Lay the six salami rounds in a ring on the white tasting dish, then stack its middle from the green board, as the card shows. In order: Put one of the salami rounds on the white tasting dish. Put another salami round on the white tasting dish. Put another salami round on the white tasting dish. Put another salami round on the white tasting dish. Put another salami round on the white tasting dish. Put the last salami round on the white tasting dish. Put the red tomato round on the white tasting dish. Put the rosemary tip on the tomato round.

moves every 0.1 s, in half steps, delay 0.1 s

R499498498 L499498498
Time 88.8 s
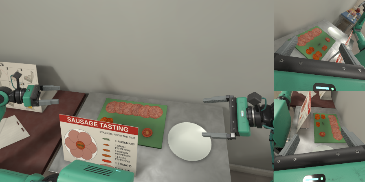C546 R542630337415541533522471593110e613692289 L398643386593529522530476408110e300685318

R499496498 L499496498
R499492498e500494500 L499490498e501492502
R501484498e500486500 L499482498e500482500
R501474496e500476500 L501474496e500474500
R499466496e500468500 L501468496e500468500
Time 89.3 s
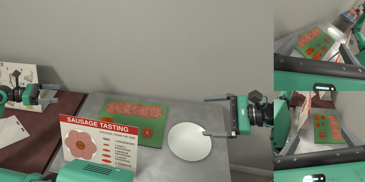C546 R542627337415541533522471593110e613690289 L398640386593529522530476408110e300683318

R499460498e501462502 L499460498e501464504
R499454498e498458507 L499454498e501464512
R499448498e498452509 L499446498e502464516
R499448498e499452502 L499448498e502458508
R501458496e500460500 L499460498e501460502
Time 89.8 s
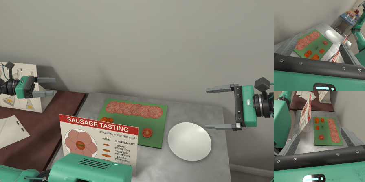C546 R542615337415541533522471593110e613679290 L398629386593529522530476408110e300674320

R501462496e500466500 L501462496e501464504
R499460498e501462502 L501458498e502464506
R499460498e501462502 L501460498e501462504
R499462498e500464500 L499462498e501462502
R499462498e500464500 L499460496e500462500
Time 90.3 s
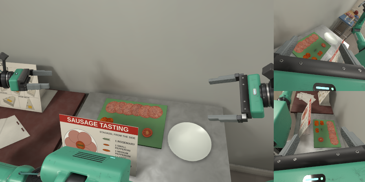C546 R542605337415541533522471593110e613669290 L398619386593529522530476408110e300664320

R501462496e500464500 L499460498e501462502
R501464496e500466500 L501464498e500464500
R499466498e500468500 L501466498e501466502
R499464498e499466502 L499464498e499470504
R499460498e501462502 L499460498e501464504
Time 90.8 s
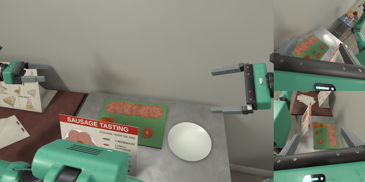C546 R542596337415541533522471593110e613659290 L398609386593529522530476408110e300654320

R499460498e500462500 L499460496e501462502
R501464496e500466500 L501464496e500464500
R501466496e500468500 L501464496e501466502
R499466498e500468500 L499466498e501466502
R499464498e501466502 L499464498e501466504
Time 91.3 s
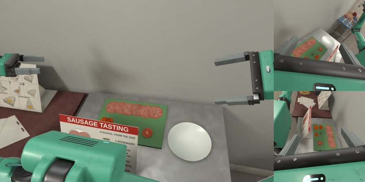C546 R542586337415541533522471593110e613650290 L398600386593529522530476408110e300644320

R499460498e499464502 L499460498e499466504
R499456496e501460502 L499456496e501460504
R501458496e500458500 L499458496e500456500
R501454496e500456500 L501454498e501456504
R501454498e501456502 L501452498e502456506
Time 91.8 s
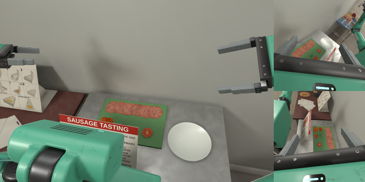C546 R542576337415541533522471593110e613639290 L398589386593529522530476408110e300634320

R499454498e501456502 L499456498e501456504
R499456498e500456500 L499454496e500456500
R499454496e500456500 L499454496e501454502
R501452496e500456500 L499454498e501454502
R499454498e500456500 L501454498e501454502
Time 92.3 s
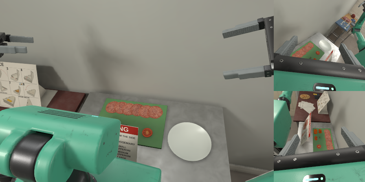C546 R542564337415541533522471593110e613627290 L398577386593529522530476408110e300622320

R499454498e500456500 L501454498e501454502
R499456496e500458500 L499454496e501456502
R501460496e500462500 L499458496e499456498
R501466496e501466496 L499466496e497456490
R501474498e501472496 L501474498e498464492
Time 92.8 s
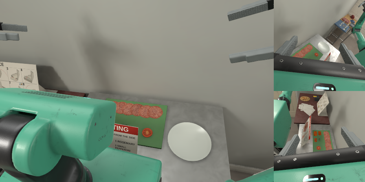C546 R542553337415541533522471593110e613616290 L398566386593529522530476408110e300610319

R499482498e501482498 L501480496e499478498
R499490498 Le501492504
L499496498
hold
hold
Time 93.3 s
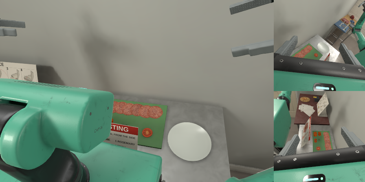C546 R542550337415541533522471593110e613612289 L398563386593529522530476408110e300605318

R501498496
hold
R501502502
R498516525498502501500
R497538561492506500500
R496568598487510499500
R494602628484512500500e484550541
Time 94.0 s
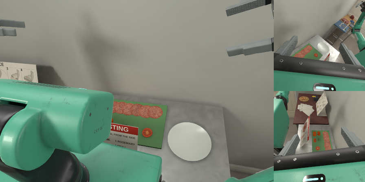C546 R542554343415542533524473593110e613614290 L398563386593529522530476408110e300605318

R487640648481514497500e479564547 Le499502502
R479678656478516493500e473574546
R468712649477516490500e467586542
R459744630478514485500e462596537
R449760604478510481500e458598529
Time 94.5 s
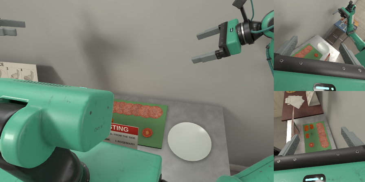C546 R538594382421551534534490593110e607631301 L398563386593529522530476408110e300605318

R440766573482506478500e452602523
R433760544484502477500e450600513
R432738516486498479500e450592505
R434706494489496482500e454580499
R444666482494494485500e460566496
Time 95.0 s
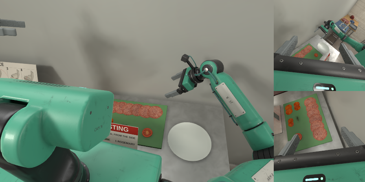C546 R522661400433570527537500593110e595656306 L398563386593529522530476408110e300605318

R455624479495494487500e467550494
R471576483
R487534489499500496500
R499508496
hold
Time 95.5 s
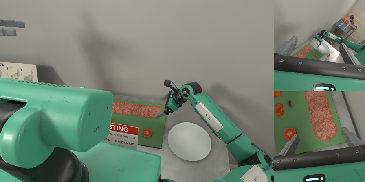C546 R511690397439576521533501594110e588668305 L398563386593529522530476408110e300605318

R501498498
R501496498500500500460
R495508505500498500460
R488528516500496500460
R481548523500496500460
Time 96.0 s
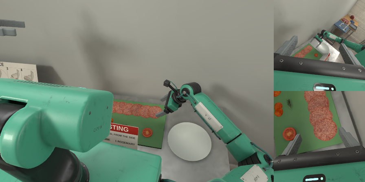C546 R511691397439577521533500594087e587668305 L398563386593529522530476408110e300605318

R480562526500496500471
R484558519500496500500
R491542506
R498528501
R501524498
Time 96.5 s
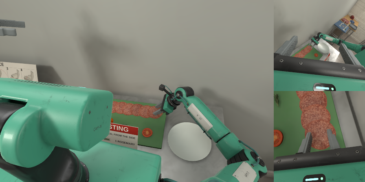C546 R506704403438577518529501596040e581673309 L398563386593529522530476408110e300605318

R503520497
hold
R503520497498500499500
hold
hold
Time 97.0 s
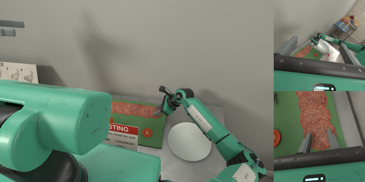C546 R506705403438576520529500596040e580673309 L397563386593529522530476408110e300605318

hold
R501518496499500496460
hold
R501520496
R503518495
R503516495
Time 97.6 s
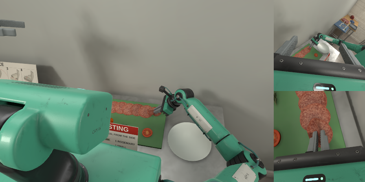C546 R506705403438576520529499596003e580673309 L398563386593529522530476408110e300605318

R503512495
R503508495
R501506496
hold
hold
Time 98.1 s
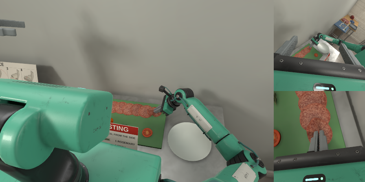C546 R506705403438576520529499596003e580673309 L398563386593529522530476408110e300605318

R503482495
R504456493500502500500
R515426486500508500500
R531416469500516500500
R556434446499522498500
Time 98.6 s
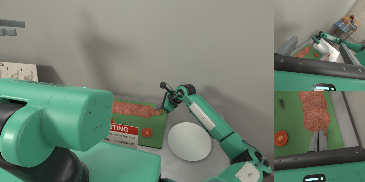C546 R508695401440577522533500594003e583670308 L398563387593529522530476408110e300605318

R574466425498526499500
R582486417498528501500
R582494417498528501500
R582498419498528499500
R582500419498528499500 L499500498
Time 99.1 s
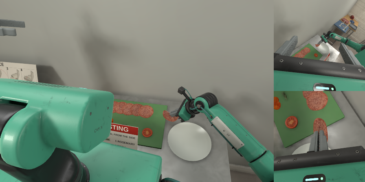C546 R528688382447578535555500583003e599663286 L398563386593529522530476408110e300605318

R582506417498528499500
R582510417498528499500
R580512417499528498500
R576512420499526498500
R563508434498520499500
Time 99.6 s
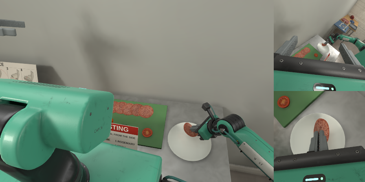C546 R549690361460579546575500566002e611646254 L398563386593529522530476408110e300605318

R548506453498512501500
R525502475500506500500
hold
R499500498
hold
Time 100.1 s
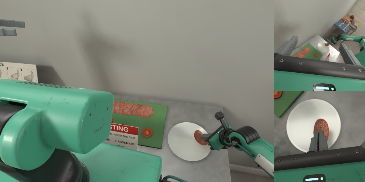C546 R557691353464579549580500560002e614630242 L398563386593529522530476408110e300605318

hold
hold
R501498496
hold
R501498496
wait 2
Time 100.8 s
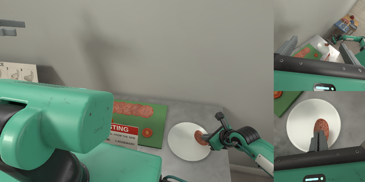C546 R558691352464579549580500560002e614630241 L398563386593529522530476408110e300605318

hold
R499514504
R498528509500502500500
R498534509
R499532504500502500500
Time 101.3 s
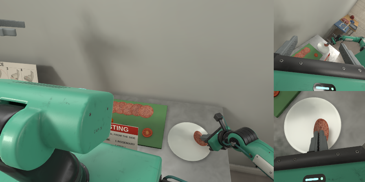C546 R557695354464579549580500559002e613633242 L398563386593529522530476408110e300605318

R500526500
R499520498
hold
R499502498
hold
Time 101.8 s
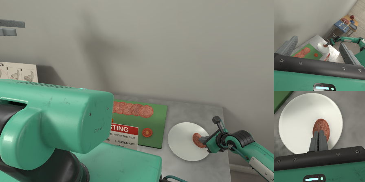C546 R557701354464579549581500559002e612637243 L398563386593529522530476408110e300605318

hold
R499498498500500500540
R499498498500500500540
R499498498500500500530
hold
hold
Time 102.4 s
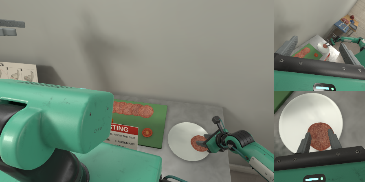C546 R557701354464580549581500559045e612637243 L398563386593529522530476408110e300605318

hold
R499486498
R499466498
R482452511502496499500
R453452535502486501500
R429462560501476502496
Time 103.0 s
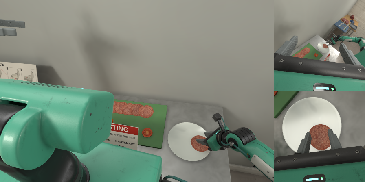C546 R556695355464579549580500560045e613636244 L398563386593529522530476408110e300605318

R419478571501472502500
R416490573502472501500
R415492570502474501500
R414494568502474501500
R415498570502474501500
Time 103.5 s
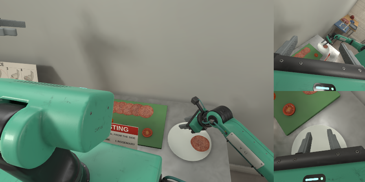C546 R535690373452578540564500577041e605659269 L398563387593529522530476408110e300605318

R415504570502472501500
R415510570502472501500
R417516569502474501500
R418518567503474503500
R428516558502478501500
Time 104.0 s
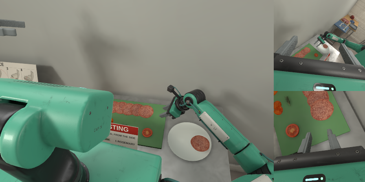C546 R513692392442577527543500590041e590669298 L398563386593529522530476408110e300605318

R444514546501488502500
R466508529
R488504509502500499500
R500498500
hold
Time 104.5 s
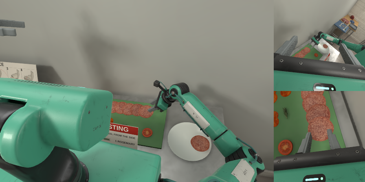C546 R500695403439576521533500594041e580671312 L397563386593529522530476408110e300605318

hold
hold
hold
R503498497
hold
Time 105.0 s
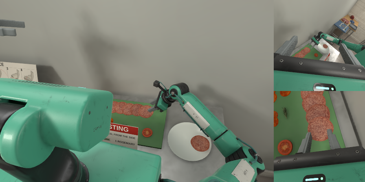C546 R500695403439576522533499594041e580671312 L397563386593529522530476408110e300605318

hold
hold
R487508505
R471522509
R468534510
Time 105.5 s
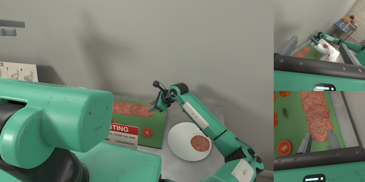C546 R498696404439576522533499594041e579672312 L398563386593529522530476408110e300605318

R477540506
R488534503
R496526499
R499522498
R499518498
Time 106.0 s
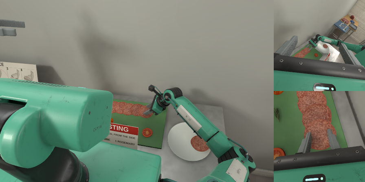C546 R494705405439576522533500594041e574675314 L398563386593529522530476408110e300605318

R501516498
R501518498498500501490
R501518498498500499490
R501520496499500498490
R501518496499500498490
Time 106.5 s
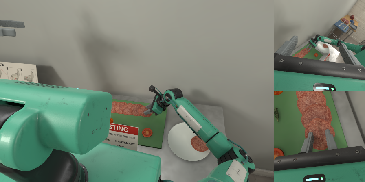C546 R494705406438575522533499594028e574676313 L397563386593529522530476408110e300605318

R501514496497500497490
R501510496497500497490
R501506496498500499490
R501506496499500498494
R501506498499500498500
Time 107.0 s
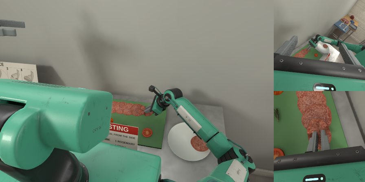C546 R493705405438575522533500594004e574676313 L398563386593529522530476408110e300605318

R501506498499500498495
hold
hold
R501484496
R503462495
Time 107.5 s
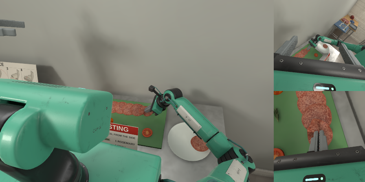C546 R494705405439576522533500594002e574675313 L398563386593529522530476408110e300605318

R510430489500504500500
R523418476500510500500
R546434453499516498500
R563464432498520499500e555494434
R571486422498522501500
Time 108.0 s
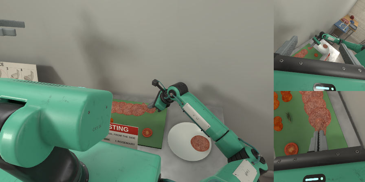C546 R500690399442577527541499591002e581670311 L397563386593529522530476408110e300605318

R573490421498522501500
R573492421498520499500
R573494421498520499500
R573498421498522499500
R575500423498522499500
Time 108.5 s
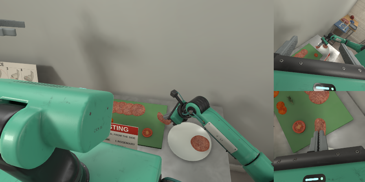C546 R519688378449578537559500581002e597667286 L398563386593529522530476408110e300605318

R575502423499522498500
R577504424499522498500
R577504424498522499500
R575506425498520499500
R572516428499518498500
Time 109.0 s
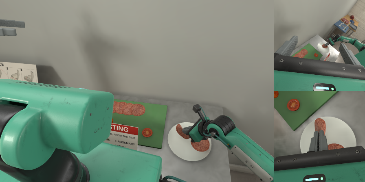C546 R539689358459579545574500567002e609651257 L398563386593529522530476408110e300605318

R564528436500514500500
R538542457498508501500
R513550480
R497542490
R494526491
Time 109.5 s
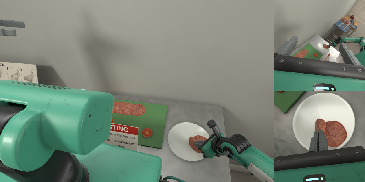C546 R550698347463579548579501561002e613633241 L398563386593529522530476408110e300605318

R496510493
R497502495
hold
hold
R500500500502500499540
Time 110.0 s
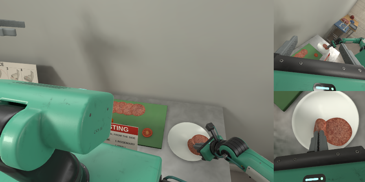C546 R549701346463580548579500561002e612635241 L398563386593529522530476408110e300605318

R499500498502500499540
R499498498500500500528
R501498498
R501494498
R499478498
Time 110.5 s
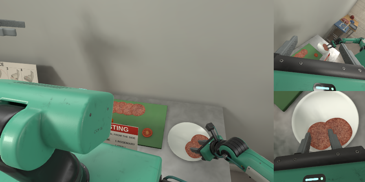C546 R549701346463580548579500561045e612635241 L398563386593529522530476408110e300605318

R495458503
R472450526500490500500
R446454553502480501495
R428472572503474503500
R423486578501474502500e467608612
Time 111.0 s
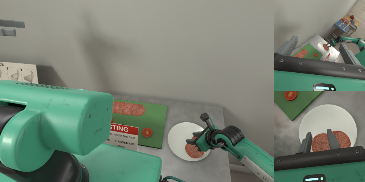C546 R541691354458579545573500568040e612641246 L398563386593529522530476408110e300605318

R421492578501472502500
R421492576502472501500
R421494576502472501500
R423496576502472501500
R423500578502472501500
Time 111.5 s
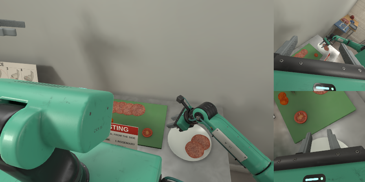C546 R520689375447578533553501585040e601664277 L398563386593529522530476408110e300605318

R423504576502472501500
R423510576503472503500
R424514575503472503500
R426516573502474501500
R430516572502476501500
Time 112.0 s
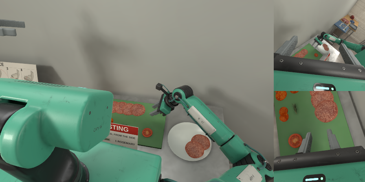C546 R500692396438576519529500596040e584671306 L398563386593529522530476408110e300605318

R441514559502484501500
R459510542500492500500
R480504520
hold
hold
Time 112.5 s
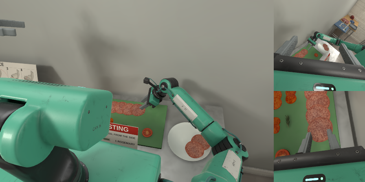C546 R488695408436576512519501598040e570671322 L397563386593529522530476408110e300605318

hold
R486510502
R470524506502502501500
R468536504
R478538502
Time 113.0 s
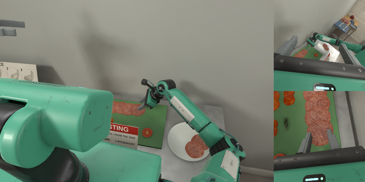C546 R483700409436575513520500598040e567673323 L397563386593529522530476408110e300605318

R487534499
R496524499502500499500
R499520498
R501518498
R501516498
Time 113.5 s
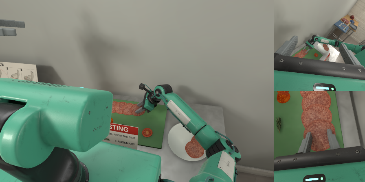C546 R481705409436575514520499598040e565675322 L398563386593529522530476408110e300605318

R501518498499500498490
R501520498499500498490
R501520498499500498490
R501518496499500498490
R501514496499500496490
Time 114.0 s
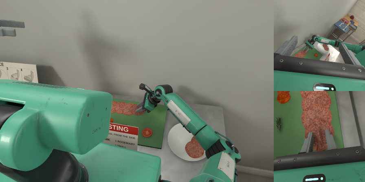C546 R481705409435575514520499598029e565675322 L398563386593529522530476408110e300605318

R503510497499500496490
R501508498499500498490
R501506496499500498494
R501506496499500498494
hold
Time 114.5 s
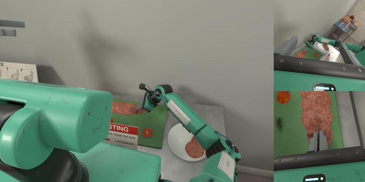C546 R481705409435575514520499598003e565675322 L398563386593529522530476408110e300605318

hold
R503484495
R505460495
R512430489500506500500
R524418473499512498500e533482491
R545436449499518498500
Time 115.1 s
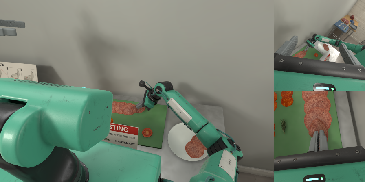C546 R482698409436576515521499598003e568672323 L398563387593529522530476408110e300605318

R562466430498522499500
R572486419498524501500
R574490419500524500500
R574494419498524499500
R574494421498524499500
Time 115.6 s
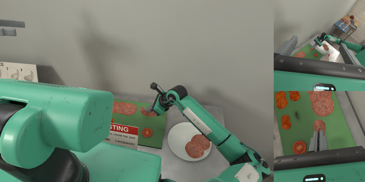C546 R498689392441577527540499591003e585671305 L398563386593529522530476408110e300605318

R574496419498524499500
R576498420499524498500
R576502420499524498500
R577504422498524499500
R576504420498524499500
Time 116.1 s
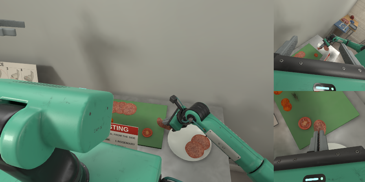C546 R518688371450578538560499580003e600665278 L398563386593529522530476408110e300605318

R575506423498524499500
R574516425500522500500
R567528431500516500500
R540542455499510498500
R511550480
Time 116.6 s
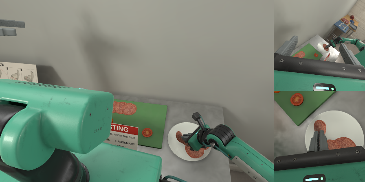C546 R537692351459578547575499566003e611645248 L398563386593529522530476408110e300605318

R493544498498500501500
R488526501
R491510498
hold
hold
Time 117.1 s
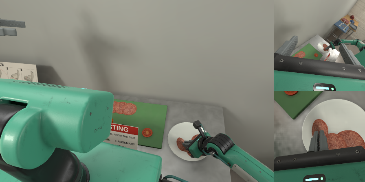C546 R537701350460579547576500565003e610647246 L398563386593529522530476408110e300605318

hold
hold
R499500498500500500540
R499500498502500499540
R499500498502500499540
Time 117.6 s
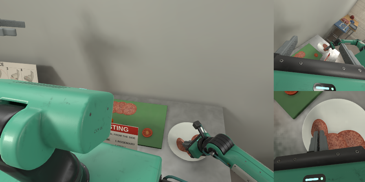C546 R537701349460579547576500565013e610647246 L398563386593529522530476408110e300605318

R501498498500500500521
hold
hold
R499496498
R499478498
R497458503
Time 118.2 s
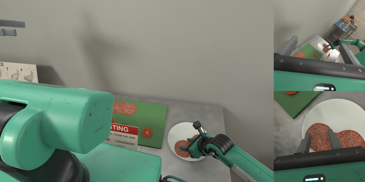C546 R537701349460579547576499565045e610647246 L398563386593529522530476408110e300605318

R474450525501494502500
R445454551502486501495
R427470570502482501500
R422486574501480502500
R422492574501478502500
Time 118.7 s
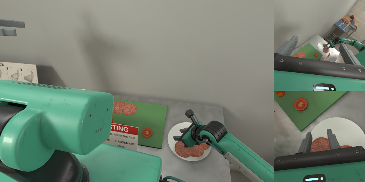C546 R527690359456578544570499571040e606658260 L398563386593529522530476408110e300605318

R422492574502480501500
R422494574502480501500
R422496574502480501500
R422500574502480501500
R422504574502480501500
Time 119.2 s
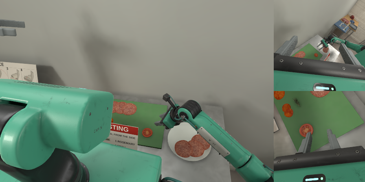C546 R506689379447577535555500583040e592672290 L398563386593529522530476408110e300605318

R422510574503480503500
R424514573503480503500
R425516571502480501500
R429516568502482501500
R442514556502490501500
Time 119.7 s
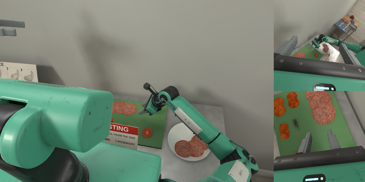C546 R485692399440576525538500592040e574675314 L398563386593529522530476408110e300605318

R461510539502496501500
R482504519
R495500505
hold
hold
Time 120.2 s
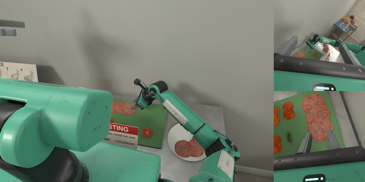C546 R476695409438575523533499594040e565675323 L398563386593529522530476408110e300605318

R488510503500500500500
R475522507
R471534508
R479540506
R488534501
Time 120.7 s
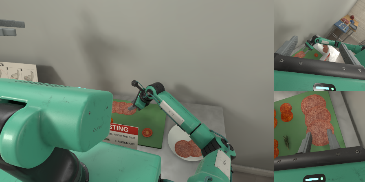C546 R472700410438575522533499594040e561676325 L397563386593529522530476408110e300605318

R498524499
R501518498
R501518498
R501516498
R501518498499500498490
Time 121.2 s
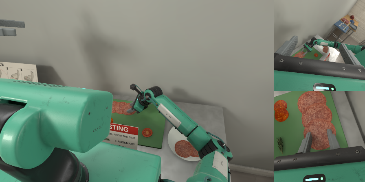C546 R470705411437575523533499594040e559678324 L398563386593529522530476408110e300605318

R501520498499500498490
R501520498499500496490
R503518497499500496490
R503514497499500496490
R503510497499500496490
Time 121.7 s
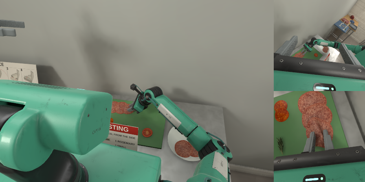C546 R470705411437574523533499594021e559678324 L398563386593529522530476408110e300605318

R501506498499500496494
R501506498499500498494
hold
hold
R501484498
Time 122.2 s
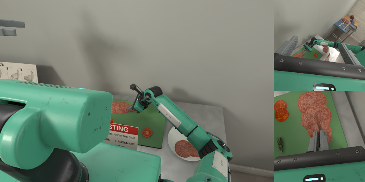C546 R470705411437575523533499594006e559678324 L398563386593529522530476408110e300605318

R505460497499502498490
R514432490499504498500
R527418476500508500500
R551434458500514500500e549490473
R573466440498516499500e562502445
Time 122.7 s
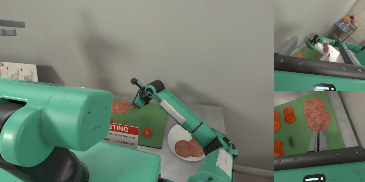C546 R474691408439575525537499593003e563674325 L397563386593529522530476408110e300605318

R583486431498518499500e568506429
R585490430498518499500
R585494430498518499500
R585496430498518499500
R585498430498518499500
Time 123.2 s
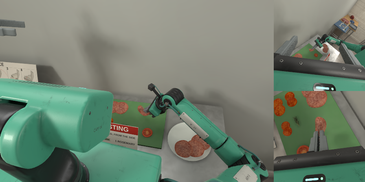C546 R495688391445577534552500585003e581674307 L398563386593529522530476408110e300605318

R585500428498518499500
R585502428499518498500
R583504429499518498500
R583504429498518499500
R583506431498518499500
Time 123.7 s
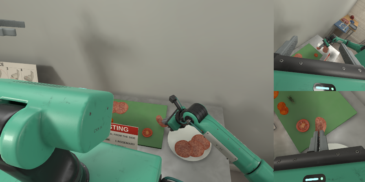C546 R517689373453578542566499575003e598668281 L398563386593529522530476408110e300605318

R579516432500514500500
R573526438500512500500
R548540461
R517550485
R501544504
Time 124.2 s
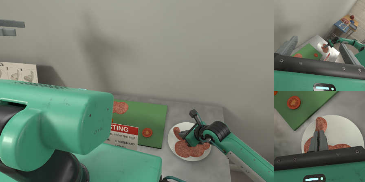C546 R534695359458578546573500568003e607654256 L398563386593529522530476408110e300605318

R496528509
R497512505
hold
hold
hold
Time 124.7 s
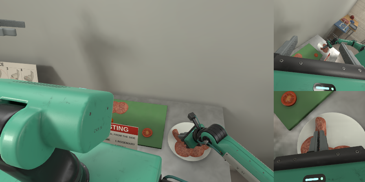C546 R534701360458578546573500568003e606658256 L398563386593529522530476408110e300605318

R502500499500500500540
R500500500500500500540
R499498498500500500538
hold
R501494498
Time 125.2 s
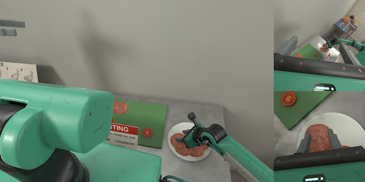C546 R534701360458578546573500568045e606658256 L398563386593529522530476408110e300605318

R501476498
R494456502
R467450523500494500500
R437456545501484502495
R419472562501478502500
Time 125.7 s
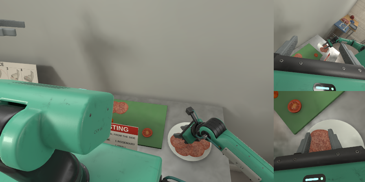C546 R529693363456578544571500570044e606658260 L398563386593529522530476408110e300605318

R412486566502478501500
R410492567502478501500
R411492564502476501500
R411494564502476501500
R411496564503478503500
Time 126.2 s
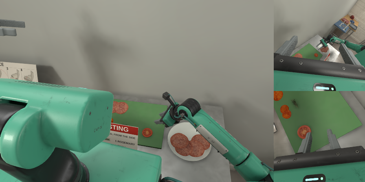C546 R504690383446577534553500585040e589673295 L398563386593529522530476408110e300605318

R412500566503478503500
R414504566501478502500
R414508566501478502500
R415512563502478501500
R415516563503478503500
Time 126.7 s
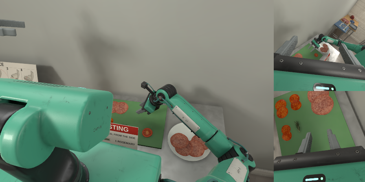C546 R482691400439576523536500593040e574674315 L398563386593529522530476408110e300605318

R419518560503478503500
R434514550502486501500
R454510537
R476504519
hold
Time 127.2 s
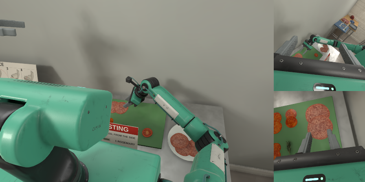C546 R465695413436575516523500597040e556672331 L397563386593529522530476408110e300605318

hold
hold
R486510502500496500500
R472522503500494500500
R468534504
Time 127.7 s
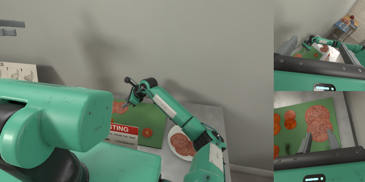C546 R462697414435575515522500598040e554672332 L398563386593529522530476408110e300605318

R478538502502496499500
R487532499
R498524499
R501520498
R501518498
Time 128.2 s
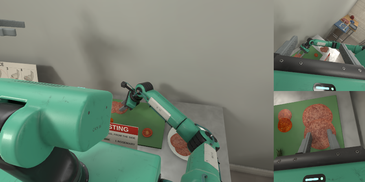C546 R458705415435575514520499598040e549675332 L398563386593529522530476408110e300605318

R501516498
R501518498500500500490
R501520498499500498490
R501520498499500498490
R503518497499500498490
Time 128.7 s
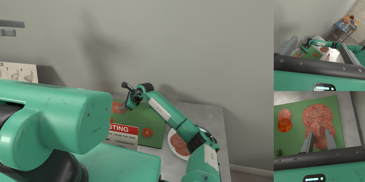C546 R458705414434574514519499598026e549675332 L398563386593529522530476408110e300605318

R503514497499500496490
R503510497499502496490
R501508498499502496492
R503506497499500498494
hold
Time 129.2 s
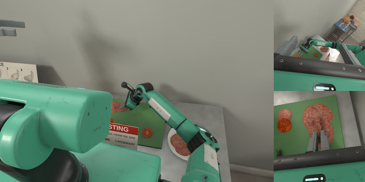C546 R458705415434574514520499598003e549675332 L398563386593529522530476408110e300605318

hold
hold
R501484496
R505460495e502490508
R514430492499504498500e516484506
R530418482499510498500
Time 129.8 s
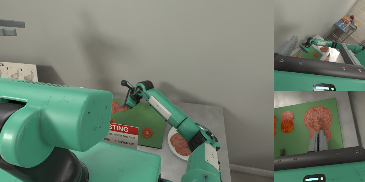C546 R458700414435575514520499598003e549674333 L398563386593529522530476408110e300605318

R557436467500516500500
R583466454500520500500
R596486448498522499500
R596492446498522499500
R596494446498522499500
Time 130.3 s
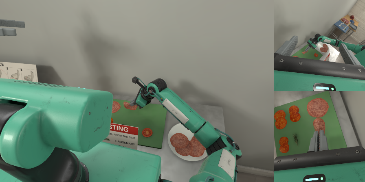C546 R477689404439576524536500593003e566673324 L398563386593529522530476408110e300605318

R596494446499522498500
R595494444499524498500e565502417
R595496444498524501500
R595500444498522501500
R595502444498522499500
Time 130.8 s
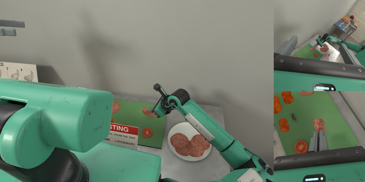C546 R502688390446576536555500583003e585673303 L398563386593529522530476408110e300605318

R593504445498522499500
R593504445499522498500
R595504442499522498500
R595506442499522498500
R591516445498520499500
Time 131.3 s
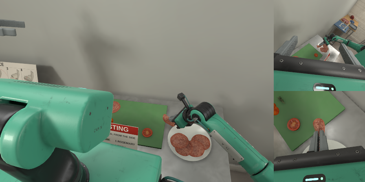C546 R527689376456577545571500570003e600666278 L398563386593529522530476408110e300605318

R582526450498514499500
R552540468500508500500
R524550488
R509544502
R508528506
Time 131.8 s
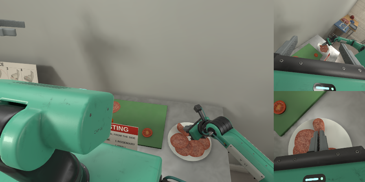C546 R541698368460578549577500564003e606658259 L398563386593529522530476408110e300605318

R505512503
hold
hold
hold
R500498500500500500540
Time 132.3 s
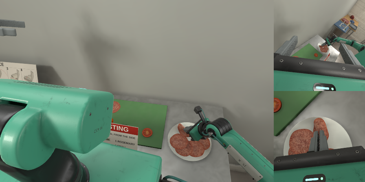C546 R542701369460578549577500564003e605659259 L398563386593529522530476408110e300605318

R500498500500500500540
R501500498500500500539
hold
R499494498
R497474497
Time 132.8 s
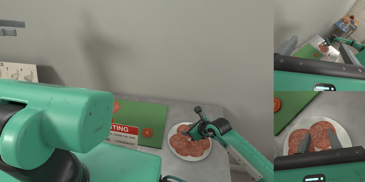C546 R542701369460578548577500564045e605659259 L398563386593529522530476408110e300605318

R492454500
R461450516500496500500
R426458534500490500500
R404472545502486501500
R399486549502484501495
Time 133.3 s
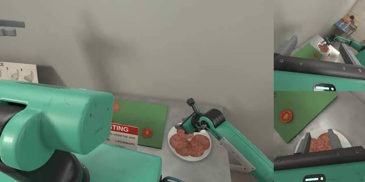C546 R531691374458578547574500567045e604662267 L398563386593529522530476408110e300605318

R397492549501484502500
R397492549502486501500
R397494549502486501500
R399494549502486501500
R399496549502484501500
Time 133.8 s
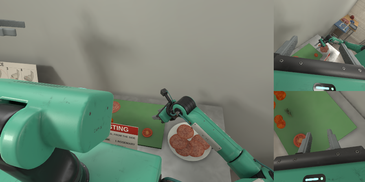C546 R504690388451577541564500577040e589674293 L398563386593529522530476408110e300605318

R399498549503484503500
R399502549501486504500
R399506549502486501500
R400510546502484501500
R400514546502486501500
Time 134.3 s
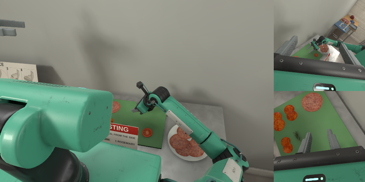C546 R477691401444575535553500585040e570677315 L398563386593529522530476408110e300605318

R401514548502486501500
R404514545502486501500
R423512537
R445510527502496501500
R474502513
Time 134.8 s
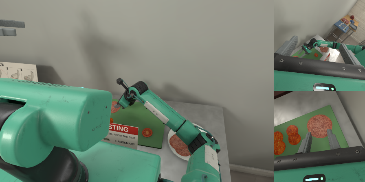C546 R452695413440575529543499590040e550676331 L397563386593529522530476408110e300605318

R494498502
hold
hold
R485510506
R470522512
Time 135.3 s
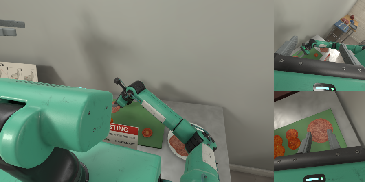C546 R450695415440574529543499590040e546676333 L398563386593529522530476408110e300605318

R468534510
R475538508
R486534504
R496524499
R501520498
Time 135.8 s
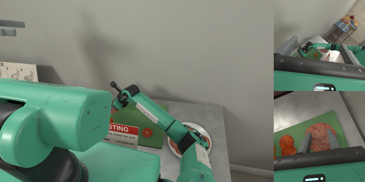C546 R444704417440574529542499591040e540677334 L397563386593529522530476408110e300605318

R501518498
R501516498
R501518498498502499490
R501518498498500499490
R501520498499500498490
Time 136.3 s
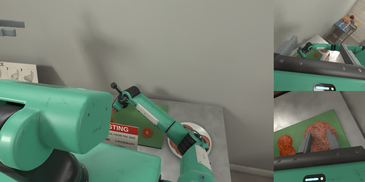C546 R443705417439574529543500590031e539678333 L398563386593529522530476408110e300605318

R504518499499500498490
R503514497499500496490
R503510497497500497490
R503506497497500497490
R503506497499500498494
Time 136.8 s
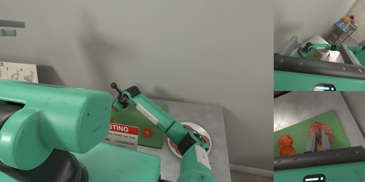C546 R443705417439573529543500590011e539678333 L397563386593529522530476408110e300605318

R501506498499500498494
hold
hold
R503484497
R505460497e502492508
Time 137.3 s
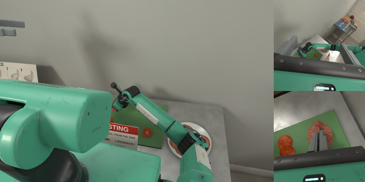C546 R443705417439574529543500591003e539678333 L398563386593529522530476408110e300605318

R514430492500502500500
R531418484500504500500
R563436471499508498500
R586468459499512498500
R598486454500514500500
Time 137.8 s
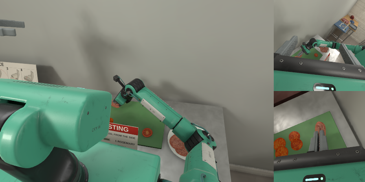C546 R453690413441575531547499589003e546675334 L397563386593529522530476408110e300605319

R600492454498514501500
R600496454498514499500
R600496454498514499500e570508436
R599496452498514499500
R601496453499514498500
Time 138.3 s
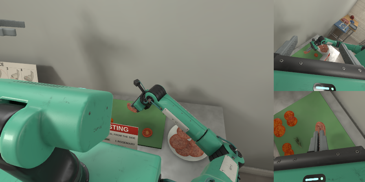C546 R479688402446575538558500582003e567677319 L398563386593529522530476408110e300605318

R601496453499514498500
R599498452498512501500
R599498452498512501500
R599502452498514499500
R599502452499514498500
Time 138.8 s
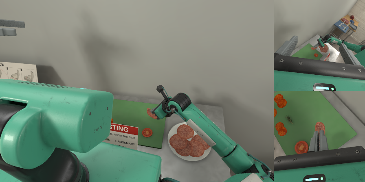C546 R505688389452576544568500574003e586675299 L398563386593529522530476408110e300605318

R599502452499514498500
R599504452499514498500
R597504450498514501500
R599504450498514501500
R597506452498514499500
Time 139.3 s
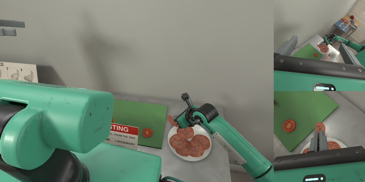C546 R531689377459577549577500564003e601666275 L398563386593529522530476408110e300605318

R593514453499510498500
R586526457500506500500
R557540473
R526550489
R508542500
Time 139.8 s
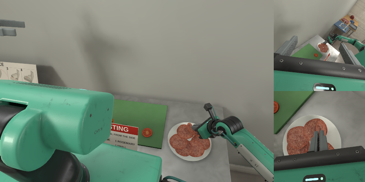C546 R551696367462577551581500559003e609652254 L398563386593529522530476408110e300605318

R507528504499500498500
R505512503
hold
hold
hold
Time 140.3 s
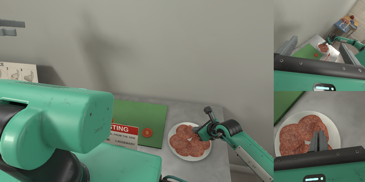C546 R552701368463578551581500559003e608654254 L398563386593529522530476408110e300605318

R499498498500500500540
R499498498500500500540
R499498498500500500534
hold
hold
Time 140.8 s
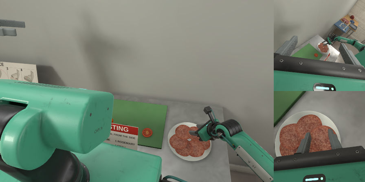C546 R552701368463578551581500559045e608654254 L398563386593529522530476408110e300605318

hold
R499476496
R490454492500496500500
R457446493500486500500
R418454496500474500525
R393470501500470500500
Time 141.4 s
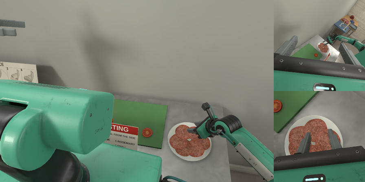C546 R546693367460578548576500564045e608653256 L398563386593529522530476408110e300605318

R386484505500468500500
R383496503500468500500
R385504501500468500500
R386514501500470500500
R392520499500472500500
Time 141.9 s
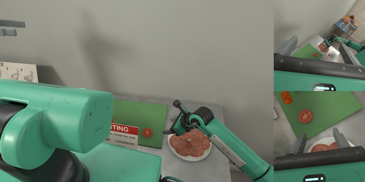C546 R516691369448578534555500584070e600666275 L398563386593529522530476408110e300605318

R413520498500478500500
R437516498500486500500
R468508498
R491502496
hold
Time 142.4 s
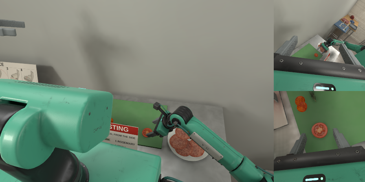C546 R498695369444579527543500590070e590675288 L397563386593529522530476408110e300605318

hold
R483514506
R468530512
R468540512
R481540507
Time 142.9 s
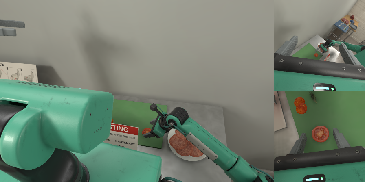C546 R494700371444579527543500590070e588677290 L398563386593529522530476408110e300605318

R490534501
R499524498
R501512498
hold
hold
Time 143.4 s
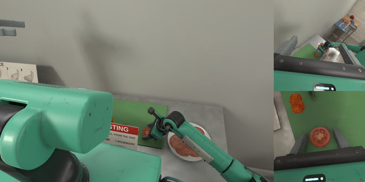C546 R492706371444578527543500590070e585681289 L398563386593529522530476408110e300605318

hold
R500500500500500500473
hold
R501500502
hold
R502500499
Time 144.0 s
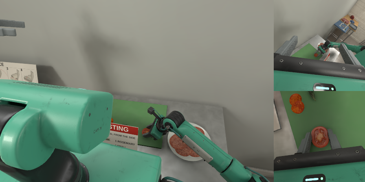C546 R492706372444578527543500590043e584681289 L398563386593529522530476408110e300605318

R501500498500500500497
R501500498500500500490
R501496498
R501480498500500500507
R505458497500502500500
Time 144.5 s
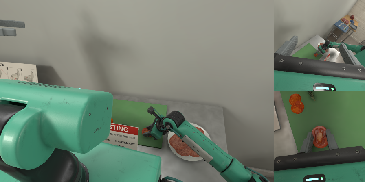C546 R492706372444578527543500590034e584681289 L398563386593529522530476408110e300605318

R527440493500508500500
R552434486500516500500
R579452479500522500500
R595476475500524500500
R603490473500524500500
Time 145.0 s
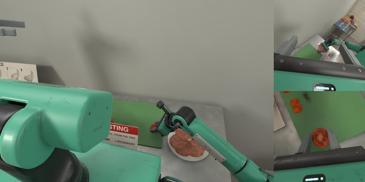C546 R505693369448579533554500584041e592674285 L398563386593529522530476408110e300605318

R603494473499524498500
R603500473498524499500
R603504473498524501500
R601512476500524500500
R593522476500524500500
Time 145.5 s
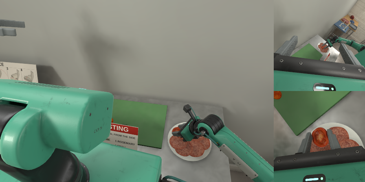C546 R532692363457579543571500570041e605661263 L398563386593529522530476408110e300605318

R566534483
R536540489499506498500
R513536495
R503528497
hold
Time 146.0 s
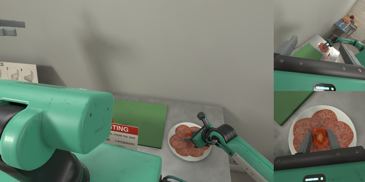C546 R544701360462579547577500563041e608653251 L398563386593529522530476408110e300605318

R499504498
hold
hold
hold
hold
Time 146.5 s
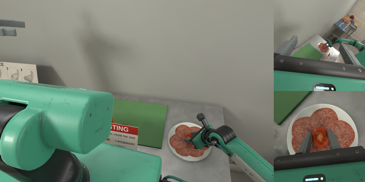C546 R544703360462580547577500563041e607654251 L398563386593529522530476408110e300605318

R501498498501500502525
hold
hold
hold
R499496498
R499476496
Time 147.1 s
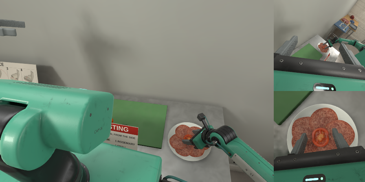C546 R544703360461579547577500563066e608654251 L398563386593529522530476408110e300605318

R493454496502498499500
R463444508502488499500
R426450519500476500500
R402466529500468500500
R393482534501462502500
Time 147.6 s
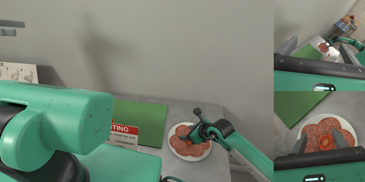C546 R536693361457579544572500570066e607656257 L398563386593529522530476408110e300605318

R391492534501460502500
R393494532501462502500
R393494532501462502500
R391494533501462502500
R392496530502462501500
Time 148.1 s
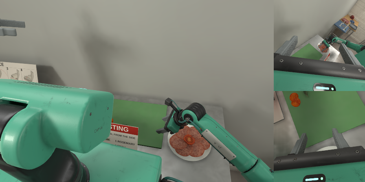C546 R508690371444578527543501590066e594671286 L398563386593529522530476408110e300605318

R391498524502462501500
R391502516501462502500
R390506512501462502500
R390510506501462502500
R388514500502462501500
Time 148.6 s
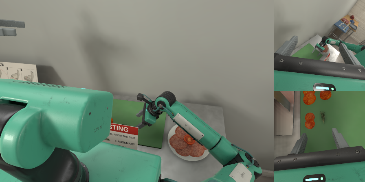C546 R478691377437578506509500600066e576676311 L398563386593529522530476408110e300605318

R390516498503464503500
R395514494501466504500
R414510495501478502500
R437508498502490499500
R468502498
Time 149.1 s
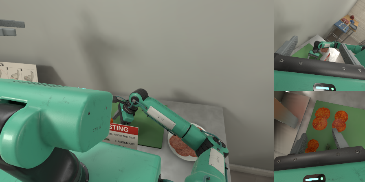C546 R450695377437577487479500598066e555677328 L397563386593529522530476408110e300605318

R491500498
hold
hold
R483512492
R465526486
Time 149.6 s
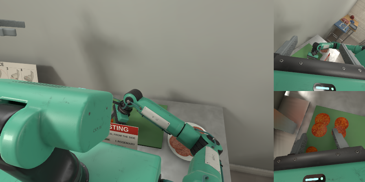C546 R446696378437577486478499598066e551677329 L398563386593529522530476408110e300605318

R463538485
R476540488
R490536492
R499526496
R501514498
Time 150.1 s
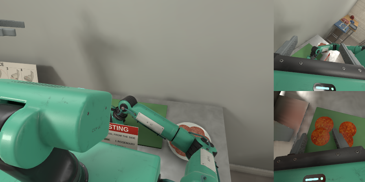C546 R439705375437577487478499598066e547681328 L397563386593529522530476408110e300605318

hold
R501504498500500500500
hold
hold
R501502498
R501500498499500498460
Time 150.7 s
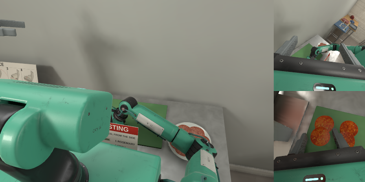C546 R439706375437576486478500598066e547681327 L398563386593529522530476408110e300605318

R500500500
hold
R501500498
hold
R501500498500500500497
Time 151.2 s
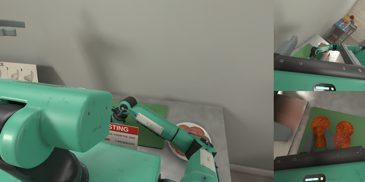C546 R439706376437577486478500598026e546681328 L398563386593529522530476408110e300605319

R501500498500500500490
R501494496
R501474496500500500507
R505450497e501488510
R520444497
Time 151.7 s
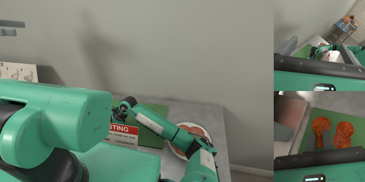C546 R439704375437577486478500598016e547681328 L398563386593529522530476408110e300605318

R530452494
R525472493
hold
R501496498
hold
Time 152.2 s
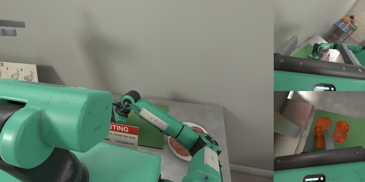C546 R443695375437577486478500598024e550678329 L398563386593529522530476408110e300605318

hold
hold
hold
R518498497
R537496499
R564492500
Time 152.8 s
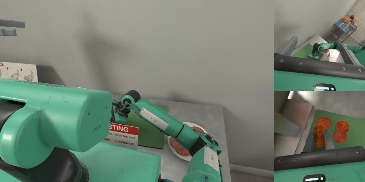C546 R444695375437577486478500598024e551678329 L397563386593529522530476408110e300605318

R581490500500502500500
R591492501500512500500
R593492501500522500500
R595492500499530498500e568500443
R595490500499534498500
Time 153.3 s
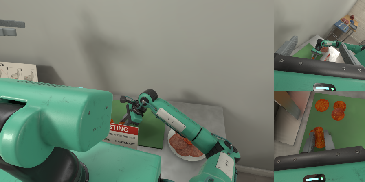C546 R467693376436577493489500599024e570676317 L398563386593529522530476408110e300605318

R594492496499538498500
R593496490499538498500
R592498482499536498500
R593500478499536498500
R592502474500538500500
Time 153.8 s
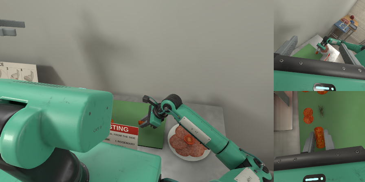C546 R489691374438578512519500598024e584674302 L398563386593529522530476408110e300605318

R590502473500538500500
R590502473498536499500
R592502474498536499500
R593502476499538498500
R592504474499538498500
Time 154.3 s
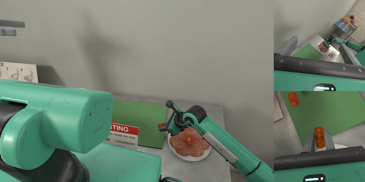C546 R514692368446578531551501586024e599668278 L398563386593529522530476408110e300605318

R592502474499536498500
R590504474499534498500
R584516474499526498500
R573530477500516500500
R548538486
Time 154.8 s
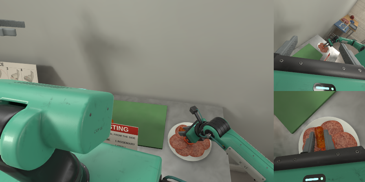C546 R537694361460579546575500566024e607655256 L398563386593529522530476408110e300605318

R521538493500502500500
R505532497
R499524498
R499512498
hold
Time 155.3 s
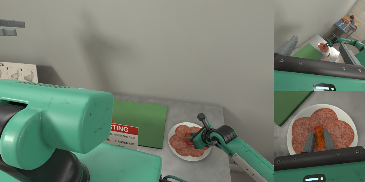C546 R544703360461579547577500564024e608653251 L398563386593529522530476408110e300605318

hold
hold
R499498498500500500539
hold
hold
hold
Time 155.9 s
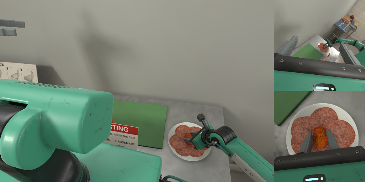C546 R544703360461579547577500564047e608653251 L398563386593529522530476408110e300605318

hold
R501500498
R501486496
R500464494
R480446503502496499500
R446440516502488499500
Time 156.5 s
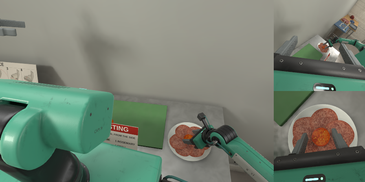C546 R544700359461579547577500564063e608652251 L398563386593529522530476408110e300605318

R414450528501480502500
R400472536501476502500
R393488540501474502497
R391494541502474501500
R392494538502474501500
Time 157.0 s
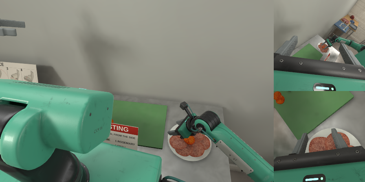C546 R523691367453579540565500576059e602665270 L398563386593529522530476408110e300605318

R392494538501474502500
R392494538501474502500
R392496538503474503500
R392500536503474503500
R391504532501474502500
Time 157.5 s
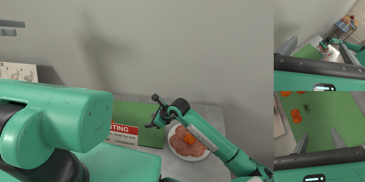C546 R494690378443577528545500589060e586676298 L398563386593529522530476408110e300605318

R392508530501474502500
R392512528502474501500
R391514526503474503500
R391516524503476503500
R405514523502480501500
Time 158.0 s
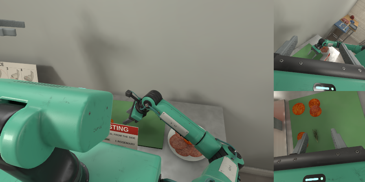C546 R464693387437576514522500598060e565679319 L397563386593529522530476408110e300605318

R426510517
R455504512
R482502503
hold
hold
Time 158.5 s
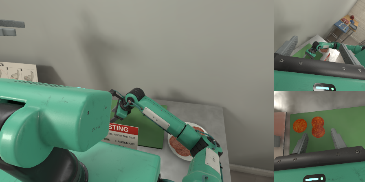C546 R447695391435576509513500599060e551678328 L397563386593529522530476408110e300605318

hold
R483512496
R466528494
R467538492
R480540495e477520490
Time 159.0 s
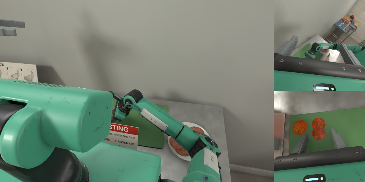C546 R444699391435576509513500599060e549680328 L398563386593529522530476408110e300605318

R493534496
R499524496
R501512498
R501504498500498500500
hold
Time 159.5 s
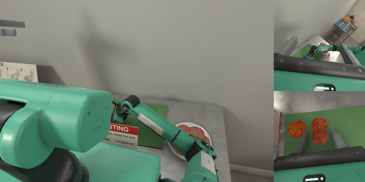C546 R441706390435576509513500599060e546683326 L398563386593529522530476408110e300605318

hold
R499502498
R499500498500500500466
R500498500
hold
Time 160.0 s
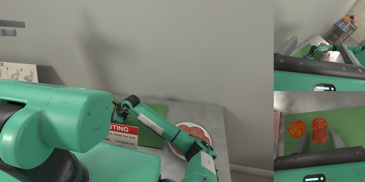C546 R441706390435575509513500599046e546683326 L398563386593529522530476408110e300605318

R500498500
hold
hold
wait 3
R501474498
R505448497
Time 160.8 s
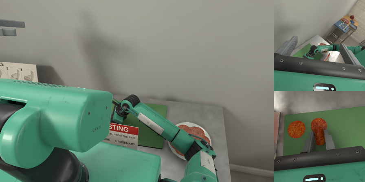C546 R441706391435576508513500599026e546683326 L398563386593529522530476408110e300605318

R519442493
R530452488
R524472490
hold
hold
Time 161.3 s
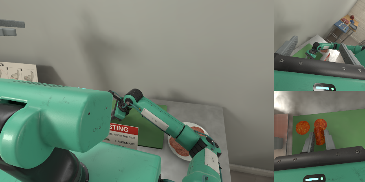C546 R445695389435575509513500599026e550679328 L398563386593529522530476408110e300605318

hold
hold
R523496492
R550494487
R579492479500502500500
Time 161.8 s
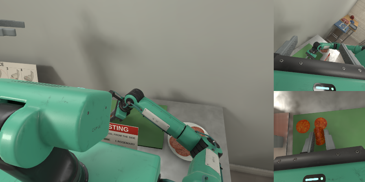C546 R448694389435576508513500599026e551679327 L397563386593529522530476408110e300605318

R597488475500504500500
R606488472499514498500e578498441
R608490472499524498500e575500431
R608490470498528499500e576498427
R608492470498530499500
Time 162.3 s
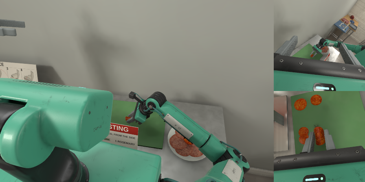C546 R474692382437576517525500597026e570678314 L398563386593529522530476408110e300605318

R607496468499530498500
R606502464499530498500
R608504462498530499500
R606502462498530499500
R606502464499530498500
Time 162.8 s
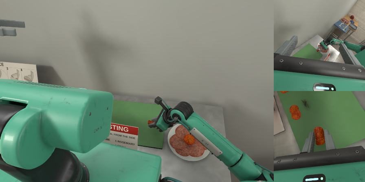C546 R505692373446577533553501585026e593673286 L398563386593529522530476408110e300605318

R606502464499530498500
R606504462498530499500
R608504462498528499500
R606508462499526498500
R600516464499522498500
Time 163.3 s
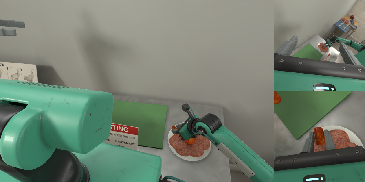C546 R530693364457579544572500569026e604662265 L398563386593529522530476408110e300605318

R572532473499512498500
R541544483
R517542494
R505530497
R499516498
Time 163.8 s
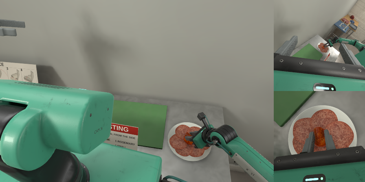C546 R544702360461579547577500564026e608653251 L398563386593529522530476408110e300605318

hold
hold
hold
R501498498500500500530
hold
hold
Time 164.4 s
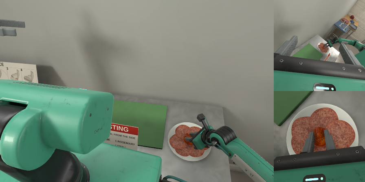C546 R544703360461579547577500564029e608654251 L398563386593529522530476408110e300605318

R499500498
R499498498
R501486496
R501470496
R489454499500492500500
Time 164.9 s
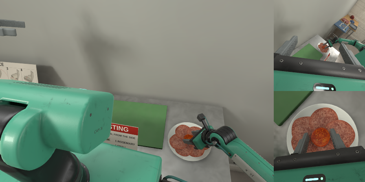C546 R544702359461579547577500564056e608653251 L398563386593529522530476408110e300605318

R472446505500482500500
R450454513501472502500
R435468521501466502497
R426482525500462500500
R422490526500462500500
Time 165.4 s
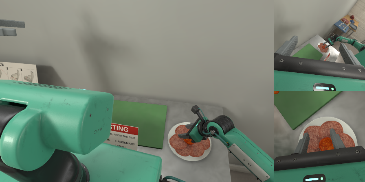C546 R535691362453579539564500577052e607656260 L398563386593529522530476408110e300605318

R422494524501462502500
R424494524502462501500
R424494524502462499500
R423496520500462500500
R422498516501462502500
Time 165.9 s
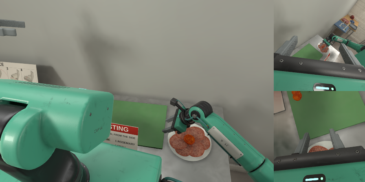C546 R514690369442579521534500594053e598667283 L398563386593529522530476408110e300605318

R421502512501462502500
R421506506500462500500
R419508500500462500500
R420512496501462502500
R421514491502464501500
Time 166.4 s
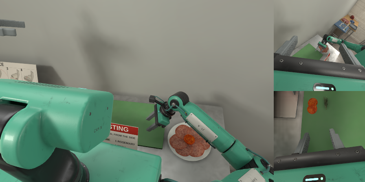C546 R493691372438578499499500600053e585672304 L398563386593529522530476408110e300605318

R427514490502466501500
R432512491500470500500
R447510493500482500500
R464506495
R484502496
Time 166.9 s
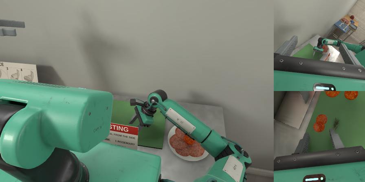C546 R474695371440578482471500596053e571675317 L397563386593529522530476408110e300605318

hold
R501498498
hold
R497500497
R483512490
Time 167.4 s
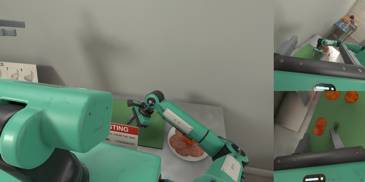C546 R472696371440578482472500596053e570675318 L398563386593529522530476408110e300605318

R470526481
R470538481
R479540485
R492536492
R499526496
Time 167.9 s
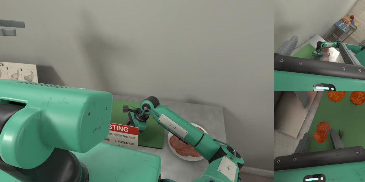C546 R465703368440578482472500596053e567679317 L397563386593529522530476408110e300605318

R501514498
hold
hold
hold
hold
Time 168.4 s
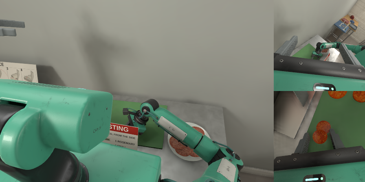C546 R465706368440578482472500596053e566680316 L398563386593529522530476408110e300605318

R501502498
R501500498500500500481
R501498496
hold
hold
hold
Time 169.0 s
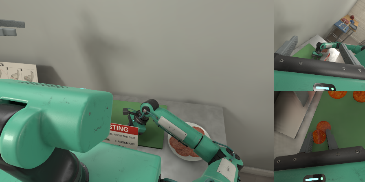C546 R465706367440578482472500596034e566680316 L398563386593529522530476408110e300605318

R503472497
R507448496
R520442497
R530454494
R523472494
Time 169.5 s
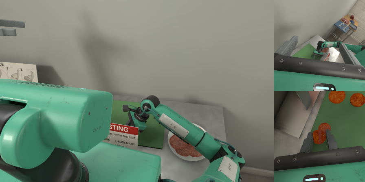C546 R467698367440578483472500596034e569677317 L397563386593529522530476408110e300605318

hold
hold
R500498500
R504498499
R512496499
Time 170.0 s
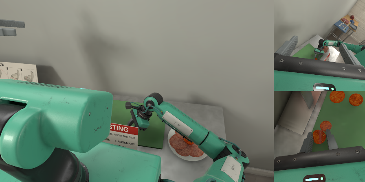C546 R470695367440578482472500596034e571676317 L397563386593529522530476408110e300605318

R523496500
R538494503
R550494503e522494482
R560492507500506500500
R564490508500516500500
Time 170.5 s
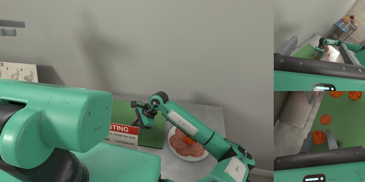C546 R477694368440578482472500596034e575674314 L398563386593529522530476408110e300605318

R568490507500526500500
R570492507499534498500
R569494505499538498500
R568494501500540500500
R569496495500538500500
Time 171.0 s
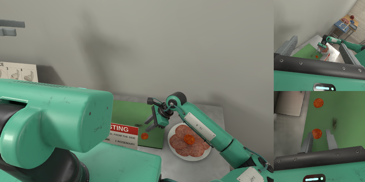C546 R495692370438578497496500600034e587672302 L398563386593529522530476408110e300605318

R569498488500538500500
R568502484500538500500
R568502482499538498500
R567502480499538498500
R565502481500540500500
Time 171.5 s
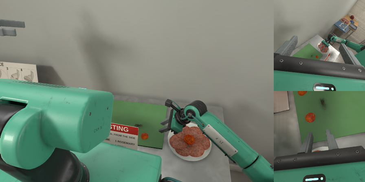C546 R513692368441579519531500595034e598667283 L398563386593529522530476408110e300605318

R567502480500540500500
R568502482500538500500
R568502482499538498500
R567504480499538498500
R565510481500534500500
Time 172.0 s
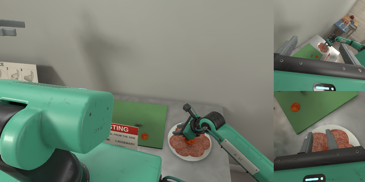C546 R532693363454579540565500576034e607657260 L398563386593529522530476408110e300605318

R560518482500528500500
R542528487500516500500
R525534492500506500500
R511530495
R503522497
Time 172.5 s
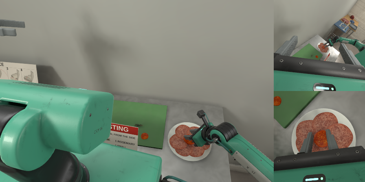C546 R543698360461579547577500564034e608652252 L398563386593529522530476408110e300605318

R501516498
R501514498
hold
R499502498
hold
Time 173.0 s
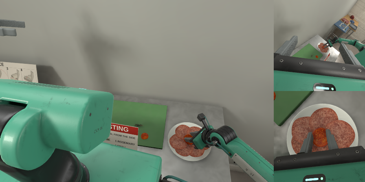C546 R544703360461579547577500564034e608653251 L398563386593529522530476408110e300605318

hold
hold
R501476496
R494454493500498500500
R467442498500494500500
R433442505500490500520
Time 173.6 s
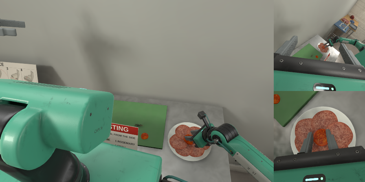C546 R543697359460579546576500565034e609651251 L398563386593529522530476408110e300605318

R410458511502488499500
R396480513502488499500
R391496512500488500500
R390504508500488500500
R393514503502488501500
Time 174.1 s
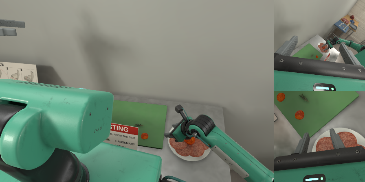C546 R518690362456579542569500572054e602665267 L398563386593529522530476408110e300605318

R398520498502488501500
R418518496500492500500
R441514497500496500500
R470508495
hold
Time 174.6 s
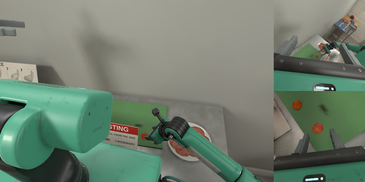C546 R496695363453579539563499577054e589679281 L397563386593529522530476408110e300605318

hold
hold
R484514510
R469528523
R466538521
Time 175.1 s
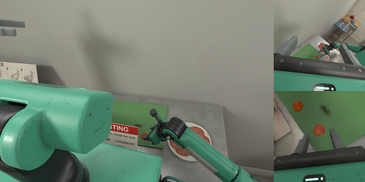C546 R492698365453579539563500577054e585682284 L398563386593529522530476408110e300605318

R479540514
R491538504
R498528501
R501514498
hold
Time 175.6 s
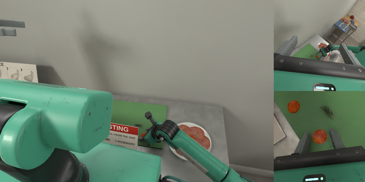C546 R489706367453579540563499577054e581686284 L398563386593529522530476408110e300605318

hold
R501502498
R499500498500500500478
hold
R499500496
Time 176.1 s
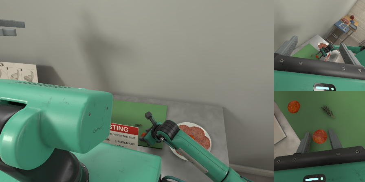C546 R489706367452578540563500577036e581686284 L398563386593529522530476408110e300605318

R499500496500500500497
hold
hold
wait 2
R511476501
R522454505
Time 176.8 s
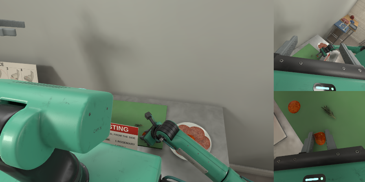C546 R489706367452579540563500577029e581686284 L398563386593529522530476408110e300605318

R533446508
R535456507
R526474506
R511488501
hold
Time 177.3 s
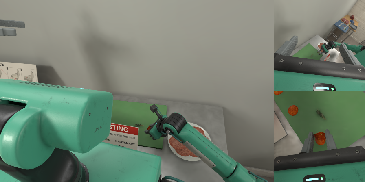C546 R495696369452579540563500577029e586680286 L398563386593529522530476408110e300605318

hold
R519496493500502500500
R543492489500504500500
R571488486500508500500
R588484481500510500500
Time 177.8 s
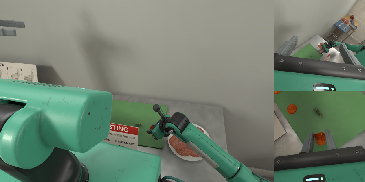C546 R499695368453579540565500576029e589678283 L397563386593529522530476408110e300605318

R598486481500510500500
R600488480498510501500
R600494480498512501500
R600504480499512498500
R596516481499512498500
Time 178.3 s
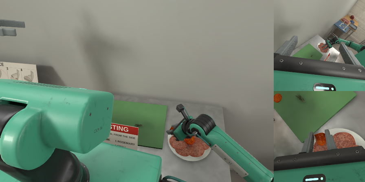C546 R524692364457579544572501570029e602664266 L398563386593529522530476408110e300605318

R588526481500510500500
R562536486500508500500
R533540491
R510536497
R501526498
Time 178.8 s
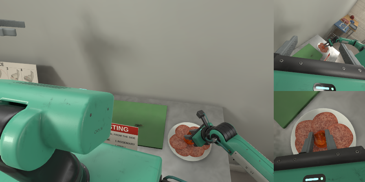C546 R543699360461579547577500564029e608654252 L398563386593529522530476408110e300605318

R499514498
hold
hold
hold
R499498498500500500520
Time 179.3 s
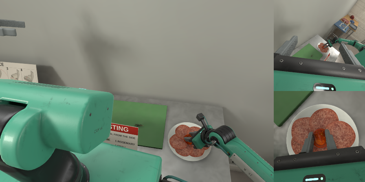C546 R543703360461579547577500564029e607655251 L398563386593529522530476408110e300605318

hold
hold
hold
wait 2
R501478496
R497456497500498500500
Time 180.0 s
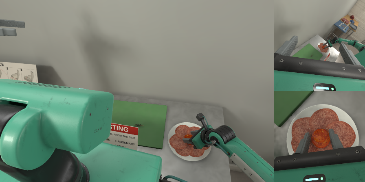C546 R543703360461579547577500564049e607655252 L398563386593529522530476408110e300605318

R472444505500490500500
R440444518502480501487e492522558
R416458528502474501500
R406478535501472502500
R400490536501472502500
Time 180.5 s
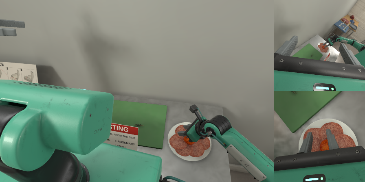C546 R533691363455579542568500573036e606658261 L398563386593529522530476408110e300605318

R400496536502474501500
R399502534502474501500
R401510534501474502500
R403516533500474500500
R409520532502476501500
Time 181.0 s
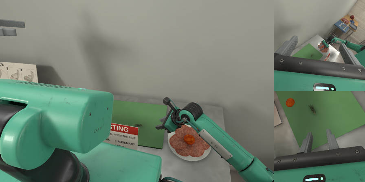C546 R506691373445578530548500587036e593672287 L398563386593529522530476408110e300605318

R426518525502482501500
R448514515
R475506507500498500500
hold
hold
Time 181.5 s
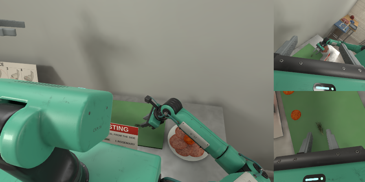C546 R489696380441578523536500593036e582678300 L397563386593529522530476408110e300605318

R501498498
R498500499
R483508506
R470520512
R466532513
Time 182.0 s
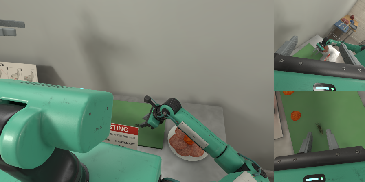C546 R487697380441578523536500593036e581678302 L398563386593529522530476408110e300605318

R472540511
R486536504
R496526499502500499500
R501512498
hold
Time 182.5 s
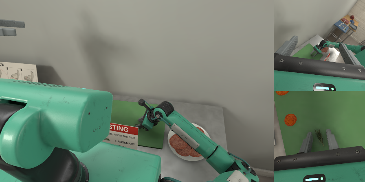C546 R481705383442578523536500593036e575682303 L398563386593529522530476408110e300605318

hold
hold
R501498498500500500497
hold
R501498498501500502497
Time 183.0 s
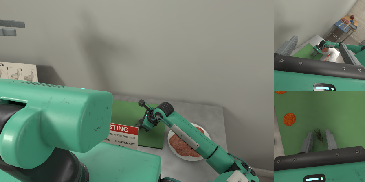C546 R481706383442578523536499593033e575682303 L398563386593529522530476408110e300605318

hold
R501500498500500500497
hold
R501498498500500500497
hold
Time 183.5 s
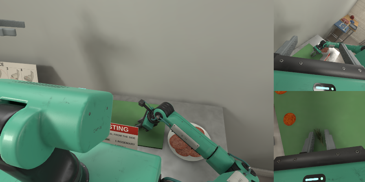C546 R482706383441578523536500593024e575682303 L398563386593529522530476408110e300605318

R501498498500500500497
hold
R499498498500500500497
hold
R501498498500500500497
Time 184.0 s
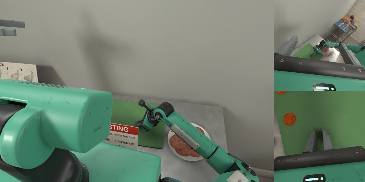C546 R481706383441578523536500593018e575682303 L398563386593529522530476408110e300605318

hold
R501498498502500499497
hold
R501500498500500500497
hold
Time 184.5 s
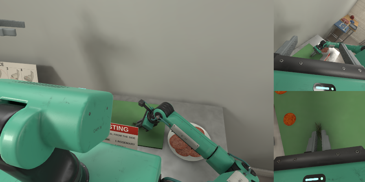C546 R481706383442578524536499593009e575682303 L398563386593529522530476408110e300605318

R501498498500500500497
hold
hold
R501498498500500500534
hold
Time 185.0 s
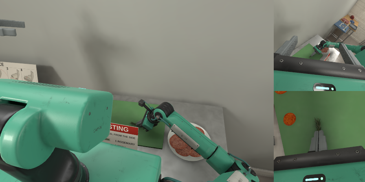C546 R482706383442578523536499593000e575682303 L398563386593529522530476408110e300605318

hold
hold
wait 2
R498498499499500496500
R492496502495500487500
R485494506492500477500
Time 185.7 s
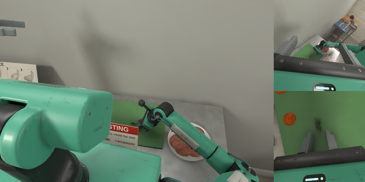C546 R481706383442578523536499593034e575682303 L398563386593529522530476408110e300605318

R479492507491500471500
R479496506488500470500
R479500506488500468500
R483504505489500474500
R486506504494500483500
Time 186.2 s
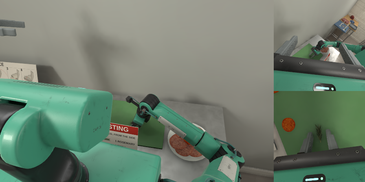C546 R476705385463592515536500593034e566677320 L397563386593529522530476408110e300605318

R494508502498500492500
hold
hold
hold
hold
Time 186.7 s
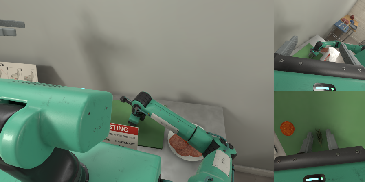C546 R474707386471595512536500593034e562676324 L398563386593529522530476408110e300605318

R501500498500500500497
hold
hold
R499500498500500500497
hold
R499500498500500500497
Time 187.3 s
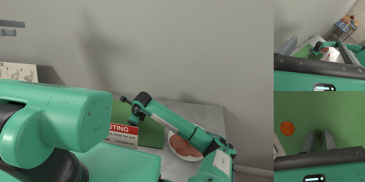C546 R474707386471595511536500593028e562676324 L398563386593529522530476408110e300605318

hold
R499500498500500500497
hold
R499500498500500500497
hold
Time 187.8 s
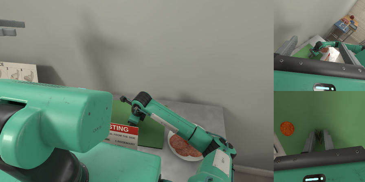C546 R474707386471595511536500593020e562675324 L398563386593529522530476408110e300605318

R501500496502500499497
hold
R501500498500498500497
R499500498
hold
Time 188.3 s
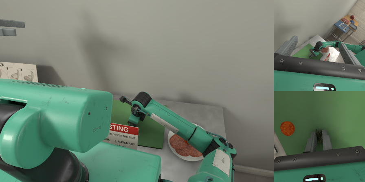C546 R474707386472595511536499593016e562675324 L398563386593529522530476408110e300605318

hold
R501500498501502502497
hold
R501500498500500500500
hold
R501486498
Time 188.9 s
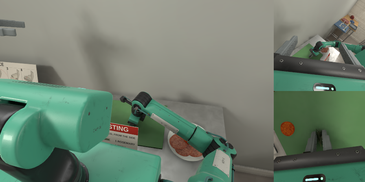C546 R474707386471595512536500593015e562675324 L398563386593529522530476408110e300605318

R501464498
R519444493502504501500
R551438481501512502500
R581448471501518502500
R600470462501522502500e571494440
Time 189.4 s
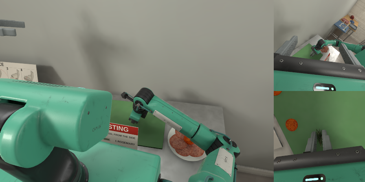C546 R479697385471595513540499592015e567672324 L397563386593529522530476408110e300605318

R607486458501524502500e573500423
R607492458501524502500
R607494460501524502500
R607498460501524502500
R609502459501524502500
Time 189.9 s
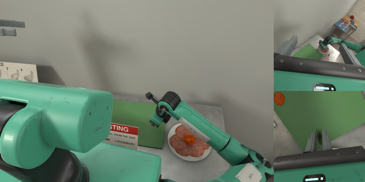C546 R506693375473594520558500581015e586670304 L398563386593529522530476408110e300605318

R609504457501524502500
R609506457501522502500
R607510460502522501500
R590522464502518501500
R560540476500510500500
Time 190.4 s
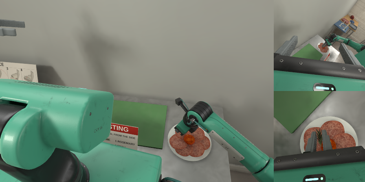C546 R534694364476593527574500567015e603661277 L398563386593529522530476408110e300605318

R531548486
R513540495
R503524497
hold
hold
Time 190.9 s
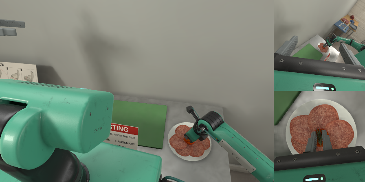C546 R543704361477593528577500564015e605659267 L398563386593529522530476408110e300605318

R499498498
hold
R499498498500500500519
hold
hold
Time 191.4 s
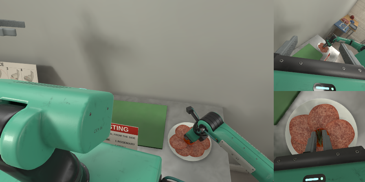C546 R543704361477593528577500564025e605659267 L398563386593529522530476408110e300605318

hold
R501488498
R501466498
R510442489503500503540
R520420474508500508540
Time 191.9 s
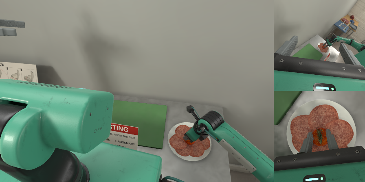C546 R543701361477593528577500564034e606658267 L398563386593529522530476408110e300605318

R535412458516500512534
R544414445518500514500
R544428445516500514500
R535446458514500513500
R520466474508500508500
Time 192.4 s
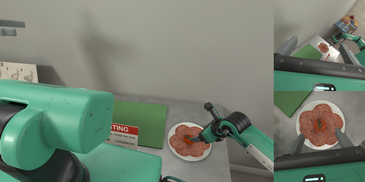C546 R551680350468587539577500564080e614634247 L398563386593529522530476408110e300605318

R508484490
R501496498
hold
hold
hold
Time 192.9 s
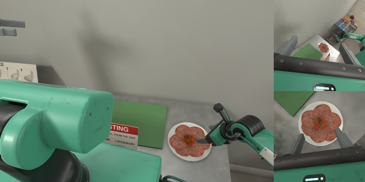C546 R554676347465584542577500564080e614624241 L398563386593529522530476408110e300605318

hold
R499500496
hold
hold
hold
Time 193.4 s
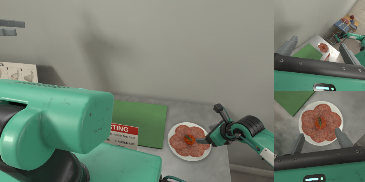C546 R554676347465584542577500564080e614623241 L398563386593529522530476408110e300605318

hold
hold
hold
hold
hold
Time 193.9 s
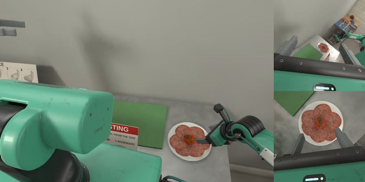C546 R554676347465584542577500564080e614623241 L398563386593529522530476408110e300605318

done
